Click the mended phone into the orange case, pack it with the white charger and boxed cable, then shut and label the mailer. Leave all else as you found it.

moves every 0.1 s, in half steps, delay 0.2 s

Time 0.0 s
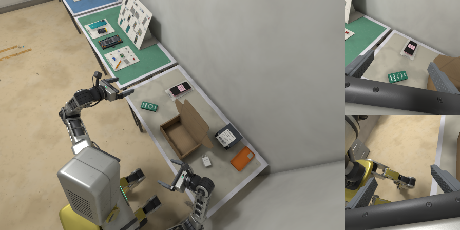C563 R502711280425556535551515585110e539737217 L448674381560543567576493436110e370706352

hold
R500496500 L500496500
R500484500e500484500 L500484500e500484500
R500468500e499468498 L500468500e500468500
R500456500e500456500 L500456500e500456500
R500448500e503452503 L500450500e500448500
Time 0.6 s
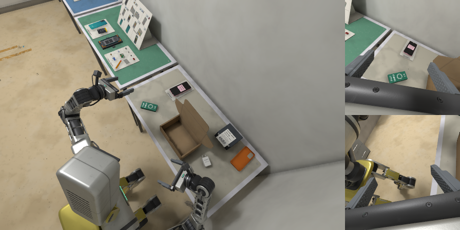C563 R502707280425556536551515585110e539733217 L448670381560543567576493436110e370702352

R500450500e504452505 L500450500e501450502
R500460500e500462500 L500460500e500460500
R500464500e497464499 L500462500e500462500
R500462500e499460498 L500460500e500462500
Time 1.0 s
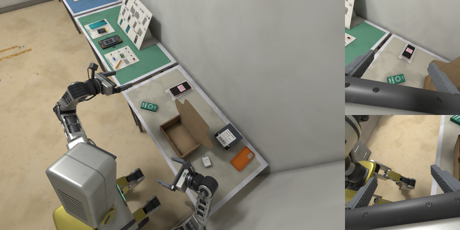C563 R503697280425556536551515585110e540725217 L448660381560543567576493436110e370694353

R500460500e500460500 L500460500e500460500
R500460500e500460500 L500462500e500462500
R500466500e499464498 L500466500e500466500
R500478500e496474495 L500478500e499478498
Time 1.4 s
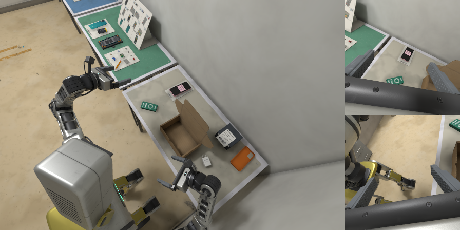C563 R503688280425556535551515585110e539714217 L448651381560543567576493436110e370683353

R500492500e496488495 L500492500
hold
R500500500
hold
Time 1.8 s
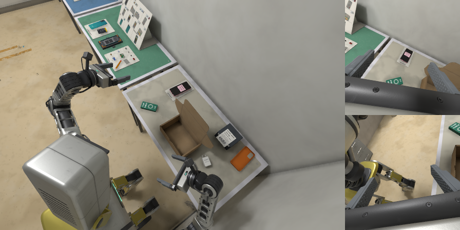C563 R503685280425556535551515585110e539711216 L448648381560543567576493436110e370681352

hold
E497504
E483522
E463548
E449566
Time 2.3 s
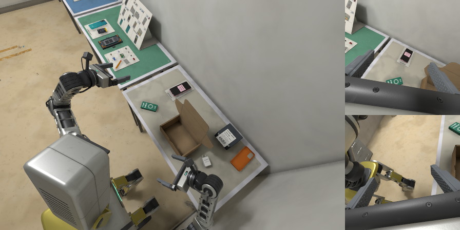C563 R503685280425556535551515585110e539711216 L448648381560543567576493436110e370680352

E450565
E466544
hold
hold
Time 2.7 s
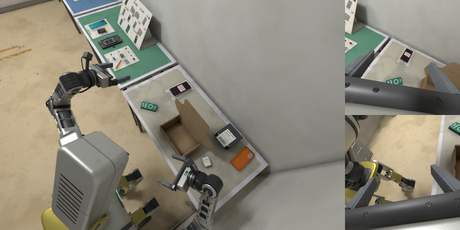C563 R503685280425556535551515585110e539711216 L448648381560543567576493436110e370680352

hold
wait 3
B499500500
B493500501
B482500503
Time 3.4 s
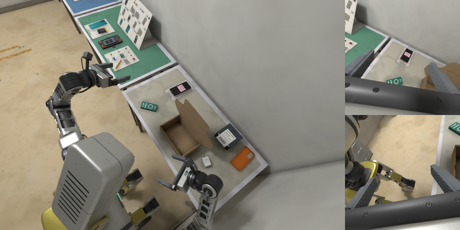C563 R502685280425556535551515585110e539711216 L448648381560543567576493436110e370680352

B469500504
B458500506
B449500507
B442499508
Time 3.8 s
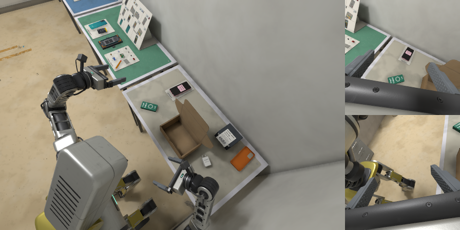C563 R495685275425556535550515585110e529711210 L439648376560543568577493437110e359680344

B438499509
B437499509
B437500509
B440500509
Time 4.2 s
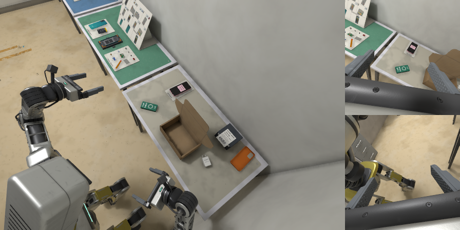C563 R473685261424556533548515586110e509711197 L415648360558543569579493439110e335680326

B446500508
B454499506
B464500505
B475500504
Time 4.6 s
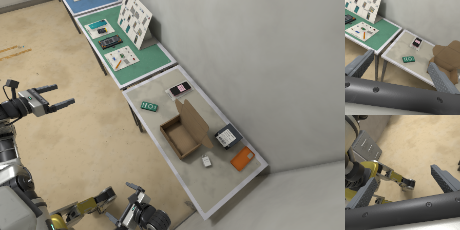C563 R451685247423556531546515588110e490711184 L391648345556543571580493441110e313680310

B487500502
B498500503
B505500510
B511500521
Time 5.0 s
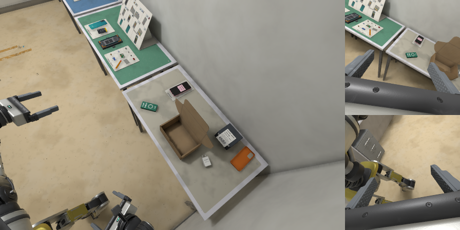C563 R444685242423556530545515588110e485711181 L382648339556543571581493441110e307680304

R498500501 L498500501 B515500533
L498500501 B519501543
B523501552
B527502560
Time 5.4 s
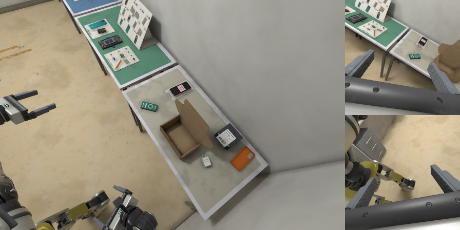C563 R444685250421556524538515591110e490711195 L375648342550543575585493448110e302681301

R501500502 B530502567
L498502501 B533502572
R498500501 B534502575
B535503577
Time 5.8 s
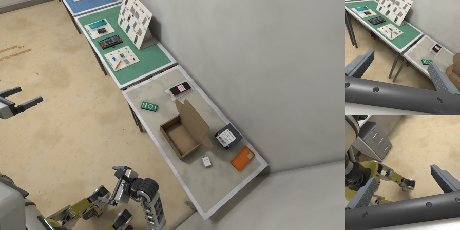C563 R442685267418556511523515596110e496711218 L359648347537543582592493462110e294681296

B535503578
B534502576
B533502572
B531502567
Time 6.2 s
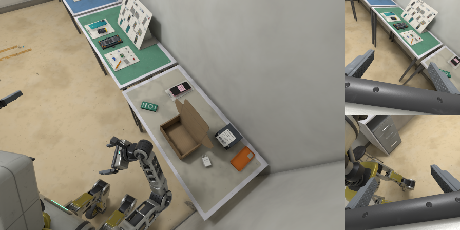C563 R434685291418556491500515599110e498711256 L335648349517543589599493485110e284681284

B528502561
B524501554
B520501545
L502498500 B515501534
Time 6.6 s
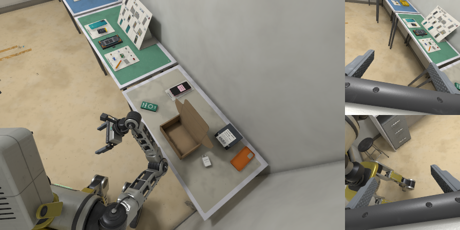C563 R421685312422556473477515596110e491711295 L311648346496543590599493507110e276681270

B510500523
R502500498 B505500512
L502500500 B503500502
L502500500 B504500491
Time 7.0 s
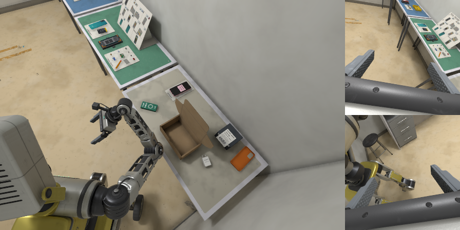C563 R414685320425556466468515594110e487711307 L302648343488543589598493517110e274681265

B507500481
B511500472
L502500502 B515499464
R502500502 B518499455
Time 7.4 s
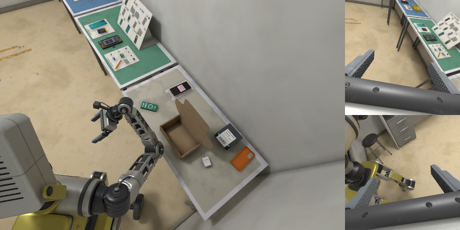C563 R418685321423556469472515595110e490711305 L306648349491543590599493513110e276680274

B522499447
R502500500 L502500502 B524499441
B527498435
B529498429
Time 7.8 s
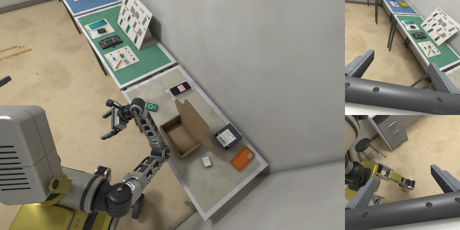C563 R428685326420556478484515598110e498711301 L321648367502543590600493501110e281680294

B530498425
R500500500 B531498422
B532498421
B532498420
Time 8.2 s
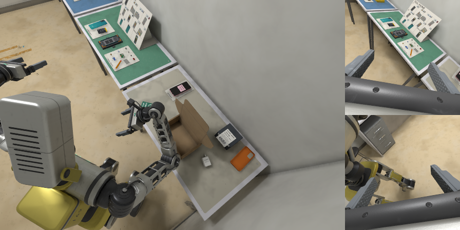C563 R448685331417556496505515599110e511711292 L352648394521543588598493480110e297680331

B532497421
B531497422
B530498425
B528498429
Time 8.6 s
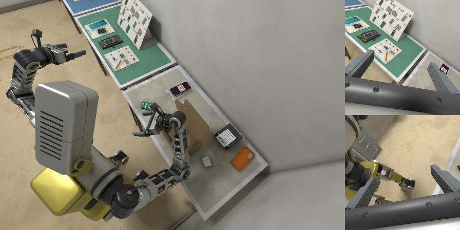C563 R474685330419556518531515594110e525711274 L399648417544543579589493454110e333680376

B526498434
B524499440
B522499447
B518499455
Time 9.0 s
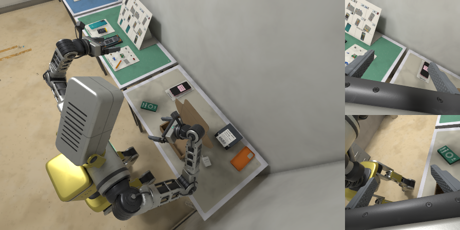C563 R494685325425556535551515585110e531711260 L439648426560543567577493437110e364680399

B515500463
L496498498 B511500472
B508500481
R499500501 L497500500 B504500490
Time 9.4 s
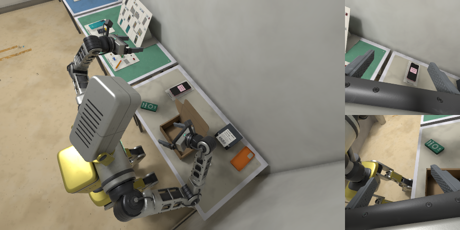C563 R504685320430556544560515578110e533711253 L462648427567543560569493428110e381680407

L497500500
hold
hold
hold
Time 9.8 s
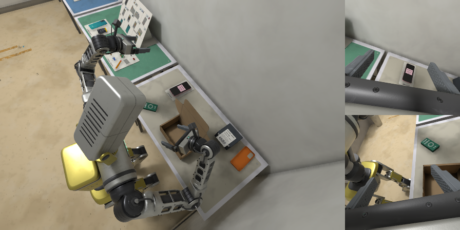C563 R507685319431556546563515576110e533711250 L468648427570543557566493425110e387680410

hold
E491504
E470513
E448523
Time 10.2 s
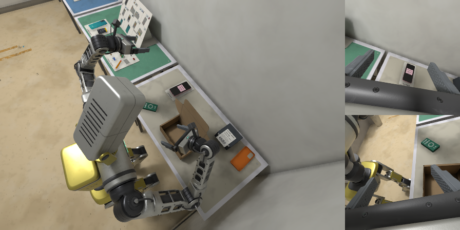C563 R507685319431556546563515576110e533711250 L468648427570543557566493425110e387680410

E441526
E455520
hold
hold
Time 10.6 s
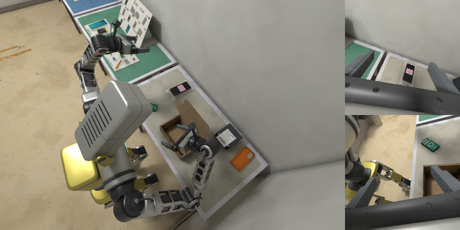C563 R507685319431556546563515576110e533711251 L468648427570543557566493425110e387680410

hold
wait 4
L499500502
L498498504502498501500
L494498506505496503500
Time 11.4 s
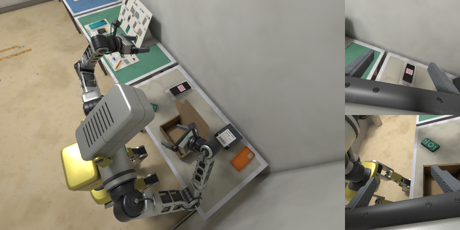C563 R507685319431556546563515576110e533711251 L468648427570543557566493425110e387680410

L492496511508496507500
L490494515510494507500e507498504
L489496517510492507500e509502505
L489498517508492507500e507504504
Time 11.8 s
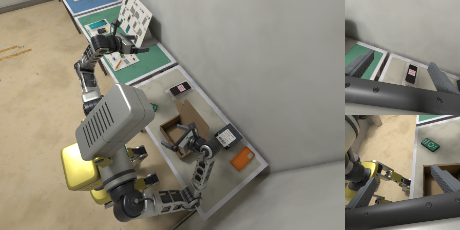C563 R507685319431556546563515576110e533711251 L467647429567543561568498427110e388680410

L491504516503494504500e508506502
L497510514498494504500e513510505
L501516514495494502500e518512505
L505518512493496501500e516512504
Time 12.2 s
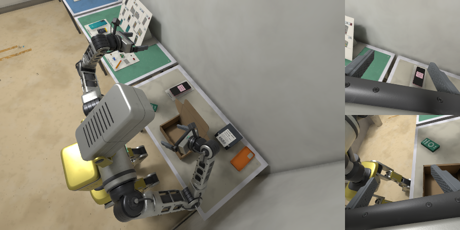C563 R507685319431556546563515576110e534711251 L465647432562543566571504430110e389681411

L507520508492496502500e519512506
L510518507494496503500e521510507
L515516506494496503500e525510509
L519518503494498503500e527510508
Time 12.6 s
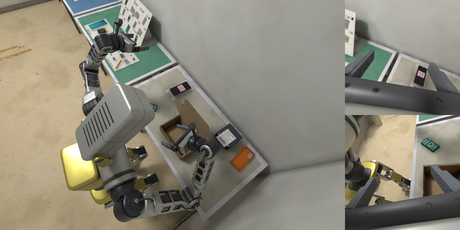C563 R507685319431556546563515576110e533711250 L465651435559547566574502433110e393683412

L522514501495500504500e534508509
L527512496495500504500e538502509
L541514488492502502500e544502510
L558520472485508499500e552502510
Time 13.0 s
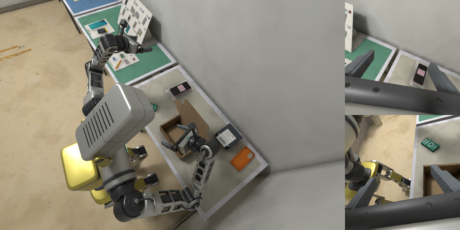C563 R507685319431556546563515576110e534711251 L469655436556552565575501434110e399685414

L577524455480514496500
L585522439478518495500e560496507
L587518429477518497500e565490506
L584512421479518500500e568482505
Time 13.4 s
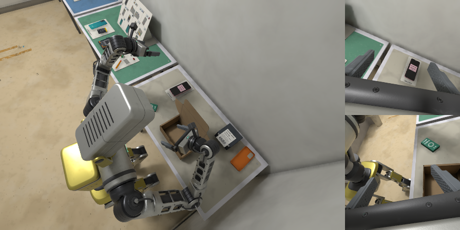C563 R507685319431556546563515576110e533711251 L484659428561558554570492429110e413685417

L578508415483518502500e567476502
L570504413485516503500e562470499
L563502414488514505500e559460496
L553502415492512507500e553458495
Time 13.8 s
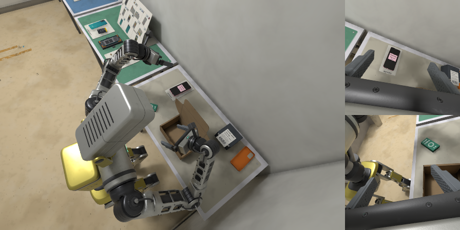C563 R507685319431556546563515576110e534711251 L502662411566565536561481423110e428680417

Re500502500 L545502417496510507500e550454491
L538502425500508509500e546446486
L531502430501504510500e542448486
L524504440504502509500e536448483
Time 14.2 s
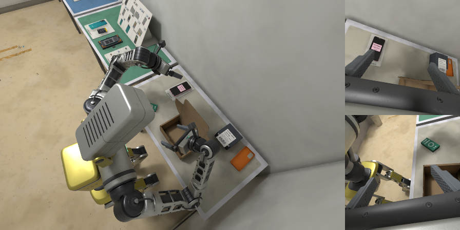C563 R507685319431556546563515576110e534711251 L512662394566570528556480419110e437672416

L519504449507500508500e527446483
L513504455507498508500e523448483
L509504462505496507500e519452481
L506504472506496506500e515456481
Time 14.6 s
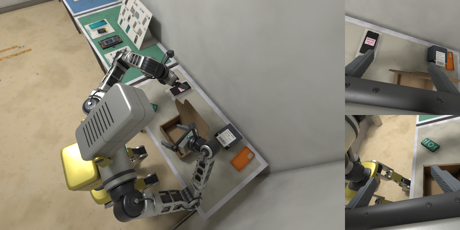C563 R507685319431556546563515576110e533711251 L518663381561574530556487418110e446660412

L504502480508494507500e512458482
L504502484509494505500e511464483
L502502488507494504500e508470486
L500502491505496503500e504476489
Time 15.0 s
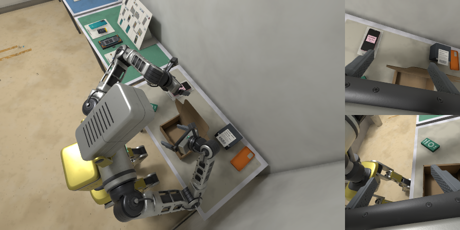C563 R507685319431556546563515576110e533711251 L520663374555575537560495420110e450648407

L501500494504496502500e503480490
L500500496502496501500e501486494
L501500498502498501500e500492496
hold
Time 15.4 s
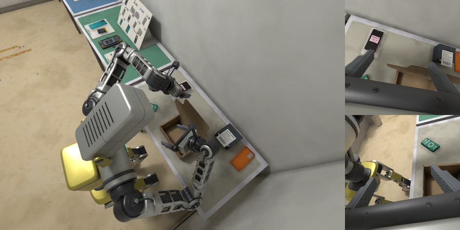C563 R507685319431556546563515576110e533711251 L520664372552574542563499422110e451644405

L500500500
hold
hold
R511494501498516499500e510484469
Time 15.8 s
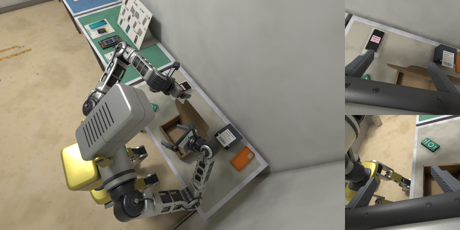C563 R507685319431556546563515576110e534711251 L520664372552574542563500423110e451643404

R522490501496532498500e516474450
R528488499495538497500
R527488501494538499500
R527486501494538499500
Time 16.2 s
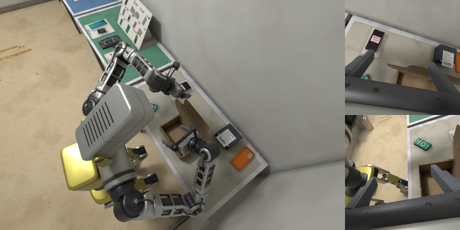C563 R510684319440558555574515565110e535708245 L520664372552574542563500423110e451643405

R528486499494538499497
R528488499495536497500
R528488499495536497500
R528488499495538497500
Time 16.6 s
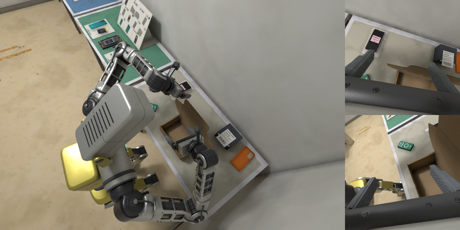C563 R516681319458561567590517540107e537704239 L520664372552574542563500423110e451643405

R529488497494538499500
R529488497496538500500
R527486496495536497500
R528486495495536497500
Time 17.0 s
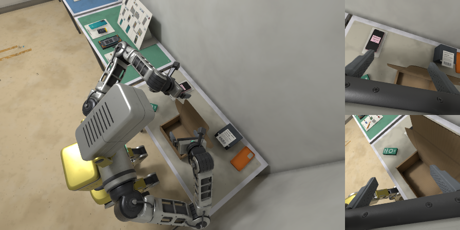C563 R522678319479565573598517513107e539700234 L520664372552574542563500423110e451643405

R528488495495538497500
R530490496494538499500e509476505
R528488495494536499497e509474509
R528486495495536497500e510472507
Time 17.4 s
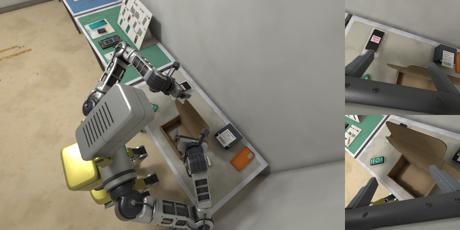C563 R529675318504568573597515480107e541692233 L520664372552574542563500423110e451643405

R529486493495538497500e510458499
R527488492494538499500e509444487
R527488492494538499500e507442490
R527486492495538497500e506442494
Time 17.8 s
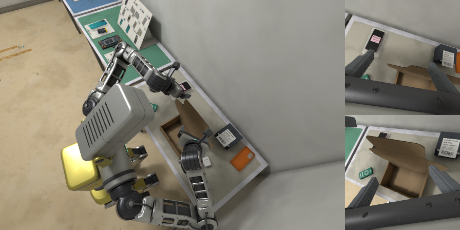C563 R536672316525571566588512453104e543683233 L520664372552574542563500423110e451643405

R527486492495536497497e503438495
R526486489494536499500e500436491
R526488489494536499500e496434498
R525488491495538497500e495434502
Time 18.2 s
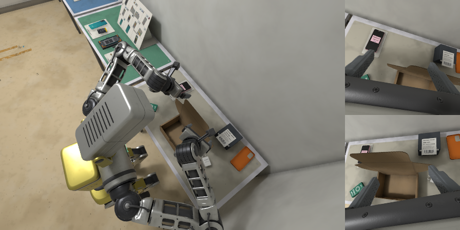C563 R541670315541573555573509433101e544673232 L520664372552574542563500423110e451643405

R525486491495538497500e492434507
R525486488495536497500e489436508
R524486490494536499500e487438511
R524486490494538499500e485438515
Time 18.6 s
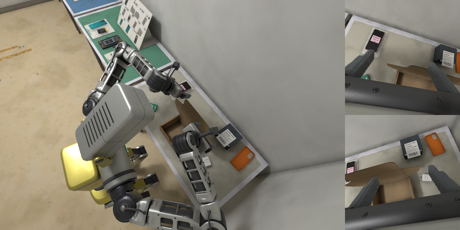C563 R547666312557574535548504413101e542655233 L520664372552574542563500423110e451643405

R522488489495534497500e483444514
R513492493496520498500e489466508
Re495488502
hold
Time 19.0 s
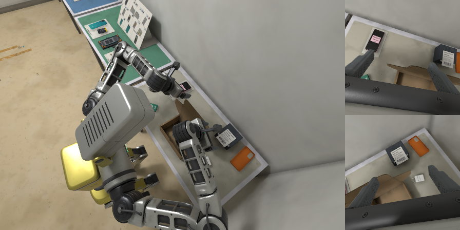C563 R552664310564574519527500404101e539646235 L520664372552574542563500423110e451643405

R500500500500500500500
R505504498500502500500 L501502507
R535526499501508498500e500500488 L502520538500504500500e464506519
R567550498503512495500e502512483 L505542571500506500497e441522536
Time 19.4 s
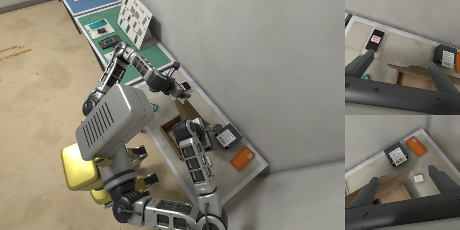C563 R552664310565574517526500403101e539644235 L520664372552574542563500423110e450644405

R581560501501508494500e509530484 L503554586501506498500
R582564504e512540491 L503562583501506498500
R580564503500498500500e510540490 L499568577498506499500
R576564503500496500500 L496574571498506499497
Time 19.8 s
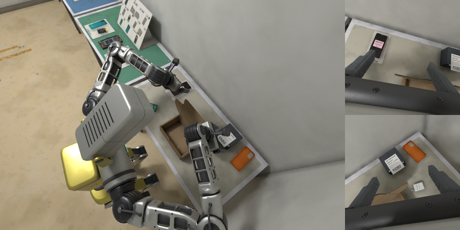C563 R568676310568572514520500402101e540650232 L521675389554574540560500420107e438651413

R574566502500492500500 L496578566501506498500
R575570500500488500500 L495580563501504498500
R572572498500486500500 L495582559501504498500
R568572496499484502503 L497584555500504500500
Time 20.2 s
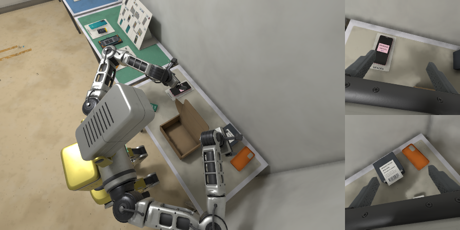C563 R585691310566573517525500403101e542658230 L520692404556574538556499417104e426663417

R567574493499482502500 L498588554e469526503
R565576490500480500500e500534487 L497590551500502500497
R560578485500478500500e498532483 L499588547500504500500
R557580483502478501500e500534488 L500590546
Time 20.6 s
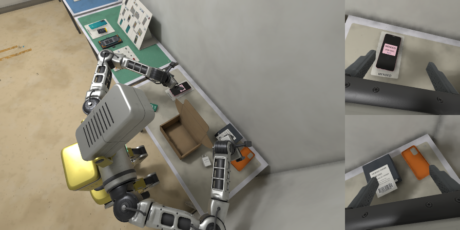C563 R600708309563574525538499407104e542667227 L519711416557574536554499416101e419669418

R553582479501476503500 L503594545499502502500
R548582474502474501500 L505586541
R544584469500474500500 L503554524
R538576468500474500500 L501516507502500501500
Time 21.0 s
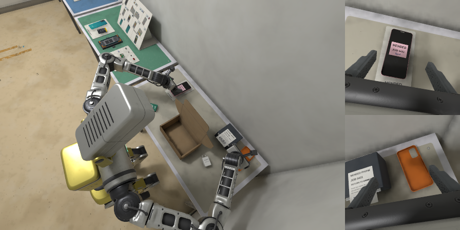C563 R612726304556574536554500416104e542675224 L520731426557574535553499415101e419675418

R520546479
R507514492501494498500 L500498500500500500500
hold
hold
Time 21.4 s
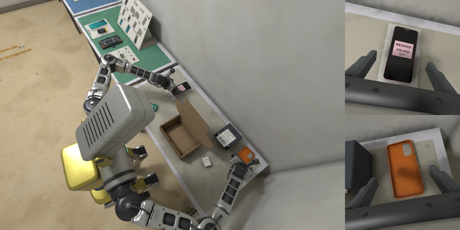C563 R617737300552574543564500423104e541680224 L520733427557574535552500415101e419675418

R512518511
R527536522499498502500
R530544525 L500500500
R529540522500500500497
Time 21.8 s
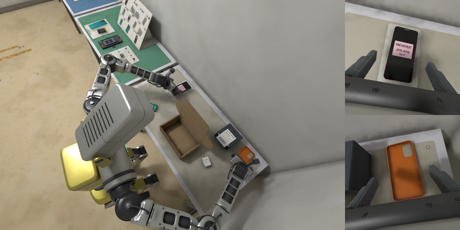C563 R620740302551574543564500424104e542682229 L520733427557574535552500415101e419675418

R523534520
R516526516500500500497
R510514507
R504504502501500498497
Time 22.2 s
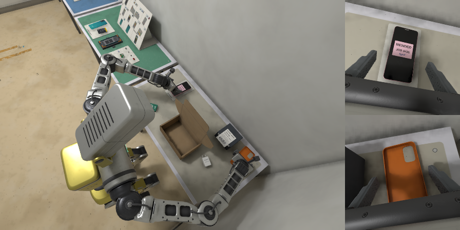C563 R625748306550575543565500424098e543688239 L520733427557574535553500415101e419675418

hold
R500502500500500500497
hold
R499500502500500500497
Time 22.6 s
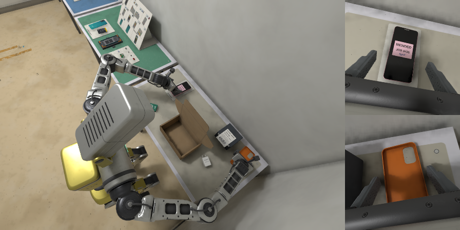C563 R625748307551574544565500424092e543688240 L520733427557574535553500415101e419675418

hold
R500498500500500500497
hold
R500500500500500500497
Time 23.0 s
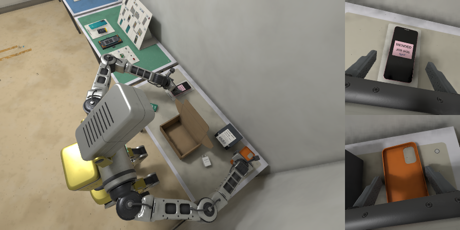C563 R625748307551574544565500424086e543688240 L520733427557574535553500415101e419675418

hold
R500500500500500500497
hold
R500500500500500500497
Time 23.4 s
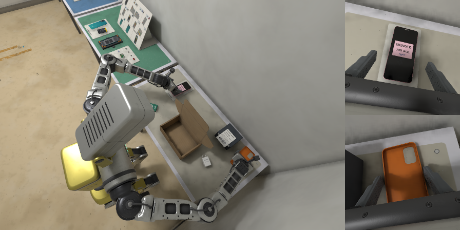C563 R625748307551574544565500424080e543688240 L520733427557574535553500415101e419675418

hold
R500500500500500500497
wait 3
L514518508
L530536516
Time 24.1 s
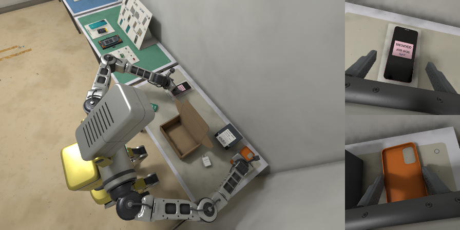C563 R625748307551574544565500424078e543688240 L520733427557574535553500415101e419675418

L533544518
L531540519500500500493
L525534516
L521526511
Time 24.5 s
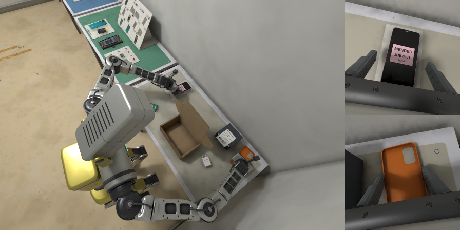C563 R625748307551574544565500424078e543688240 L527742431557574535553500415094e427679417

L511516506
hold
hold
L500498500500500500469
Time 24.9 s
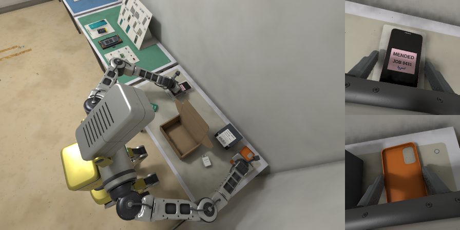C563 R625748307551574544565500424078e543688240 L529745432557574535553500415094e430681417

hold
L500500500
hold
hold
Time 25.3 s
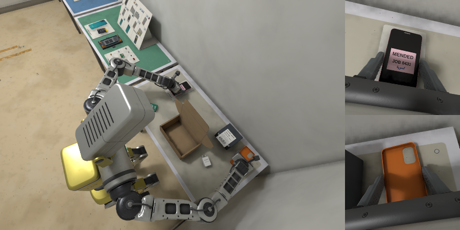C563 R625748307551574544565500424078e543688240 L529745432557574535553500415073e430680417

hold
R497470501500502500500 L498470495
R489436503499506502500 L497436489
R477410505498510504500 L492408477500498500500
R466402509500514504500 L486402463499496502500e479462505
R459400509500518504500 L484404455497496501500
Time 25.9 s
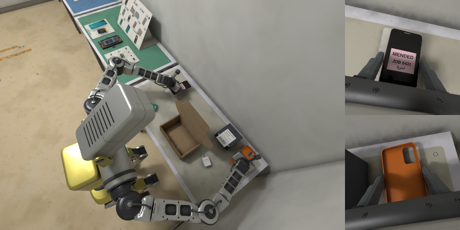C563 R624739307552575542562501422078e544681236 L529736431557574535553500415074e427677417

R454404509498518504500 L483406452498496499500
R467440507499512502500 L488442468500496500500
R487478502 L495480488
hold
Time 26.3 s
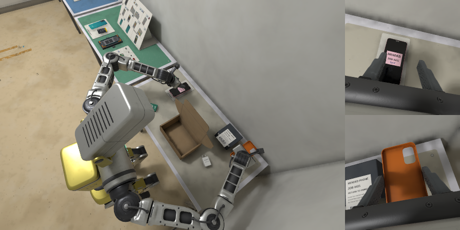C563 R615720309554576535553501415078e544672231 L526717422556575536555499416063e425671418

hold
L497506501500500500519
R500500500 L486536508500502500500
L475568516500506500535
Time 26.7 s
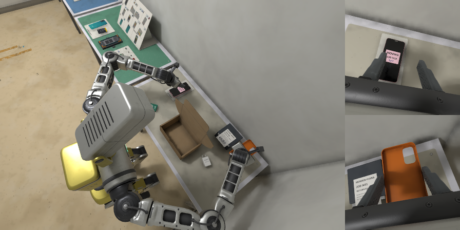C563 R614718309555576534552501414078e543670231 L525715420556575537556499417063e424670418

L472582519503506499500
L473578517503506499500
L483548511
hold
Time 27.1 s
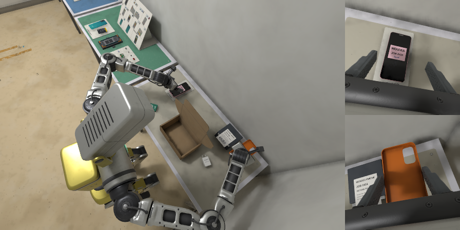C563 R614718309555576534552502414078e543670231 L520729423557574535553500415100e418676418

L500500500
hold
L504502502
L516518509500498500500
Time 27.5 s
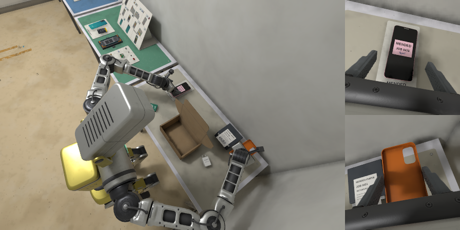C563 R614718309555576534552502414078e543670231 L519733424557574535552500415100e418676418

L530536516
L535544519500498500500
L532542520500498500495e543510496
L528534515
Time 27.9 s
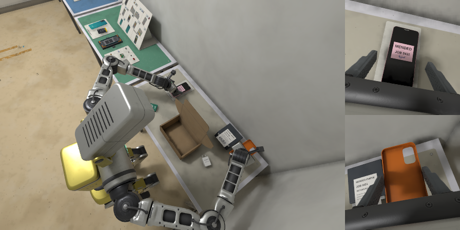C563 R614718309555576534552502414078e543670231 L524739427557574536553500415100e424679417

L523526512
L512516507
hold
hold
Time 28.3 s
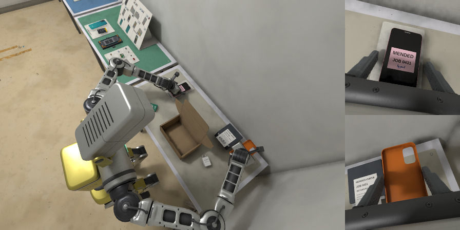C563 R614718309555576534552502414078e543670231 L529746430557574536554500416095e430681417

L500500500500500500468
hold
L500500500
hold
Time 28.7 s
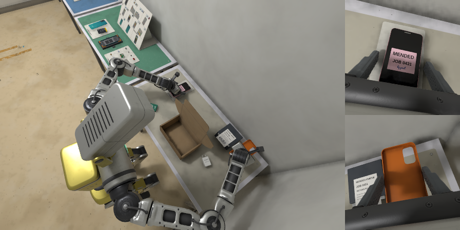C563 R614718309555576534552502414078e543670231 L529746430557574536554500416077e430681417

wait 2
R473462504499508497500 L498468495
R443426508499516497500 L495434488500498500500
R430408507499518497500 L487410477501496498500
R431414506498518499500 L481406464501494498500
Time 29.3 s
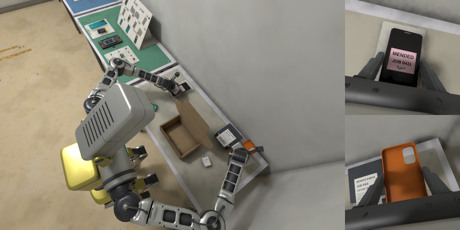C563 R610712310557576532548501413078e543667229 L529741430557574536554500416073e428678417

R429418505500516500500 L479402455499494497500
R424420502502514501500 L479402450498496499500e486466504
R420424500502510501500 L481406447499498502500e496464500
R416430500501508503500 L483408443498500504500e503466499
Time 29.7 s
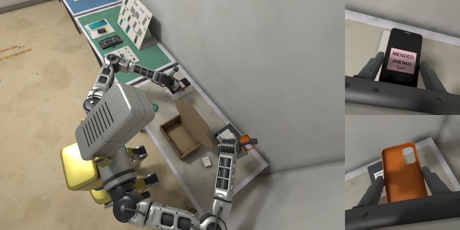C563 R596696311561575525538500408078e542660228 L525723423556574538557499418073e424674418

R412434498500508504500 L483410439496500503500e511466497
R410436499501506503500e487454507 L487410436
R406440497499506502500 L489412432499498502500
R404442496499506502500 L491414429498498504500
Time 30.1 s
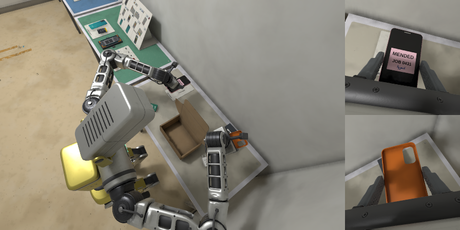C563 R576678311562576521531502405078e539649228 L520701409555575537557499418073e425664417

R405444499499504502500 L494418426499498502500
R411450500499504502500 L498420424500498500500
R444470499 L501422423500496500500
R479490500 L504424422503494499500e559440466
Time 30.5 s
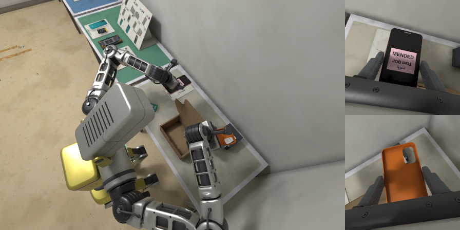C563 R555666310562576519527502404078e537640232 L519683393553576537559499419073e435655414

R500500500 L506428417504492497500e561436458
L506434421504492497500e554434452
L505460453504496497500e527454467
hold
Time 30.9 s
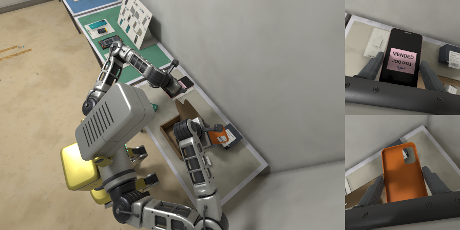C563 R551663310562576518526501404078e536639233 L519668378552575541562500421073e445645408

L499500502
L499500502
B499500499
B495500489
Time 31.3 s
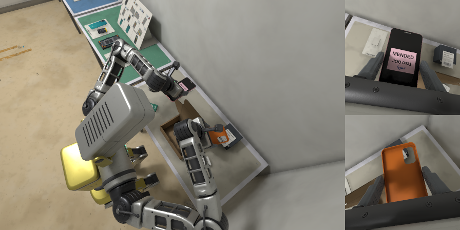C563 R551663310562577518527501404078e536639233 L520663372552574543563500423073e449639404

B488500472
L500498496 B481501455
R498498495 B476501446
B476501445
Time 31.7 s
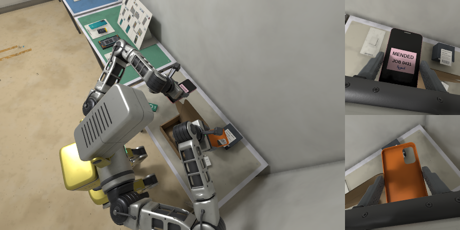C563 R550663305562577516523501403078e532639228 L521663368553574540560500420073e451640402

R498500499 B479501453
B486501468
hold
R503500505 L501500504
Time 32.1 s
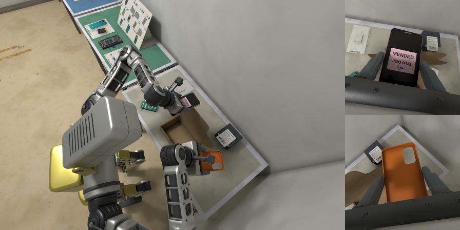C563 R541663282564576506507502400078e512639209 L523663348559574532547500412073e460639394

hold
hold
hold
hold
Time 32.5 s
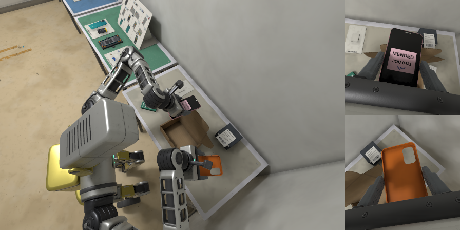C563 R540663280564577504505501400078e509639207 L523663347560574530545500411073e461639393

R502506499500502500500
R510540493500510500500
R521578485498518499500
R526594482499522498500
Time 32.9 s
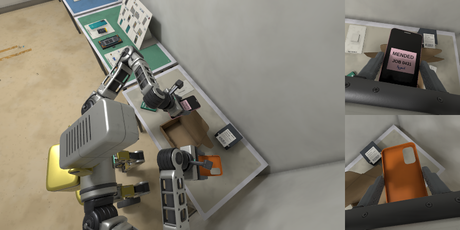C563 R540665279564576503503502400078e510640207 L523663346560574530545500411073e461639393

R523596484501522498500
R523594484500522500500
R524594482498522499500
R523594484499522498500e516536511
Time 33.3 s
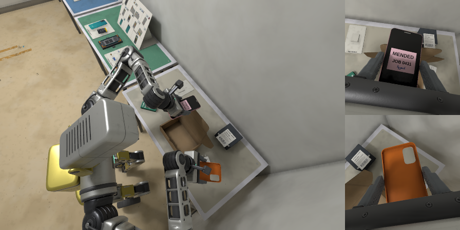C563 R546685275565576492487501401078e514649208 L523663346560574530545500411073e461639393

R523594484501520498500e513536512
R523594484500522500500
R522596481498522499500
R523594484499522498500
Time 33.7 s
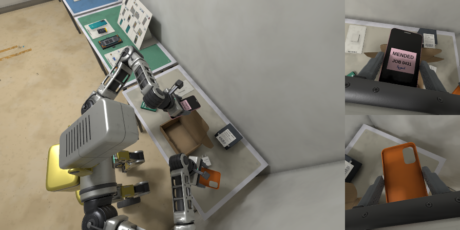C563 R550703272563575483473501404078e516655210 L523663346560574530545500411073e461639393

R523594484501522498500
R521594483500522500500
R521592483498520499500e506544523
R516584488498516499500e505542526
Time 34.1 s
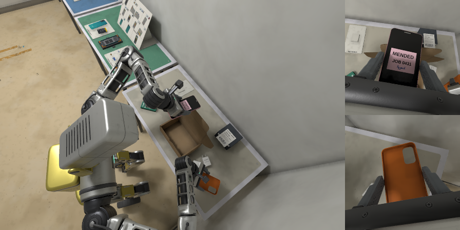C563 R556727268559575470455500411078e519670215 L523663346560574530545500411073e461639393

R511574491500512500500e503536520
R505556495e501530513
R502536499501500498518
R499516502
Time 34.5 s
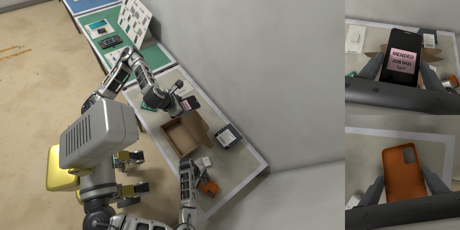C563 R560745265556574463445500417078e520678219 L523663346560574530545500411073e461640393

R500504500500500500500
hold
hold
hold
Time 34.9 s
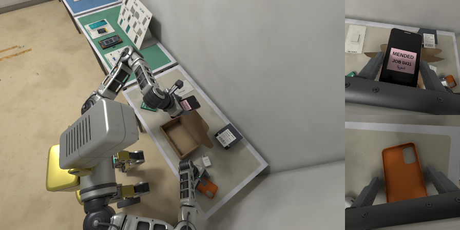C563 R560748265556574463445500416096e520679220 L523663346560574530545500411073e461639393

R498470499
R500440500500496500500
R499416502500490500500
R499404504500484500500
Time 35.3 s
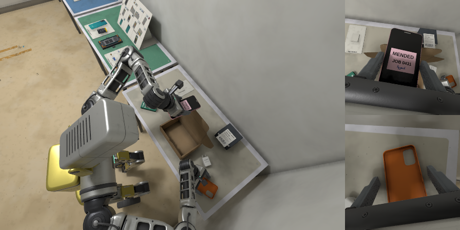C563 R560744265556574463445500416096e520678219 L523663346560574530545500411073e461640393

R501396504500482500500e491438473
R501396504500482500500 L500500492500502500500
R499396504500482500500 L504510455499510502500
R499398504499482502500 L512520414499518502500
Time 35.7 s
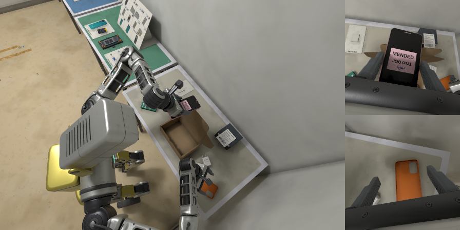C563 R560723266560574471456500410096e519667213 L523663346560574530545500411073e461640393

R499398502500482500500 L520528395499524502500
R499396504500482500500 L525532397499526502500
R498396506500482500500 L532538403500526500500
R501398504500482500500e481454486 L537544407500528500500
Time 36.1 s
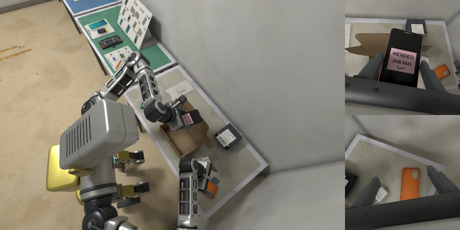C563 R559697267564574481471500404096e514654206 L527669325563575520529501404073e471640382

R501398504500482500500 L540550412500530500500
R499396504500482500500 L542556418500530500500
R499396504500482500500 L546566428502532501500
R499396504500482500500 L545574436502532499500e527540472
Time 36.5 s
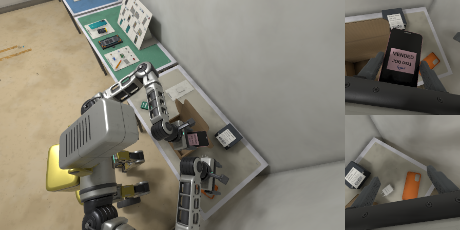C563 R559674268566574490485500401096e510645204 L536680306565576506508501400073e481645372

R498398506500482500500 L545582446501534498500e521546483
R498404506500484500500 L542586456498534499500
R499440504501490498500 L539592465498534499500
L536596475498536499500
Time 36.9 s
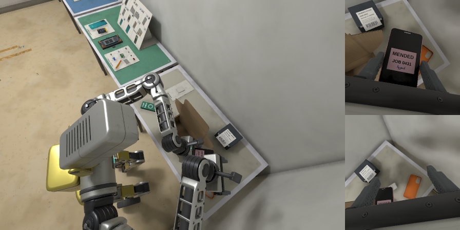C563 R559652269566575499498500400096e507638205 L545698293565576491483502401073e487655367

L532600484498536499500
L526602495499534498500
L520604502499534498500e496560513
R500500500 L517596505498530499500e495548511
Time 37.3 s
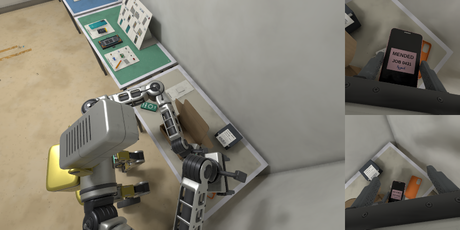C563 R559649269567574500500500400096e507637205 L552719289560575473458501409073e488670368

L510558507498518499500
L503520505
hold
L499500502500500500500
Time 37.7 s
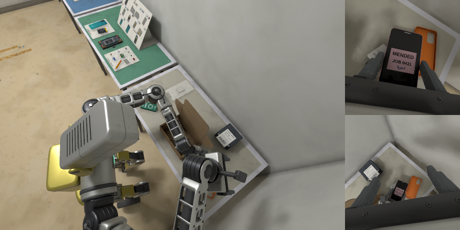C563 R559650269567574500499500400096e507637205 L555733289556574464445500416073e487677369

hold
L501500496
L506510471
L512520443
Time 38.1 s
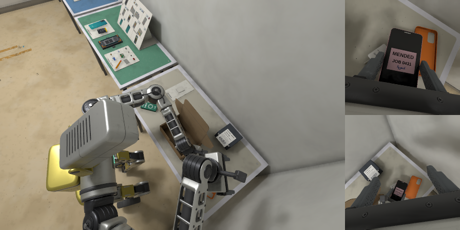C563 R559649269567574500499500400096e507637205 L555733289556574464445500416073e487677369

L514526431
L514526431
L514526431
L512526435
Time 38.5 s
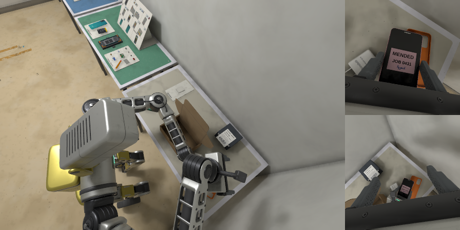C563 R559650269567574500499500400096e507637205 L557738277556575464445500416073e490680360

L508526457
L504526480e499512475
L502520494e499506487
L499516498500500500514
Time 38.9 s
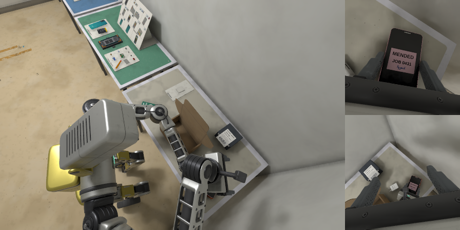C563 R559649269567574500499500400096e507637205 L560744266556574464445500416073e492686345

hold
hold
hold
L502500501
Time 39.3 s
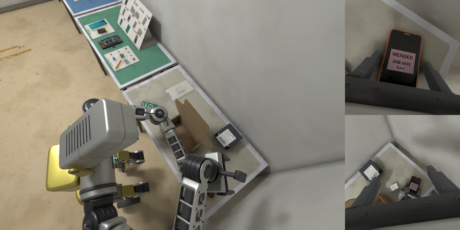C563 R559650269567574500499500400096e507637205 L560746265556574464445500416087e492687344

hold
hold
hold
R502544499502506509493 L495474511500496500500
R505588497504514516485 L488446526500490500500
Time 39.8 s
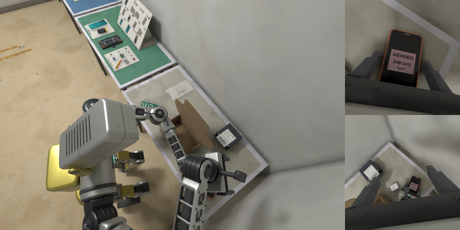C563 R559650269567574500499500400096e507637205 L560746265556574464445500416087e492687344

R507608496505518520500e515532498 L482434547500484500500
R505606497505518520492 L474432563500478500503
R501604498505520520500 L469430570500474500500
R501604498507522521490 L469430570499472502500
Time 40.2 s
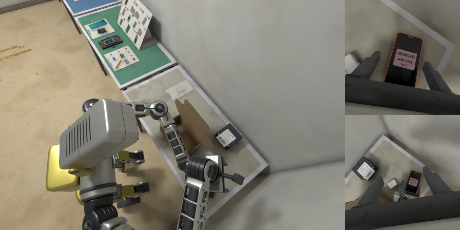C563 R560668269558582496489503401073e510644204 L557735273559574469453501412087e492679355

R500604500506522523500 L469432570499472502500e486454554
R500604500506522523491 L469432570500474500500e484452549
R498602499507522521500 L469432572500474500500e480454548
R499602498507522521491 L469432572500472500503
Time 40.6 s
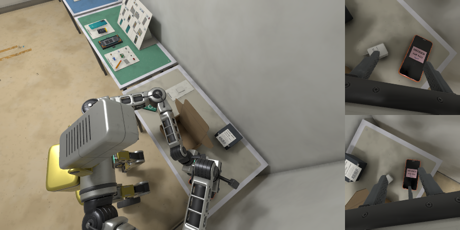C563 R560691268543590491472504404054e514652206 L550720288564574481472500404090e488669367

R499604498507520521500 L469432572501472502500
R499602498507518521492 L469430572501474502500
R498602493507518519500 L467432572500474500500
R498602491507516519493 L469432572500472500503
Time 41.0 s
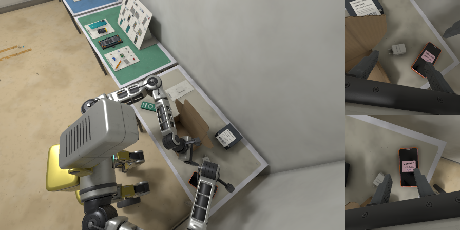C563 R560714268526596490457502410037e517663208 L543705304567574495492500400093e483661377

R499602489508512517500 L469430572501472502500e465454534
R500594492506510514500e501536502 L467430572501474502500
R500556494504506509500e501518504 L465430571500474500500
R501516498e500504500 L467430572500472500500
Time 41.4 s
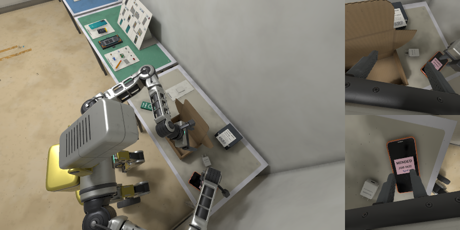C563 R559736266511599493446500416030e517673208 L536689320567574508512500401096e475652385

Re499502498 L467430572499472502500
L468432570499474502504
L468430570502474501500
L469438566502474501500e454458516
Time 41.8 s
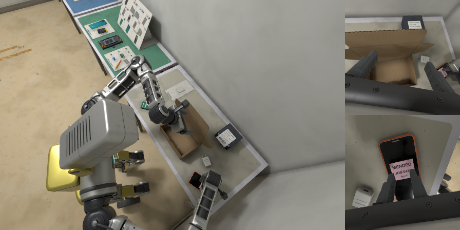C563 R560741266509599494445500416030e517674208 L528674335563574521532499405096e467645391

L480460540500484500500e464464508
hold
L501500502
hold
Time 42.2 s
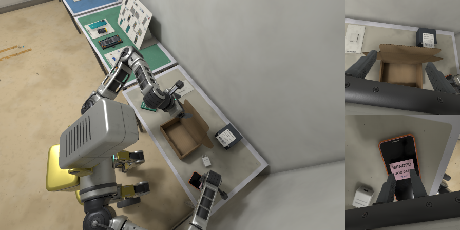C563 R559741266509599494445500416030e517674208 L523663346560574530545500411100e460639393

L500500500
hold
hold
R500518500
R500536500
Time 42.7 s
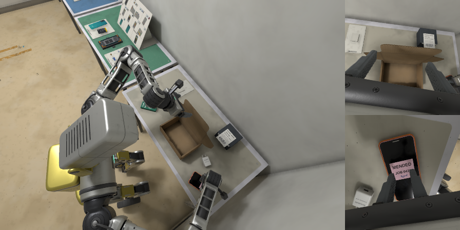C563 R559741266509599494445500416030e517674208 L523663346560574530545500411100e460639393

R500538500
R500528500
R500522500
R500520500
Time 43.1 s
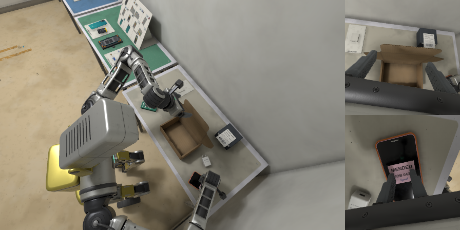C563 R559747266509599494445500416030e517677209 L523663346560574530545500411100e460639393

R500528500
R498536499
hold
R499534498
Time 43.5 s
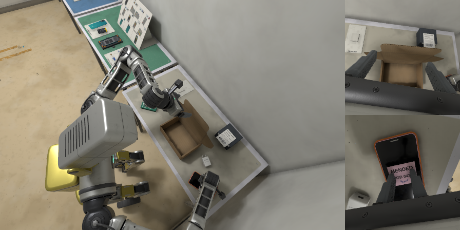C563 R560748266509599494445500416030e518678210 L523663346560574530545500411100e460639393

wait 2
R498522499
R496510499
R496498501
R495486503500500500540
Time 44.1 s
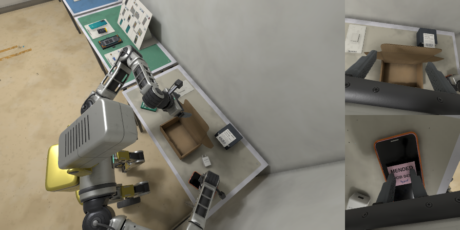C563 R560748266509599494445500416030e518678209 L523663346560574530545500411100e460639393

R498484501500500500540
R498492499500500500540
R500498500500500500540
hold
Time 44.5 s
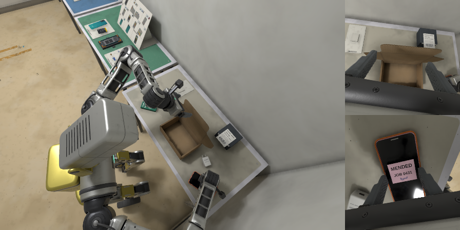C563 R559746266509599494445500416070e517677209 L523663346560574530545500411100e460639393

R500500500
R500502500
R500508500
R500514500
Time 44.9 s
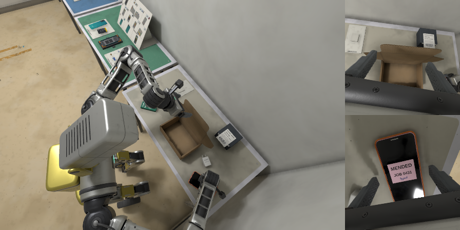C563 R559746266509599494445500416103e517677209 L523663346560574530545500411100e460639393

R500518500
R500518500
hold
hold
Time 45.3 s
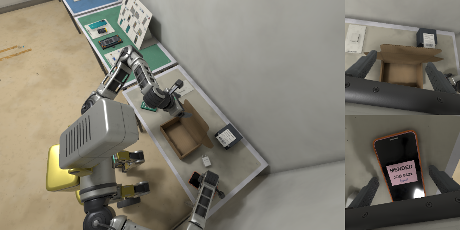C563 R559749266509599494445500416103e518679210 L523663346560574530545500411100e460639393

R500500500500500500492
hold
hold
R500500500500500500492
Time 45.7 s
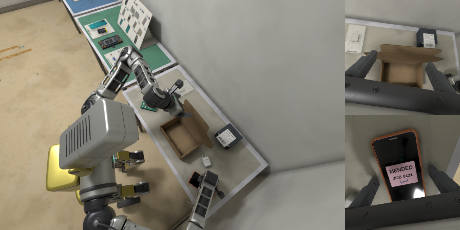C563 R559750266509599494445500416095e518679210 L523663346560574530545500411100e460639393

hold
R500500500500500500492
hold
R500500500500500500492
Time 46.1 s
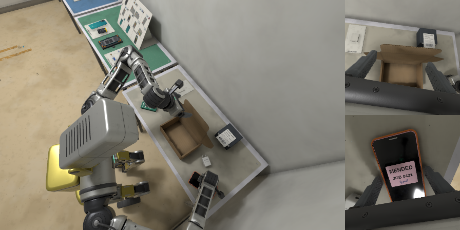C563 R559750266508599494445499416079e518679210 L523663346560574530545500411100e460639393

hold
R500500500500500500492
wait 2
R498472506500502500500 L493494538500508500500
R493440517500506500500 L487486575500516500500
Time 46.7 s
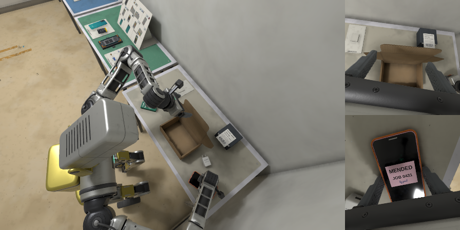C563 R559750266508599494445499416078e518679210 L523663346560574530545500411100e460639393

R482422541499514502500 L479482594500520500500
R470422560499520504500 L480482590500520500500
R461426570499520504500 L483484589500520500500
R454434572499518504500e511462555 L483484589500518500500
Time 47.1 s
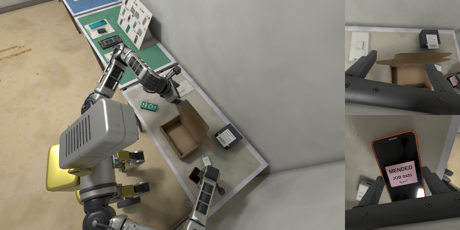C563 R555735274507600493437499422078e519673214 L520660364563574522532500405100e445647406

R451444577499516502500 L483484589500518500500e432530526
R448454581500514500500 L485484583500518500500
R444466586501510498500 L490490551502512501500
R444478588501508496500
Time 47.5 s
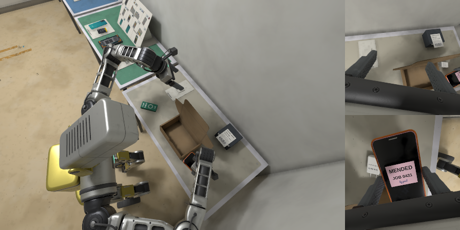C563 R546724289504600492429497430078e521667223 L516656381565574513520499402100e433652411

R445492590503508497500 L500500500
R448502593502508499500
R453510597501508498500 L500500500
R460518597501510498500
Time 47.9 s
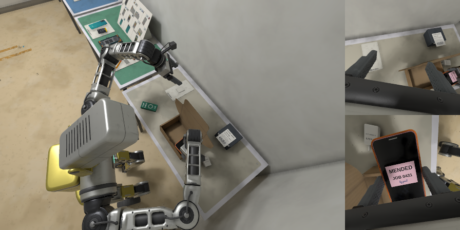C563 R533720311506599492424500435078e521664244 L515656386566575512517500401100e429654412

R464526596500512500500
R472528592500512500500
R483518558
hold
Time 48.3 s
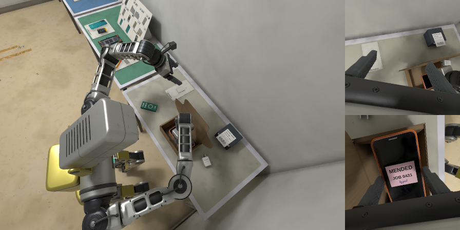C563 R525725332506599491418499442078e514668265 L516656386566575512517500401100e429654412

R502498499
hold
hold
hold
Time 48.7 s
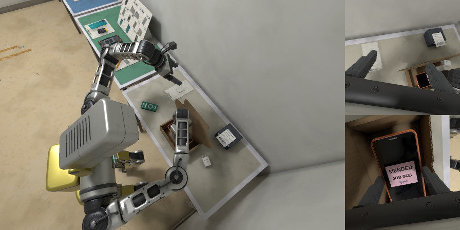C563 R524726334506599491418500443078e513668267 L516656386566575512517500401100e429654412

R502526501500502500500
R502552501
R502564501
R502562501
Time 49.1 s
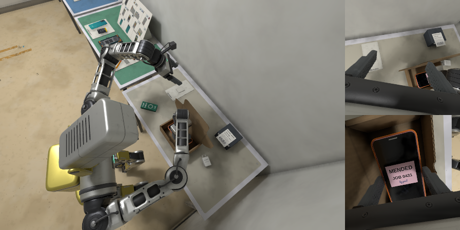C563 R524730334506599491418500443078e513669268 L516656386566575512517500401100e429654412

R501560502
R501556502
R500540500
R500526500500500500512
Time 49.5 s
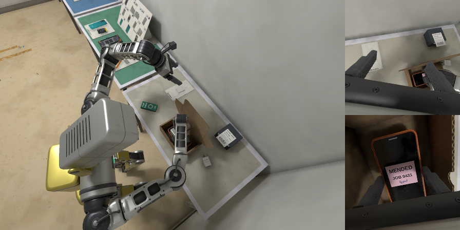C563 R525745335506599491418500443078e512678269 L516656386566575512517500401100e429654412

R500512500
hold
hold
hold
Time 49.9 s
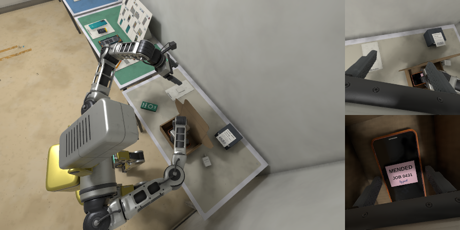C563 R525749335506599491418500443090e511680270 L516656386566575512517500401100e429654412

hold
R500466500 L478538504499506502496
R498432499 L457576506500512506493
R496406499 L445590509500514506500
R497400495500496500500 L446588507500514506497
R501418488501486498500 L448588506500514508500
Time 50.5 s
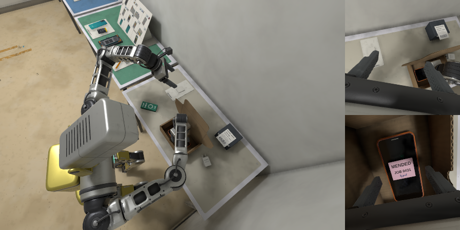C563 R524736335506599491418500443090e513673268 L508669387564576507510501401093e418662414

R503444482502474494497 L448590506500514508497
R507470477504468495500 L448590508500512508500
R507488475504466495500 L448588508500512508496
R510498474504464493500 L448588508500514506500e424528474
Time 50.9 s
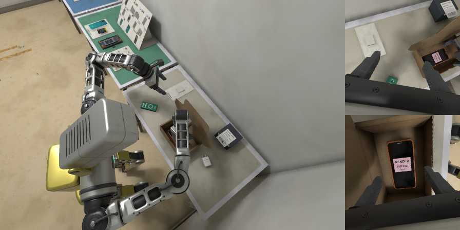C563 R525723332510599494426503433087e514666264 L498686388561579502501501400087e405668414

R510498474504462493500 L448590508500514506497e427528471
R512498474502462492500 L448590508500514508500e436522469
R513498477502464492497 L448588508500514508497
R513500477504464493500 L448588508500514506500
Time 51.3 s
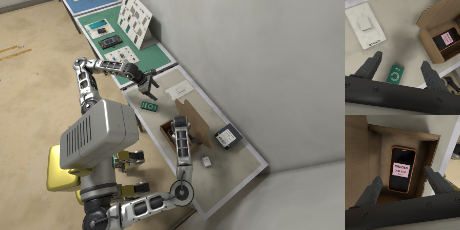C563 R527722325517599501451509413087e519665253 L485708390556583495489501401080e385676407

R513502475504464495500 L445588509500512506497
R515500475502464494500 L447588510500512508500
R517500478502464492500 L452582509500512508500e471498479
R517502478504464493500 L469552506501508504500e481502486
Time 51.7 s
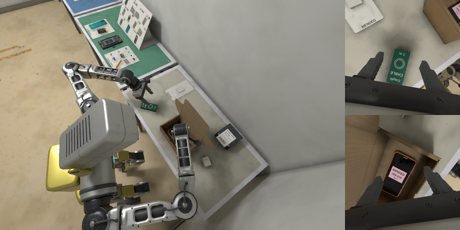C563 R530722320520598508478513403084e521664243 L473728392551586490480500402074e374675400

R517502476504464493497 Le493506494
R521502477502464492500
R521504477502464492500 L500500500
R523504479502464492500
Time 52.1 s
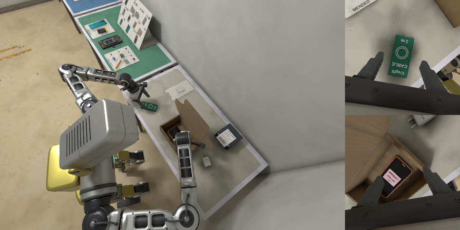C563 R534722316522596516502516401081e521665236 L469734393549586488476500403074e371676398

R524504480503464490497
R525504478502464492500
R525506478502462492500
R526506481504462493500
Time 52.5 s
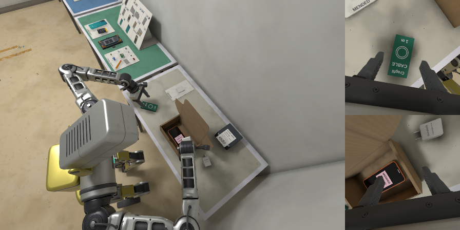C563 R539723310523594525534517407078e521667225 L469734393549587488476500403074e371676398

R526506482504464493500
R526508482502464492500
R526510482502462492496
R528510483502462492500
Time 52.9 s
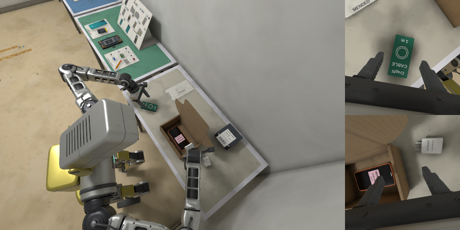C563 R544725307520592533556517419078e520669219 L469734393549587488476500403074e371676398

R528508483502464492500
R527508485502464492500
R525510484502462492500
R525510486504462493500
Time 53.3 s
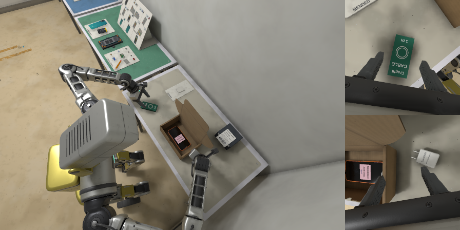C563 R551727303514591540579513441074e519673213 L469734393549587488476500403074e371676398

R525510486504464495497
R525510486502464494500
R523512486502462492500
R522510488504462493500
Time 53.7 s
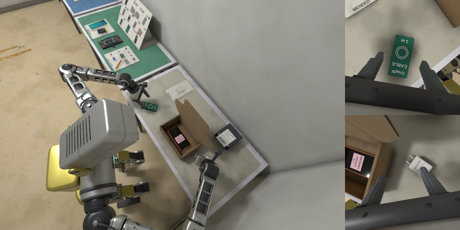C563 R556729299506589545593511465071e518677212 L469734393549587488476500403074e371676398

R520510487504462493500
R520510489502462492500
R520510489502462494497
R518510488504462495500
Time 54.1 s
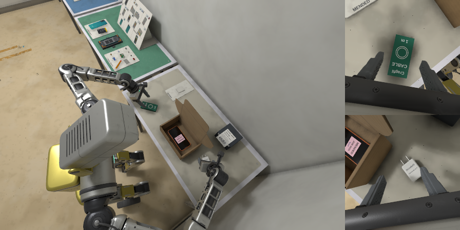C563 R561731297498588548600506494071e518680213 L469734392549587488476500403074e371676398

R518510487504464493500
R518510488504464493500
R515508490504466495500
R508506494501478496500
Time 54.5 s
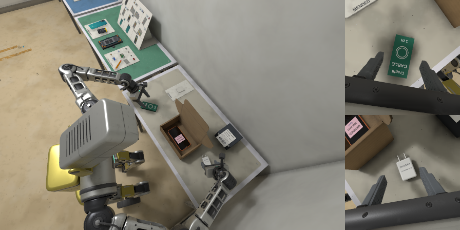C563 R565733294488587548598502521068e519682218 L469734392549587488476500403074e371676398

R503502497501492498500
hold
R500500500
L502504499
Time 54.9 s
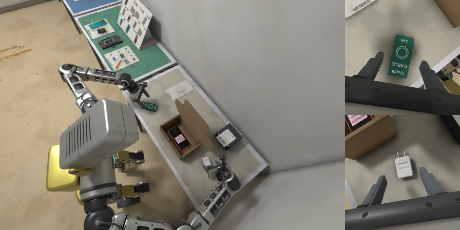C563 R566734293484586548595500531068e520683221 L469734393549587488476500403074e371676398

L515520498
L528540496
L533548495
L529548494500500500497
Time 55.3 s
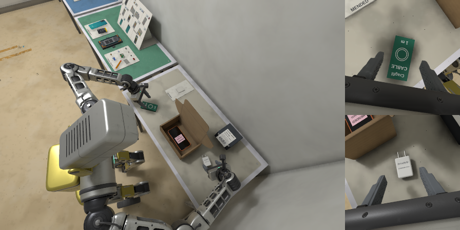C563 R566734293485587548595500531068e520683221 L473739392548587488476500403074e376676401

L523542494
L518532495
L509516496500500500497
hold
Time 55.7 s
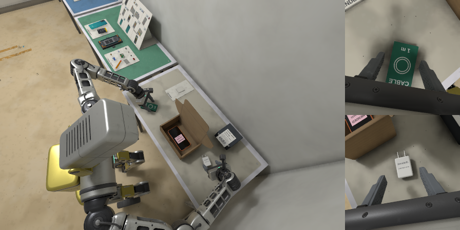C563 R566734293485587548595500531068e520683221 L478748391548587488476500403071e385675407

L499500502500500500497
hold
L500500500500500500497
hold
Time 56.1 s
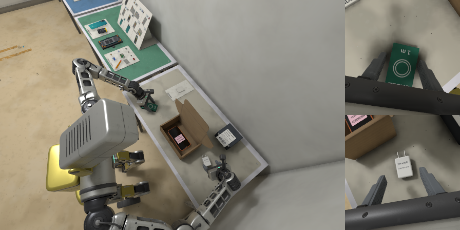C563 R566734293485587548595500531068e520683221 L478749391548587488476500403065e385675407

L500500500500500500497
hold
L500500500500500500497
hold
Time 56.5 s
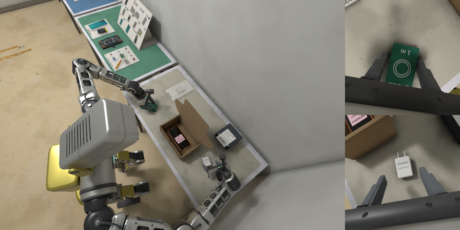C563 R566734293485587548595500531068e520683221 L478749391548587488476500403059e385675407

L500500500500500500497
hold
L500500500500500500497
hold
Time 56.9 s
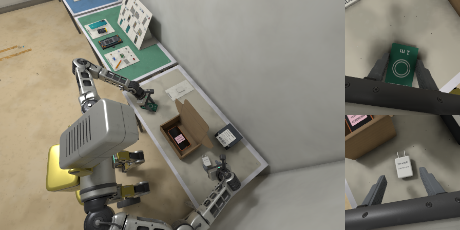C563 R566734293485587548595500531068e520683221 L478749391548587488476500403051e385675407

L500500500500500500497
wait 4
L509472498500496500500
L524444495500492500500
L547432482498482499500
L567432469498472501500
L571436456498466506500
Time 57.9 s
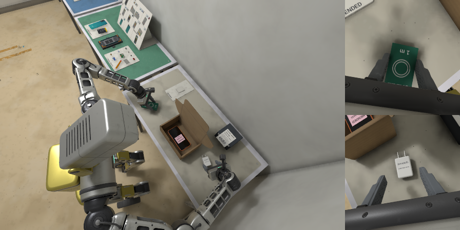C563 R566734293485587548595500531068e520683221 L482741390549587490481500402051e388675408

L567442446500464508500
L564450437502464507500
L562460428503464505500e648456507
L559474423503462503500e657454489
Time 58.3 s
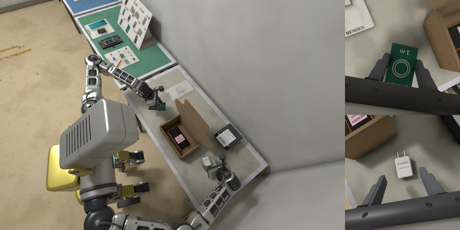C563 R566734293485587548595500531068e520683221 L497727379546589502506499400051e413671415

L560484421504462501500e659462469
L562496416502462499500
L564504416502464494500
L564514416500464492500
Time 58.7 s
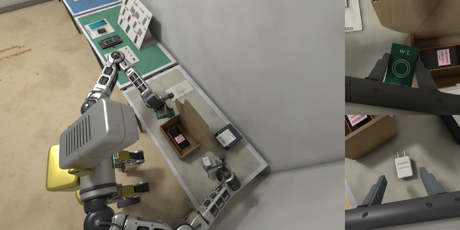C563 R566734293485587548595500531068e520683221 L508722365542589515530502404051e439664412

L561516424501466490500
L537512452500480494500
L511504482499494498500
hold
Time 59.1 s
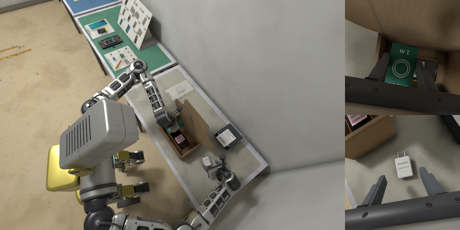C563 R566734293485587548595500531068e520683221 L524725346541587528556501417051e470664394

hold
L503524503e503506497
L506548508e506518495
L508560509500500500500e504524499
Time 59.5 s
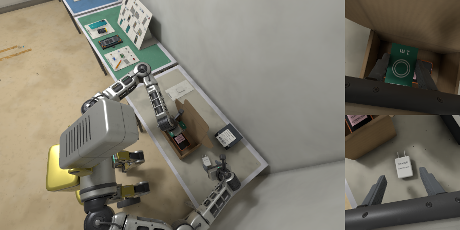C563 R566734293485587548595500531068e520683221 L524725345541587528557500418051e471664393

L509558507e505530497
L507554506e505530495
L505548505
L505534504
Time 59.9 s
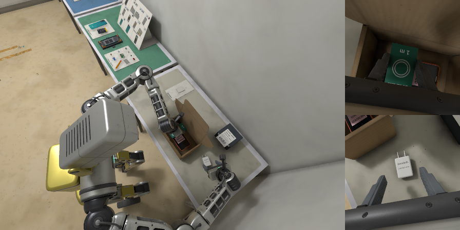C563 R566734293485587548595500531068e520683221 L526738347541587529557500418051e472670393

L502524501500500500513
hold
hold
L500500500
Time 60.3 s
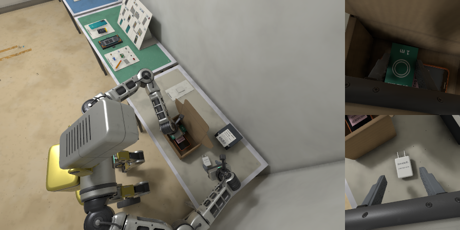C563 R566734293485587548595500531068e520683221 L527745348541587529557500418051e472673392

hold
hold
R497522512
R495544524
R494552527 L500500500
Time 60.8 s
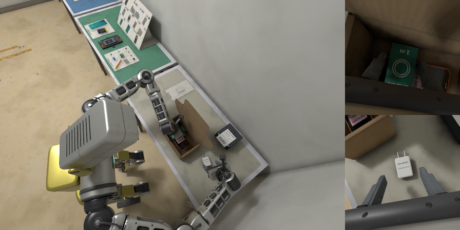C563 R566735293485587548595500531068e520683221 L527745348541587529557500418064e472673392

R492546527500500500495
R493540523
R495532517
R497518510
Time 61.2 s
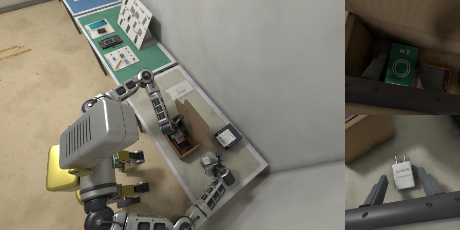C563 R565746300484587548595500531063e519689227 L526745348541587529557500418064e472673392

R499506502
hold
R500500500500500500495
hold
R500498500500500500495
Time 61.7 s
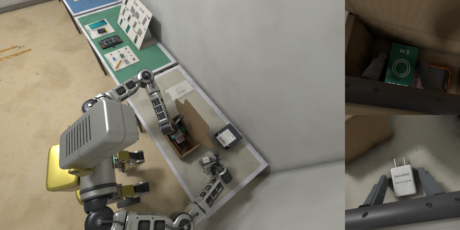C563 R564749301484587548595500531063e519690228 L527745348541587529557500418064e472673392

hold
R500500500500500500495
hold
R500500500500500500495
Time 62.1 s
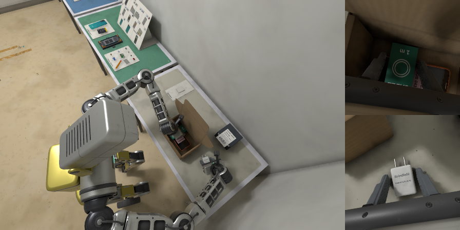C563 R564748301484587548595500531054e519690228 L527745348541587529557500418064e472673392

hold
R500500500500500500495
hold
R500500500500500500495
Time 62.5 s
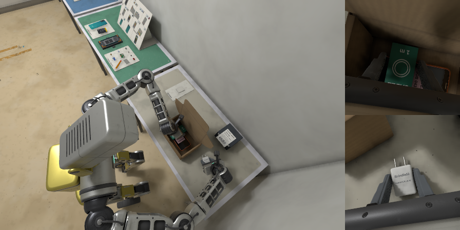C563 R564748301484587548595500531040e519690228 L527745348541587529557500418064e472673392

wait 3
R497476497500502500500 L498466499
R490448493499506502500 L497432497
R471430483498516506500e503460447 L490408493
R454430480495526509500 L486398492500500500505
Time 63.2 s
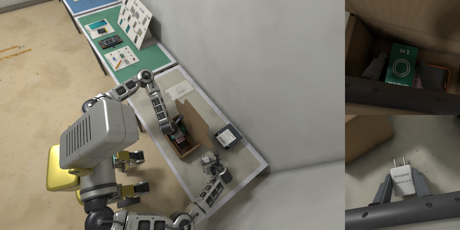C563 R564747301485587548595500531040e519689227 L526743348541587529557500418064e472672392

R446430493496530507500 L490390493503502497500e486440506
R444432515497530503500 L493390496504504495508e485438502
R443444538498532499500 L496390499504506493500e480444503
R445456555499532496500 L499390502507508491507e479448502
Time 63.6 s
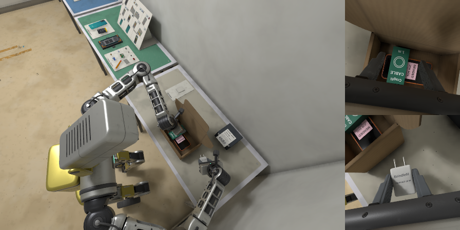C563 R554730298490587548599505511040e518678212 L524717346543585529556500417078e469657394

R448472566502532494500 L499388502507508491500e477448502
R450486573502532494500 L499388502505506489508
R452498574503532497500 L499390504505506489500
R454508572503534497500 L499390504507508491507
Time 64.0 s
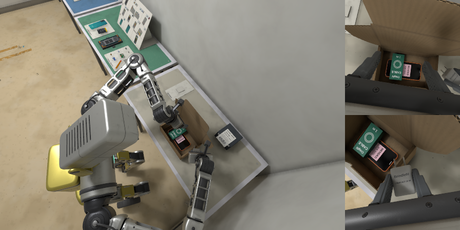C563 R542721311505587548599501487040e520672216 L523693346550581530551500414093e463646394

R454518566502534499500 L499388502507508491500
R458520559502532501500 L500396500505508491500
R476514535502520501500 L500436500504504493500
R492504512
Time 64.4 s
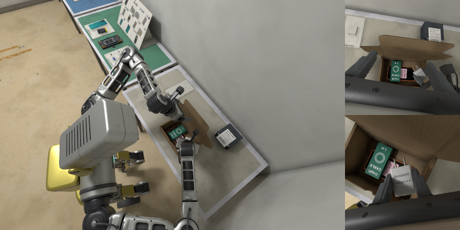C563 R532724326519587546593500463040e522671230 L523668347558576530546500411100e459638393

hold
hold
hold
L500500500
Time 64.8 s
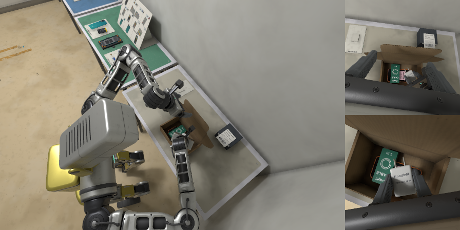C563 R530725329521586546591500458040e522671232 L523663346560574530545500411100e459637393

R502514501
R506536502
R509552505500502500500
R509558505
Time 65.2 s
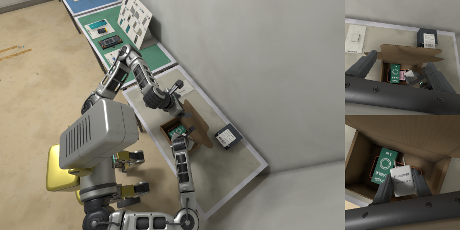C563 R530729329521586546591500458040e522673232 L523663347560574530545500411100e459637393

R507556504
R508552502
R506542502
R504530501
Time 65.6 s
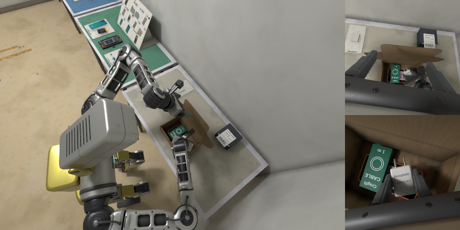C563 R532741330522586546590500457040e521680234 L523663347560574530545500411100e459637393

R500518500498500499514
hold
hold
hold
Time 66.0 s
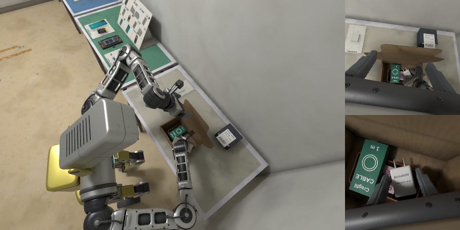C563 R533745330522586545590500457054e521683235 L523663347560574530545500411100e459637393

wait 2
R501468498
R499434498
R491410493e505444489
R487402488500502500505 Le496494499
R493404473502514499500
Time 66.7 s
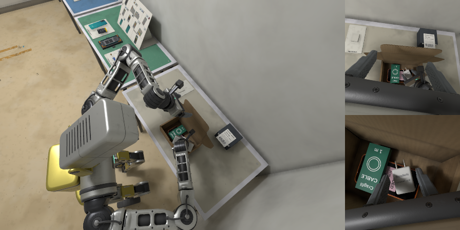C563 R533738330522586545590500457054e521679234 L523663347560574530545500411100e459637393

R503410459503524497507
R510422449504530495500
R514428446504534495506
R514432446504536495500
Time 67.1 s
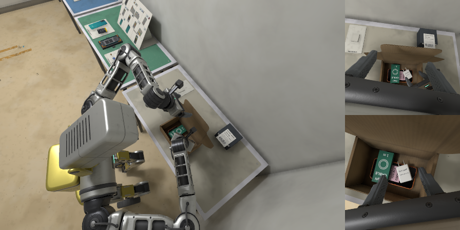C563 R532715323529585544584499446064e521665226 L523663346560574530545500411100e458636393

R512434445504536495506
R514432444504536495500
R515432442504536495506
R512432443504536493500
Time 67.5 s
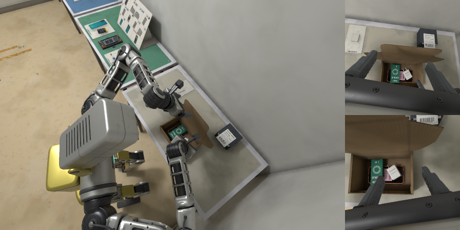C563 R534700311544582536567498425076e519657218 L523663347560574530545500411100e458636393

R512434443502536494506
R512432443502536494500e481458478
R512432443504536495506e479458479
R512432443504536493500
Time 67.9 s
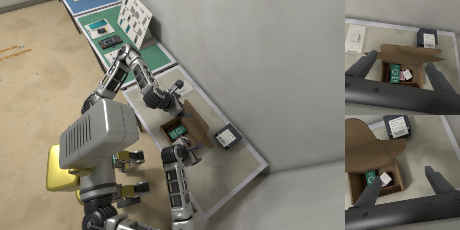C563 R537685298556579525544497410088e515649212 L523663347560574530545500411100e458636393

R512432443504536493506
R511434441504536495500
R510438445504534495500
R506462466501520496500
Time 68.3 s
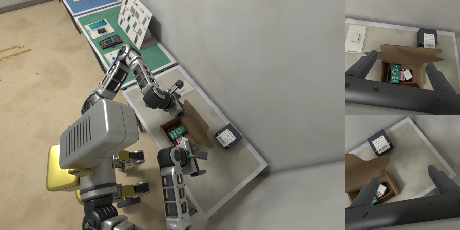C563 R540670285565576511517499402100e511641208 L523663347560574530545500411100e458636393

R503488490
hold
R500500500500500500500
R500500500 B500500501
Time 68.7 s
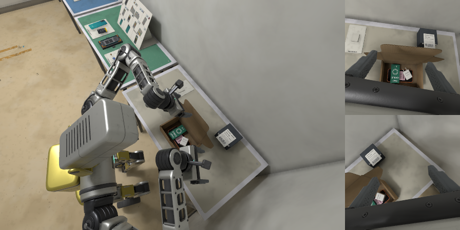C563 R541663279567574503505500400100e509639207 L523663347560574530545500411100e458636393

B501500510
B503500527
B505500544
R501502504 L499500504 B507500556
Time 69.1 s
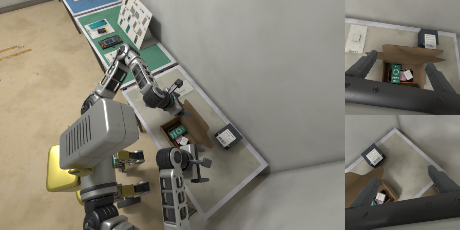C563 R541663281567574505507500400100e510639208 L522663349559574532547500412100e457636393

B507501560
R499500502 L499500502 B507501556
B505500546
L501500498 B503500530
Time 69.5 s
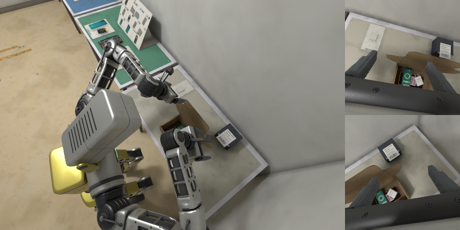C563 R543663303565574516524500403100e523639224 L512663366553574541561500421100e442636399

B500500512
R500500496 L502500497 B489500506
B473500511
B459499520
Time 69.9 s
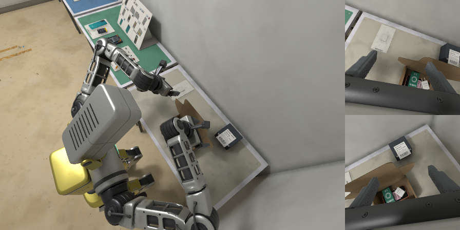C563 R541663313564574521531500405100e530639235 L507663373550574545567500426100e432636401

B454499523
R499498502 L497498501 B457499522
B468499516
R503502500 L503502502 B484500508
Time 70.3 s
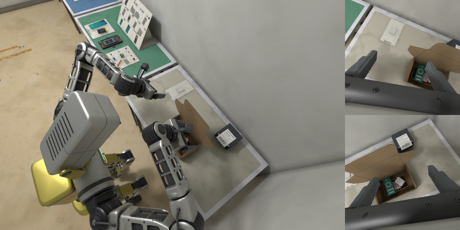C563 R522663310562574525537500407100e516639232 L484663367547574548572500430100e407636390

hold
L506504502
hold
R498498499
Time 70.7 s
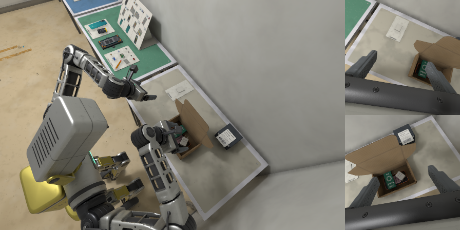C563 R519663309562574526539500408100e513639231 L479663367546574549573500431100e402636388

hold
hold
hold
hold
R500502500 L500502500
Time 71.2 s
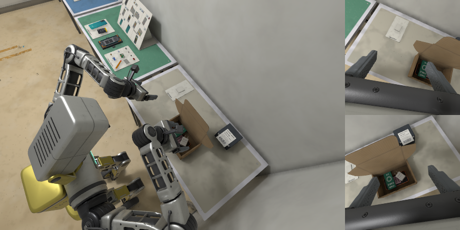C563 R519663309562574526539500408100e514639231 L479663366546574549573500431100e403636388

R500512500e500512500 L500512500e500512500
R500528500e500528500 L500528500e500528500
R500540500e500540500 L500540500e500540500
R500550500e501546498 L500550500e500546503
R500552500e503546500 L500552500e500546503
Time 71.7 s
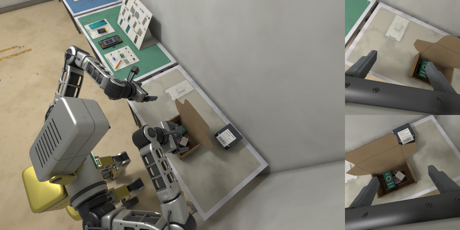C563 R519666309562574526539500408100e514642231 L479666366546574549573500431100e403639388

R500544500e500542500 L502544501e500542500
R500540500e500542500 L500540500e500542500
R500542500e500542500 L498542499e500542500
R500540500e500540500 L500540500e500540500
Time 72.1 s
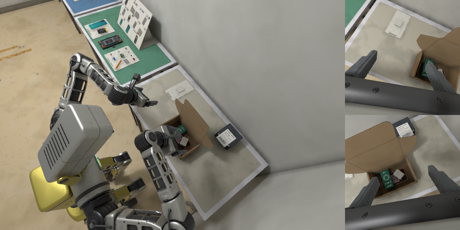C563 R519678309562574526539500408100e514655231 L479678366546574549573500432100e403651388

R500538500e500540500 L500538500e500538500
R500536500e500538500 L500538500e500538500
R500532500e497534500 L500532500e500536497
R500518500e497524500 L500516500e500526497
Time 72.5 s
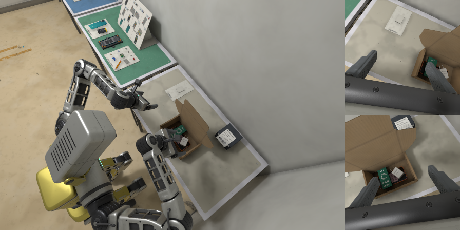C563 R519686309562574526539500408100e514661231 L479686366546574549573500432100e403658388

Le500510497
hold
L500502500
hold
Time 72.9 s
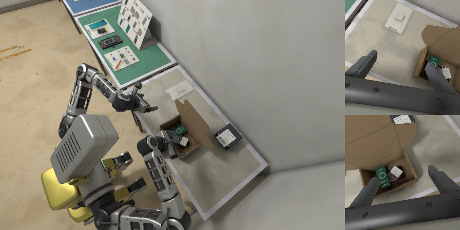C563 R519690309562574526539500408100e513667231 L479690366546574549573500431100e402663388

hold
E496490
E486466
E474439
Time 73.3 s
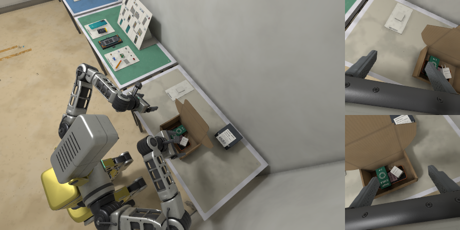C563 R519690309562574526539500408100e513667231 L479690366546574549573500431100e403663388

E468425
E471434
E482458
hold
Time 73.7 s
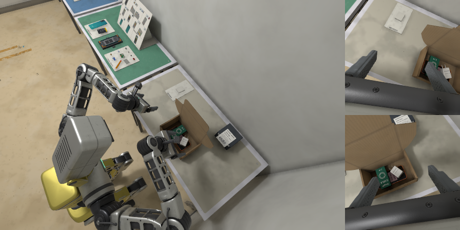C563 R519690309562574526539500408100e513667231 L479690366546574549573500431100e403663388

hold
hold
hold
hold
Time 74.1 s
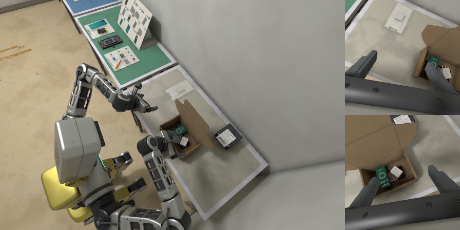C563 R519690309562574526539500408100e513667231 L479690366546574549573500431100e403663388

hold
R526500498500484500493 L515508510500516500492
R554500496499470502484 L530514520500530500484
R572502492498464504500 L536518526499536502500
R576504488497464501488 L535518527499536502491
R585506479498464499500 L534518531499536502500
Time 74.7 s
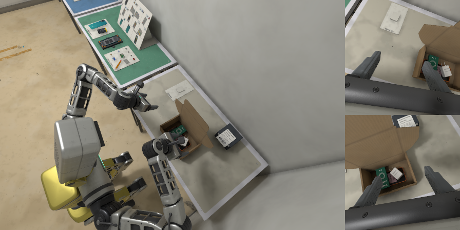C563 R526690308557575534552500414084e515672222 L484692369552575542562500422084e400668391

R590508474497464501490 L534518531499536502492
R588510473497464501500 L534516531500536500500
R582512477498464499492 L532514530500536500493
R567514483498464499500 L531514527500536500500
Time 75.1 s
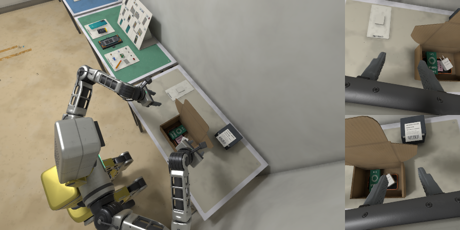C563 R545692304545576547573499431062e515681212 L491696376560576526539500408067e397676395

R553514489498464499494 L530514525500536500493
R541514494498464499500 L527512521502536501500
R532514499500464500495 L527510518501536503494e511510501
R525514504500464500500 L525510513499536502500
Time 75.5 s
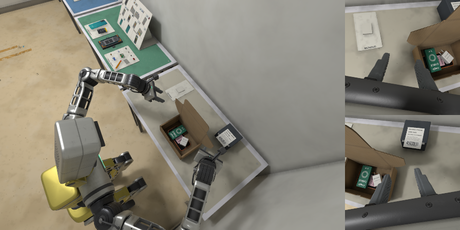C563 R559695300530577556588499453048e516685211 L498699382565576508512500401053e397681396

R520514506498464499496 L524510510500536500495
R514514507498464499500 L523510507500536500500
R513514509500464500496 L524508506500536500496
R510514512500464500500 L522508505502536501500
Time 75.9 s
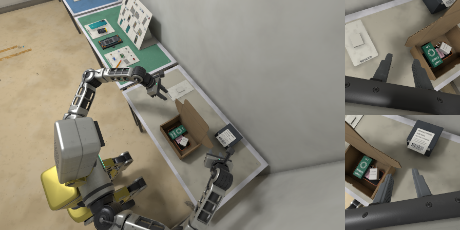C563 R564697301516577561597499476039e517687215 L503701384564577493488500401042e400683396

R505514512498464499497 L520508501502536501496
R503512513498464499500 L518506500502536501500
R502512514500466500497 L519506498500536500496
R502512514500466500500 L520506497499536502500
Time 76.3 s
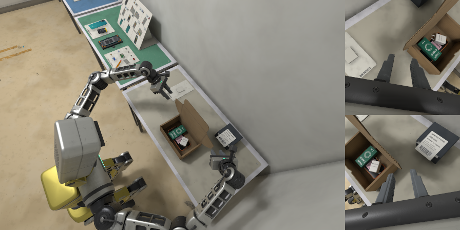C563 R566701303496578563600499507032e520687226 L508703385558577474459500409034e410686394

R502512514500466500497 L518506496502536501496
R500510513500470500500 L515506497502530501500
R501508512498476499500 L513504497500524500500
R501508507498478499500 L511502497500522500500
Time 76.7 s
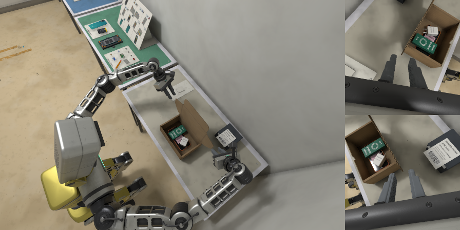C563 R566703306482578561596500529026e520686236 L512704385550578461438500421026e419686390

R497506505500484500500 L505502498500514500500
R497502501 L503500499500506500500
hold
hold
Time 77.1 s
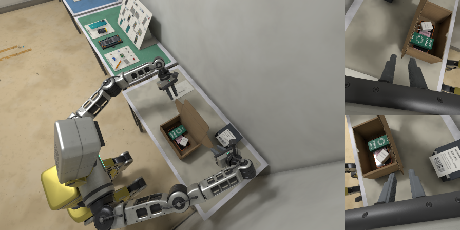C563 R566705308472578557589500545026e516681252 L514705384543578453426500432026e427685384

hold
hold
R496516512500500500497 L507516490500500500497
R490532524 L516532481
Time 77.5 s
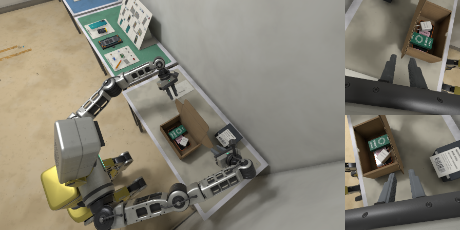C563 R566705308472578556589500545026e517681252 L514705384542578453426500433026e427685384

R486536527 L518538478
R483532520 L514532478
R482526513 L506526480500498500500
R483520507 L500520482
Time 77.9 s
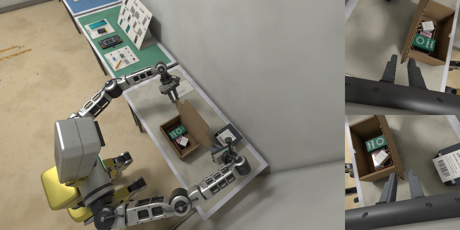C563 R563712313472578556589500545023e519688246 L517712380542578453426500433023e428689384

R489510503 L499512488
hold
L500500500
R500498500500500500477 L500498500500500500477
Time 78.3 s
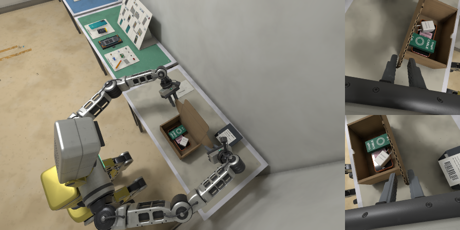C563 R561714314472578556589500545023e520691242 L517715377543578454427500432023e426691386

hold
R500500500
hold
R501500498500502500500 L498500499500498500500
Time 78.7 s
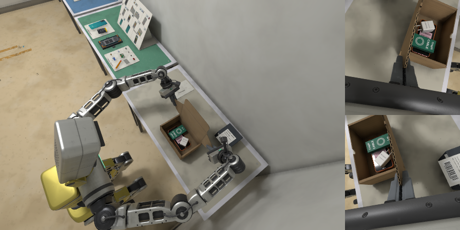C563 R561714314472578556589500545002e520691242 L517714377543578454427500432002e426691386

R496500495500516500500 L495500497500484500500
R489500494500530500500 L491500491500470500500
R486500493501536498500e502510422 L488500489500464500500
R485502494501538498500e498502429 L489500487500464500500
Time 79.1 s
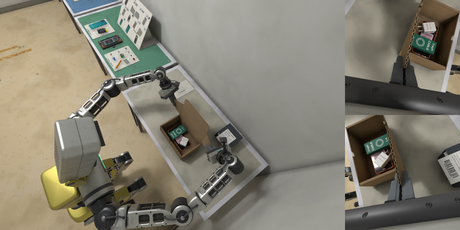C563 R559714313478578559594500535002e521693234 L516714376548578459435500424002e421691389

R484502496501538498500 L489500487501464498500
R484502496501536498500 L491500486501462498500
R482502495501536498500 L492502485501462498500e473478509
R483502498501536498500 L492502485501464498500
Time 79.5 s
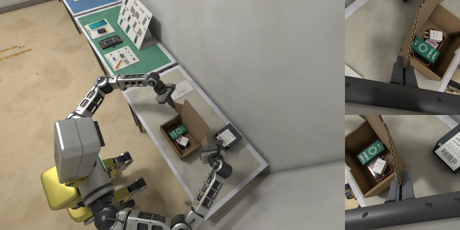C563 R556714313497577564600498507002e519694220 L514715373559577474458502409002e412691393

R482502500501536498500 L494502486501464498500
R482502500501536498500 L494502486501464498500
R481504502504536497500 L495502484502464496500
R483504502504536497500 L495504484502462496500
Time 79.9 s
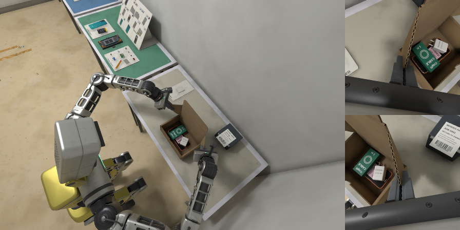C563 R552715312516575564598497480002e518694213 L513715369565575492484504401002e409686394

R483504502504536497500 L498504483500462496500
R484504505504536497500 L499504484500464496500
R484506505505534498500 L499504484501464494500
R484506505506534497500 L499506484501464494500
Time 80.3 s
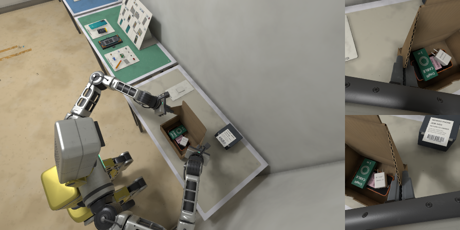C563 R549715313533572561590495457002e517693211 L512715366569572509508504400002e409683393

R483506507506534497500 L499506484500464491500
R485506508508534497500 L501506485500464491500
R485508508508534497500e507490531 L502506483500466491500
R485508508511534497500e507492535 L502506483500466491500
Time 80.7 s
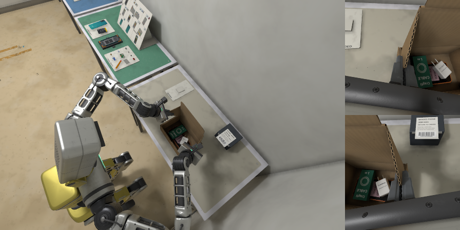C563 R545716314552567553573496432002e518692214 L512717362568567530538503408002e417681389

R486510506513530493500 L501508485503470486500
R487514504515524488500 L497512487506476480500
R488520498519512481500 L494516490512488477500e516506490
R488522492517502475500 L490520493517498475500
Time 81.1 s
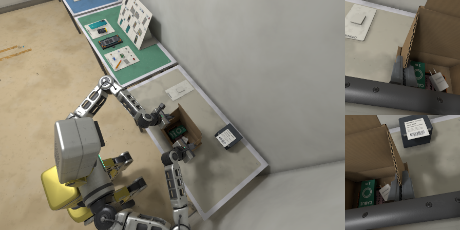C563 R542718316566559546557500418002e519692219 L512718359566559545556500417002e424681385

R491522491514498478500 L490518493516502477500
R493518496512498481500e498508490 L493516496514500482500
R494516499511498483500e498458499 L495514497513500484500
R496514495508498488500e496442503 L496510498510502489500
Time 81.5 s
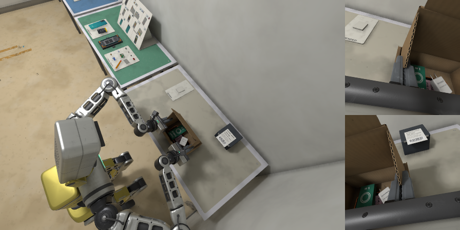C563 R540722315577538552556500417002e519698218 L510722357575539553558499419002e427685384

Re497468501
hold
L501500498
hold
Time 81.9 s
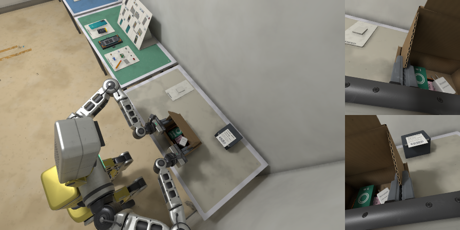C563 R539723314578532554556500417002e519690218 L510724357578532554557500418002e427686384

L501500498499500502520
hold
L500500500
hold
L481494488
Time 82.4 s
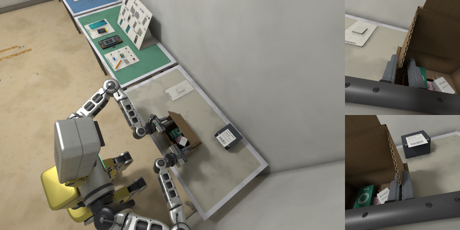C563 R539723314578532554556500417002e519690218 L510724357578533554557499418022e427686384

L450480465e500482496
L440470460503506504500e490462497
L450468470507518508500e470458509
L464472483509526514504e451462522
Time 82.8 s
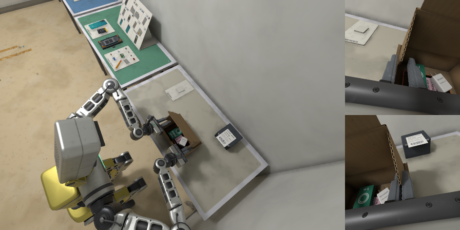C563 R539723314578532554556500417002e519690218 L503721352578533553556500417022e426682384

R501504498499498502500e497492496 L475470492510530516500
R502504496497496501500e496484495 L483468494511532517500
Re497486492 L488464496512532515500
R502502496497498501500e497486496 L489460499512532515504
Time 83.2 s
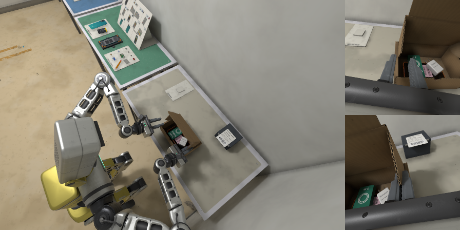C563 R539723314578531554557499418002e518688217 L495714349584538540539511408026e414674389

R502502496497496501500e496482495 L493456501512532515500
Re497482494 L496452500514532516503
L499450502514532516500
L504444502517530515503
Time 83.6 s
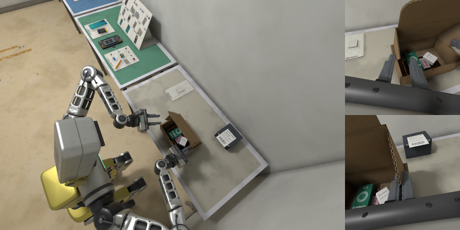C563 R539723314577532556559498420002e518685217 L493706348586544525517522404030e403670391

L509442500517530515500
R501504498499500502500 L516442499517530515503
L520442501517530515500
L525444499519530516503
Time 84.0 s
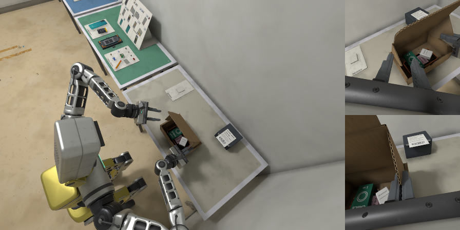C563 R539723314576532556560498420002e518684217 L495693349584553509488535407039e393664390

L533448497519530516500
L539454493519530516503
L546462490519530516500
L552472486520528517503
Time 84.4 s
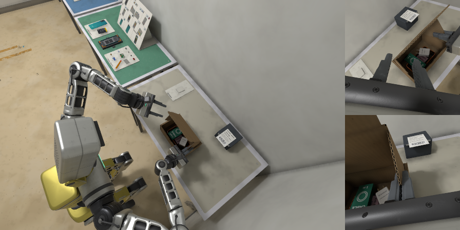C563 R539723314576532556560498420002e518684217 L500682349579561500467543416042e397660388

L558484483518528518500
L563496478518528518503
L567508474518528518500
L565526470513524514500
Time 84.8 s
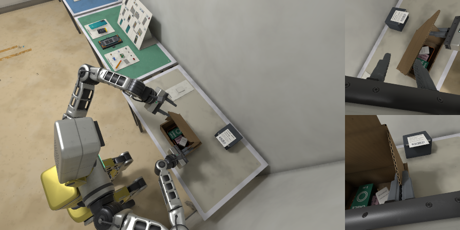C563 R539723314576532556560498420002e517684217 L513675345567573492441547434051e416657378

L556548475509516509500
L531552480504508505500
L494542477e495502506
L472538476
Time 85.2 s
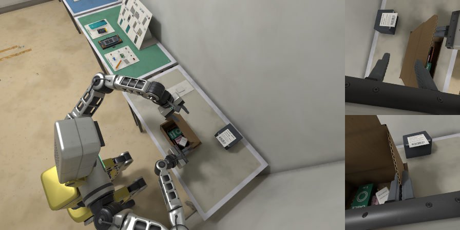C563 R539723314576532556560498420002e518684217 L524681340558580489428545448051e428660370

L469544482
L478554486
L489562494501500503500
L503564504
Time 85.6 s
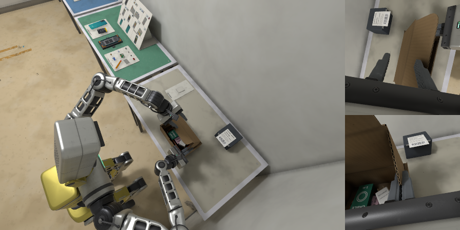C563 R539723313577531556560498420002e518685217 L521689335559580488427546449050e426660373

L512564511
L514550512
L507528508
L503512504
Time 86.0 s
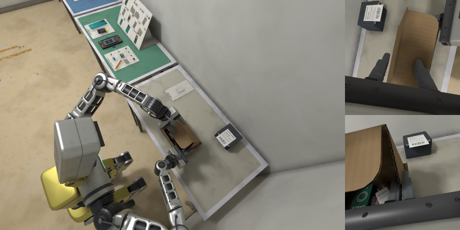C563 R539723313577531556560498420002e518685217 L521702335558580488427546449051e426665376

hold
hold
R502502501498500504520
hold
hold
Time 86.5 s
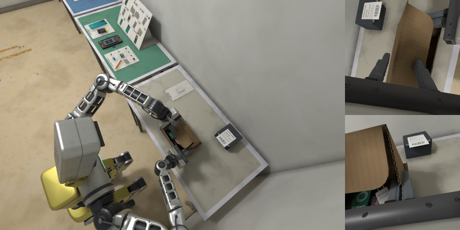C563 R539723313577531556560498420002e518685216 L521704335558581488427545449051e427666376

hold
R481492488
R452480466
R445478458493496501500
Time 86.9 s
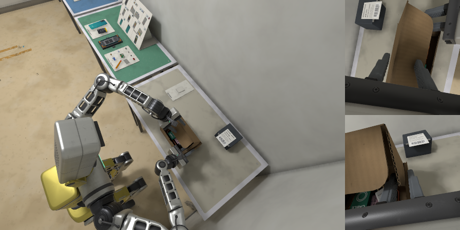C563 R540723313576533556560498420022e517685216 L521704335558581488427545449051e427666376

R463490472481490506503e485476468
R482502486472486510506e485472477
R497508494469482511500e485478477
R505512494469478511503e484482474
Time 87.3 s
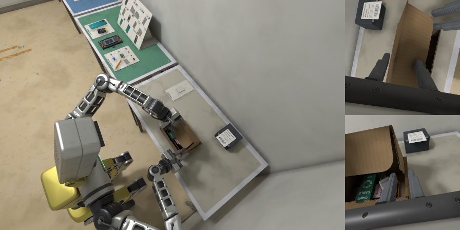C563 R530720306572540556564492424028e514681209 L521704335558581488427545449051e427666376

R510512494472476510500
R513510493474476511503
R515508492474474511500
R518506491477472510504
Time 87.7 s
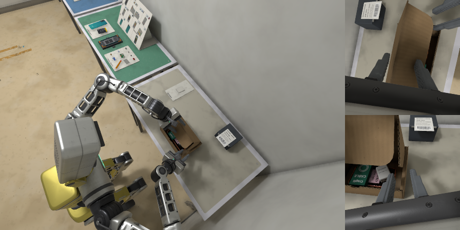C563 R531722305559558556577483438034e511678204 L521704335558581488427545449051e427666376

R520506492479470510500
R521506495479468510503
R521506498482466509500
R521504502485466508500
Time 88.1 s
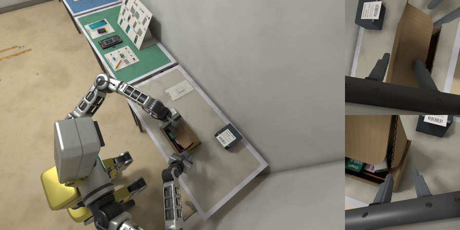C563 R535724303542572556589480459041e509677201 L521704335558581488427545449051e427666376

R521504502485466508500
R520504506485464508505
R520504508486464509500
R520502510487464507500
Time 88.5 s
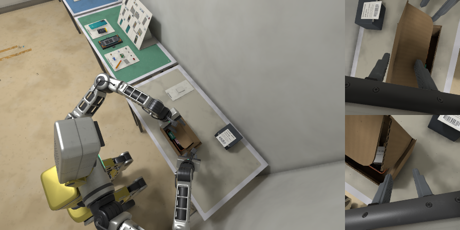C563 R540724303523580555597483485046e511677204 L521704335558581488427545449051e427666376

R519502512488464505500
R518504514488464505504
R519504516490464506500
R518502518490464506500
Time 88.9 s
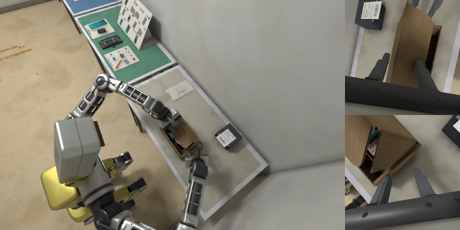C563 R544725306503586551598488513050e515678213 L521704335558581488427545449051e427666376

R518502518490464506500
R517504520490464506504
R518506523490464506500
R510516525494470503500
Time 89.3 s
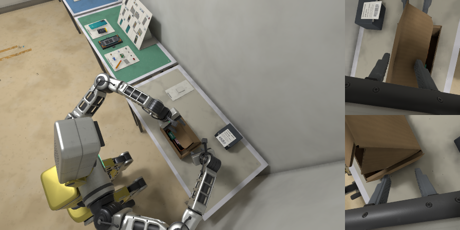C563 R547725309488589544593494537050e517679223 L521704335558581488427545449051e427666376

R498532526497484501500e502508544
R493536519498494499500
R497528510
R501518503
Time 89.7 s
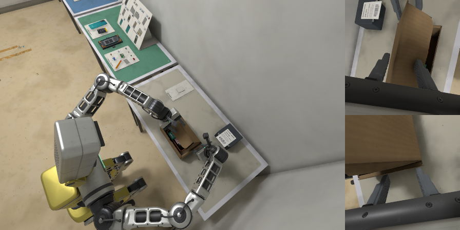C563 R548730315476591535583500556054e519682238 L521704335558581488427545449051e427666376

hold
hold
L496522500
L490540497
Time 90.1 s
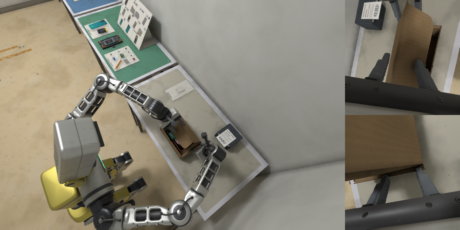C563 R548731315476590535582500557055e519682238 L521704335558581488427545449051e427666376

L488548498
L489550499
L494550499
L496550500
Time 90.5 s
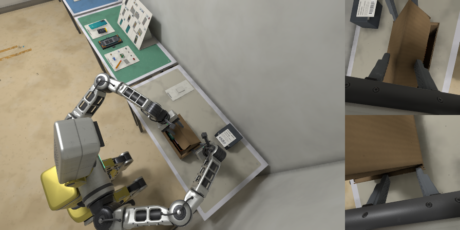C563 R548731315476590535582500557055e519682238 L519711334558581488427545449051e426668378

L494552499
L490550497
L484534492e496498503
L478522486
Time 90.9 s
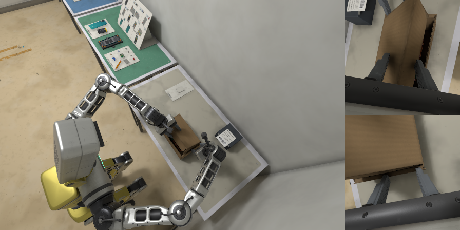C563 R548731315476590536582500557054e519682238 L517720332559580488427546450052e426671380

L476520485
L480528487
L488534492
L496534495
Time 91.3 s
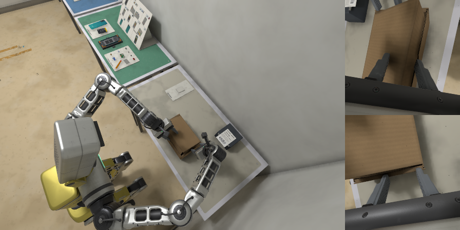C563 R548731315476590535582500557055e519682238 L513724330558580489427546450052e425670380

L498534499
L500532500
L500520500
hold
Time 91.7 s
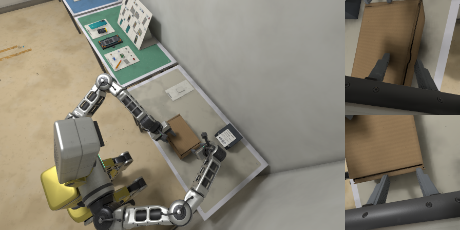C563 R548731315476590535582500557055e519682238 L511731329558580489427546449051e425672381

hold
R510490494500500496500 L496474498
R521470490504500493495 L493446501496500503489
R535468493513500484500 L501436525487502507500
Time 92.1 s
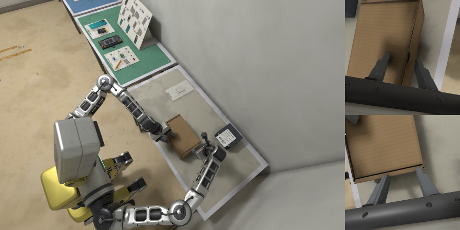C563 R548731315476590535582500557055e519682238 L511733329558580489427546449052e426673381

R545486501519500476493 L513448554477502513486
R549498505521498473500 L520464571473502518500
R546500506524498472496 L520474575470504518487
R545500505524498472500 L521478574470504518500
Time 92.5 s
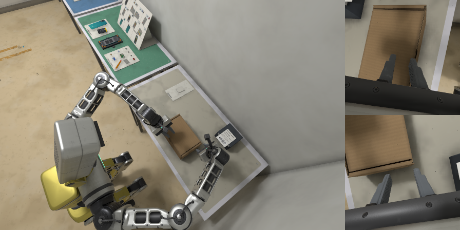C563 R556727315488589544581483556046e519682232 L512721336552583479424534445026e421675385

R545502505523500473496 L521480572471504517487
R545502505522500475500 L519478564471504517500
R542502506523498473496 L516480556472504515500
R541502508523498473500 L510488532483502507500
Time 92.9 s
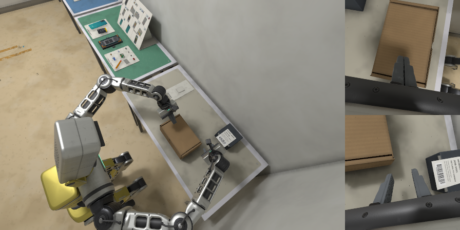C563 R565727316503582557575460553038e519684227 L516717350541582461419513443000e423681386

R544502507523498473496 L503496511495500502500
R544500507523498473500
R544500507523498473496 L502500501
R543500509523500473500
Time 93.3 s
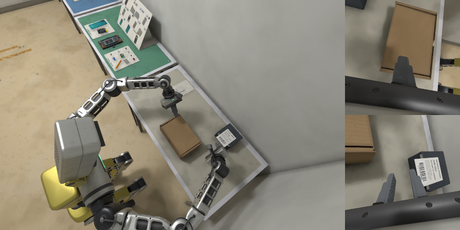C563 R575727317519567572562435544030e520691222 L518714358535579449417500444000e428684383

R542500506520500474500
R525500504513500484500
R508500502
hold
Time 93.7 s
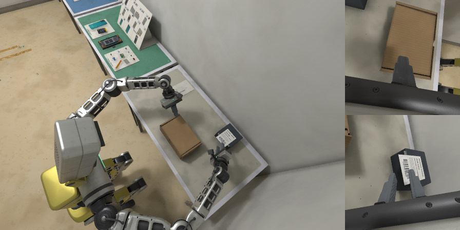C563 R584727319528552581549420534026e520697221 L518714358535579449418500443000e428684383

R500500500
R501502503
R506514519
R511524535500498500500
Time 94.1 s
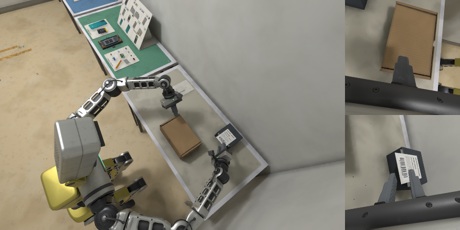C563 R585727319530549582547418532026e520698221 L518714358535579449418500443000e428684383

R512526538
R511518531500500500488
R509500518
R505484507
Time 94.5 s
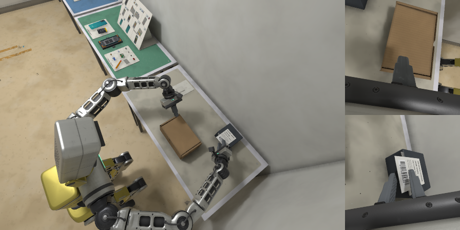C563 R587731326529549582547418533026e521701228 L518714358535579449418500443000e428684383

R502484501
hold
hold
R500500500500500500486
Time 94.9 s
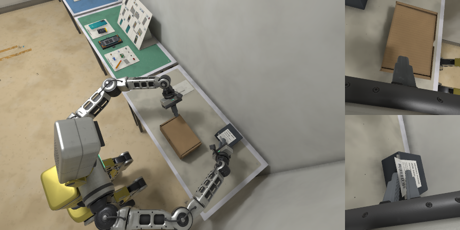C563 R588729327529550582547418533014e521700231 L518714358535579449418500443000e428684383

R500500500
hold
hold
hold
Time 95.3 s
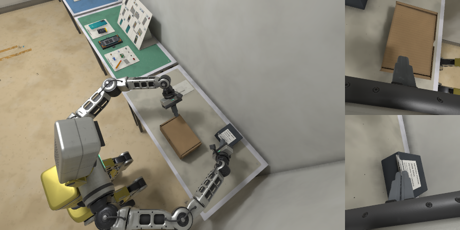C563 R588729328529549582547418533000e521700231 L518714358535579449418500443000e428684383

hold
R502480501
R505458503
R508434506e501462516
R505436507e499462515
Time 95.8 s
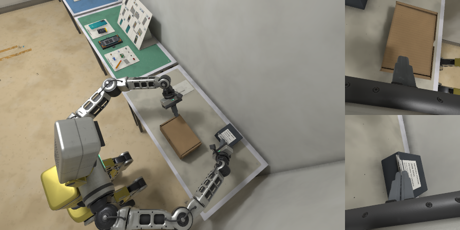C563 R588729328529550582547418533000e521700232 L518714358535579449418500443000e428684383

R496434507
R478438507
R446462508
R418486507
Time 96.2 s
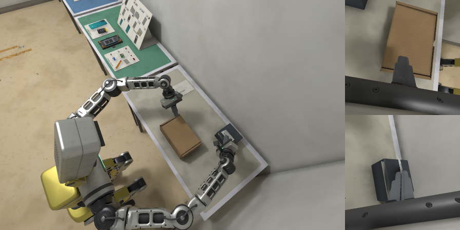C563 R588713329529550582547418533000e520690233 L518714358535579449418500443000e428684383

R402502506500502500500
R398504506
R397504508
R399504509e482452477
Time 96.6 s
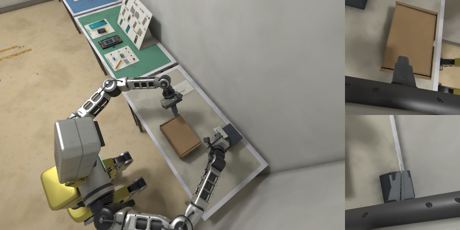C563 R573710330530550582547418533000e519685224 L518714358535579449418500443000e428684383

R399504509
R399504509
R400504507
R402506508
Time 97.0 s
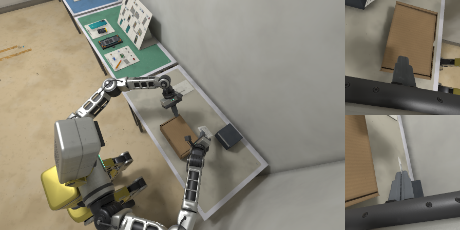C563 R548710332530549582547418533000e514673217 L518714358535579449418500443000e428684383

R402504508
R409502507
R444502505500502500500
hold
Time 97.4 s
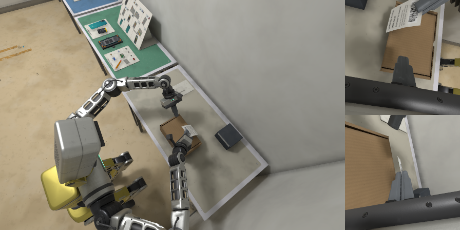C563 R529711333530550581547418533000e514673217 L518714358535579449418500443000e428684383

R499500502
hold
hold
hold
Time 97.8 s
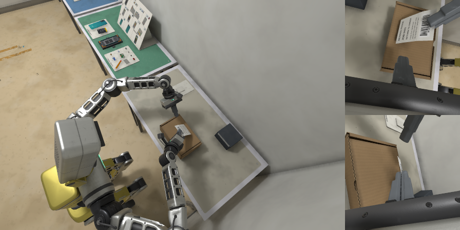C563 R521711334531550581547418532000e515674219 L518714358535579449418500443000e428684383

hold
hold
hold
R500522500500498500500 L513508489
R498542499 L524516476
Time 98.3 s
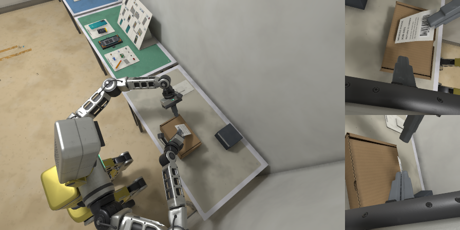C563 R522711334531550581547418532000e515674219 L518714358535579449418500443000e428684383

R494550495e508526502 L531520471
R490546493e507524499 L530518473
R488548492e508528497 L528518472
R490544493 L531518471
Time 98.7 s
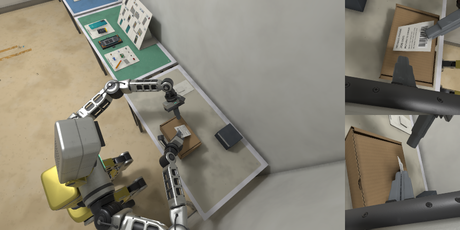C563 R521720333530550582547418533000e517679219 L523717353535579449418500443000e433685379

R494528495 L530518473
L528520472500498500500
L529530465
L528540463
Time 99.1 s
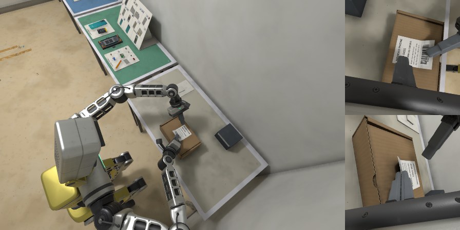C563 R519727332530550582547418532000e518683219 L529721347535579449418500443000e439687373

L518542473
L506536488
L500520496
hold
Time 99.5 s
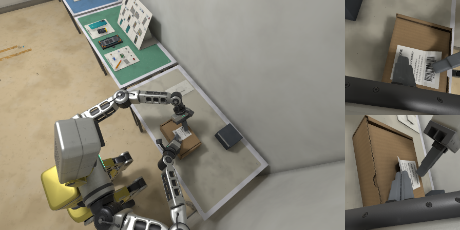C563 R519727332530550582547418533000e518683219 L534728341535579450418500443000e443691369

hold
hold
R500498500500500500510
R500496500500500500515
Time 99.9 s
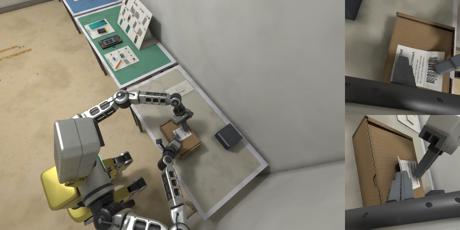C563 R519727332530549582547418532000e518683219 L534729341536579450418501442000e443691370

R498496499
R497490496
R492478476
R488468453499500502510 L501510498
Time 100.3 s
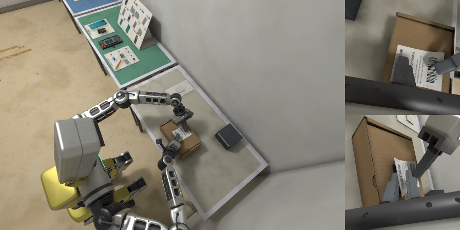C563 R519726332530549582547418532015e518683218 L534729340536579450418501442000e443691370

R498462438 L499500497
R514464433500500500518 L494488495
R530468430e462498417 L481484485
R541470429500500500517 L468490479
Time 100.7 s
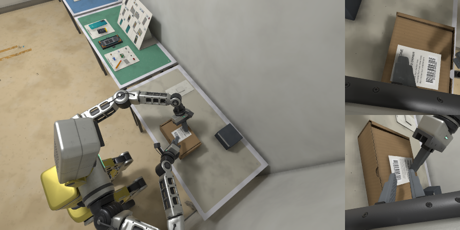C563 R518719321530550582547418532039e512681204 L534729340535579450418500443000e442691370

R545472431 L474510484
R543474434 L489526494
R527484460 L498522499
R509496487 L500508500
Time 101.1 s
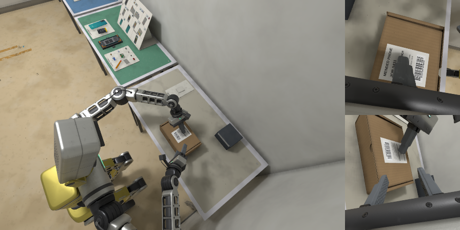C563 R526712306530549582547418532060e503685188 L529729337535579450418500443000e438690375

L498498499
L496486495
L481482485e486478511
L468492479
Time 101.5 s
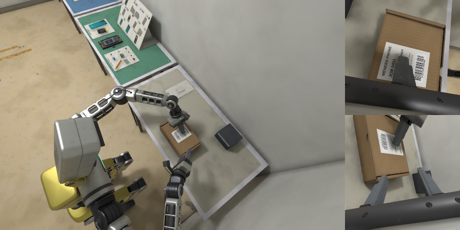C563 R529711303530549582547418532060e502686186 L529729337535579450418500443000e438690375

L476512485
L492524494
L499520497
hold
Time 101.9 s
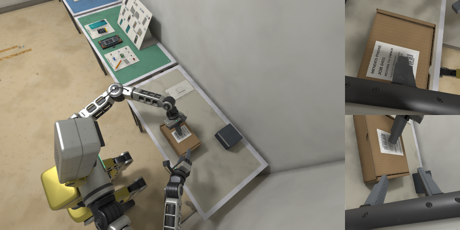C563 R529711303530549582547418532060e502686186 L524729333535579450418500443000e435688378

L498496499
L493484496
L481482485
L469492477
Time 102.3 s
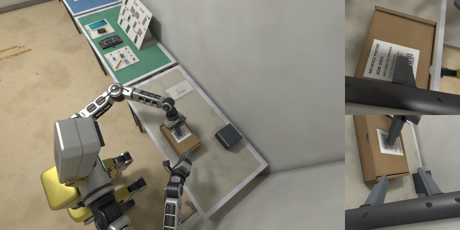C563 R529711303530550582547418532060e502686186 L524729333535579450418500443000e434688378

L477512484
L491524495
L498520499
L500508500
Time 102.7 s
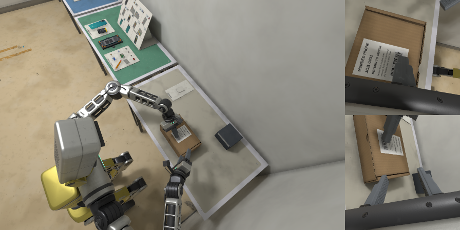C563 R529711303530549582547418532060e502686186 L519729330535579450418500443000e431687381

hold
hold
L499482502
L494458508500500500515
L476448528500500500500
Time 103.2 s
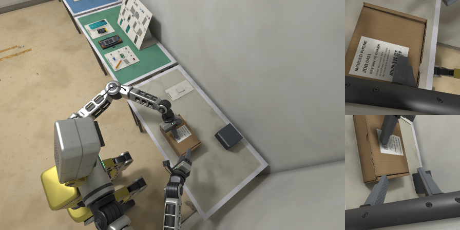C563 R529711303530549582547418532060e502686186 L519730330535579450418500443000e431687381

L460456551500500500521
L451462565
L447462567500502500515
L447464567
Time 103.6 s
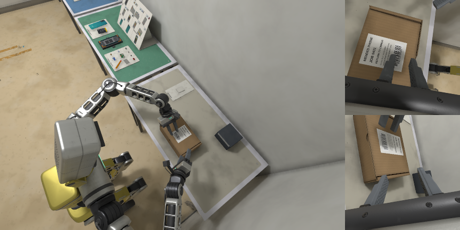C563 R529711303530550582547418532060e502686186 L514721336536579450418500442030e426684385

L447464567499500502515e444488525
L448464566e444486521
L451468560
L469482538
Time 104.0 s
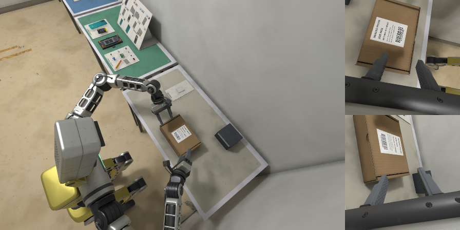C563 R529711303530549582547418532060e502686186 L501711353535579449418500443060e410681393

L491494513
hold
hold
hold
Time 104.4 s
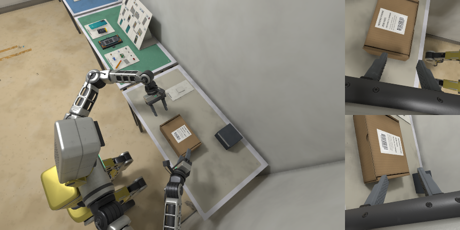C563 R529711303530550582547418532060e502686186 L495708359535579449418500443060e406681394

hold
hold
hold
hold
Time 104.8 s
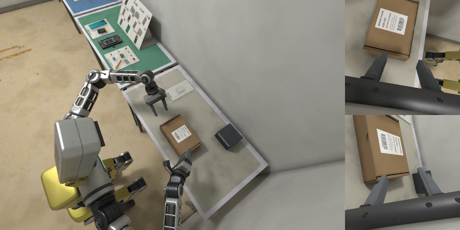C563 R529711303530550582547418532060e502686186 L496708359535579449418500443060e406681394

hold
hold
hold
hold
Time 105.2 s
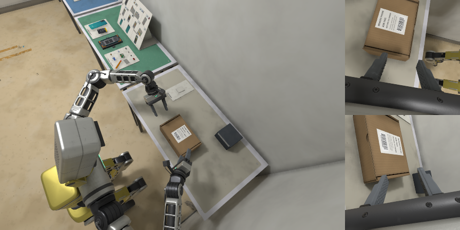C563 R529711303530550582547418532060e502686186 L496708359535579449418500443060e406681394

done
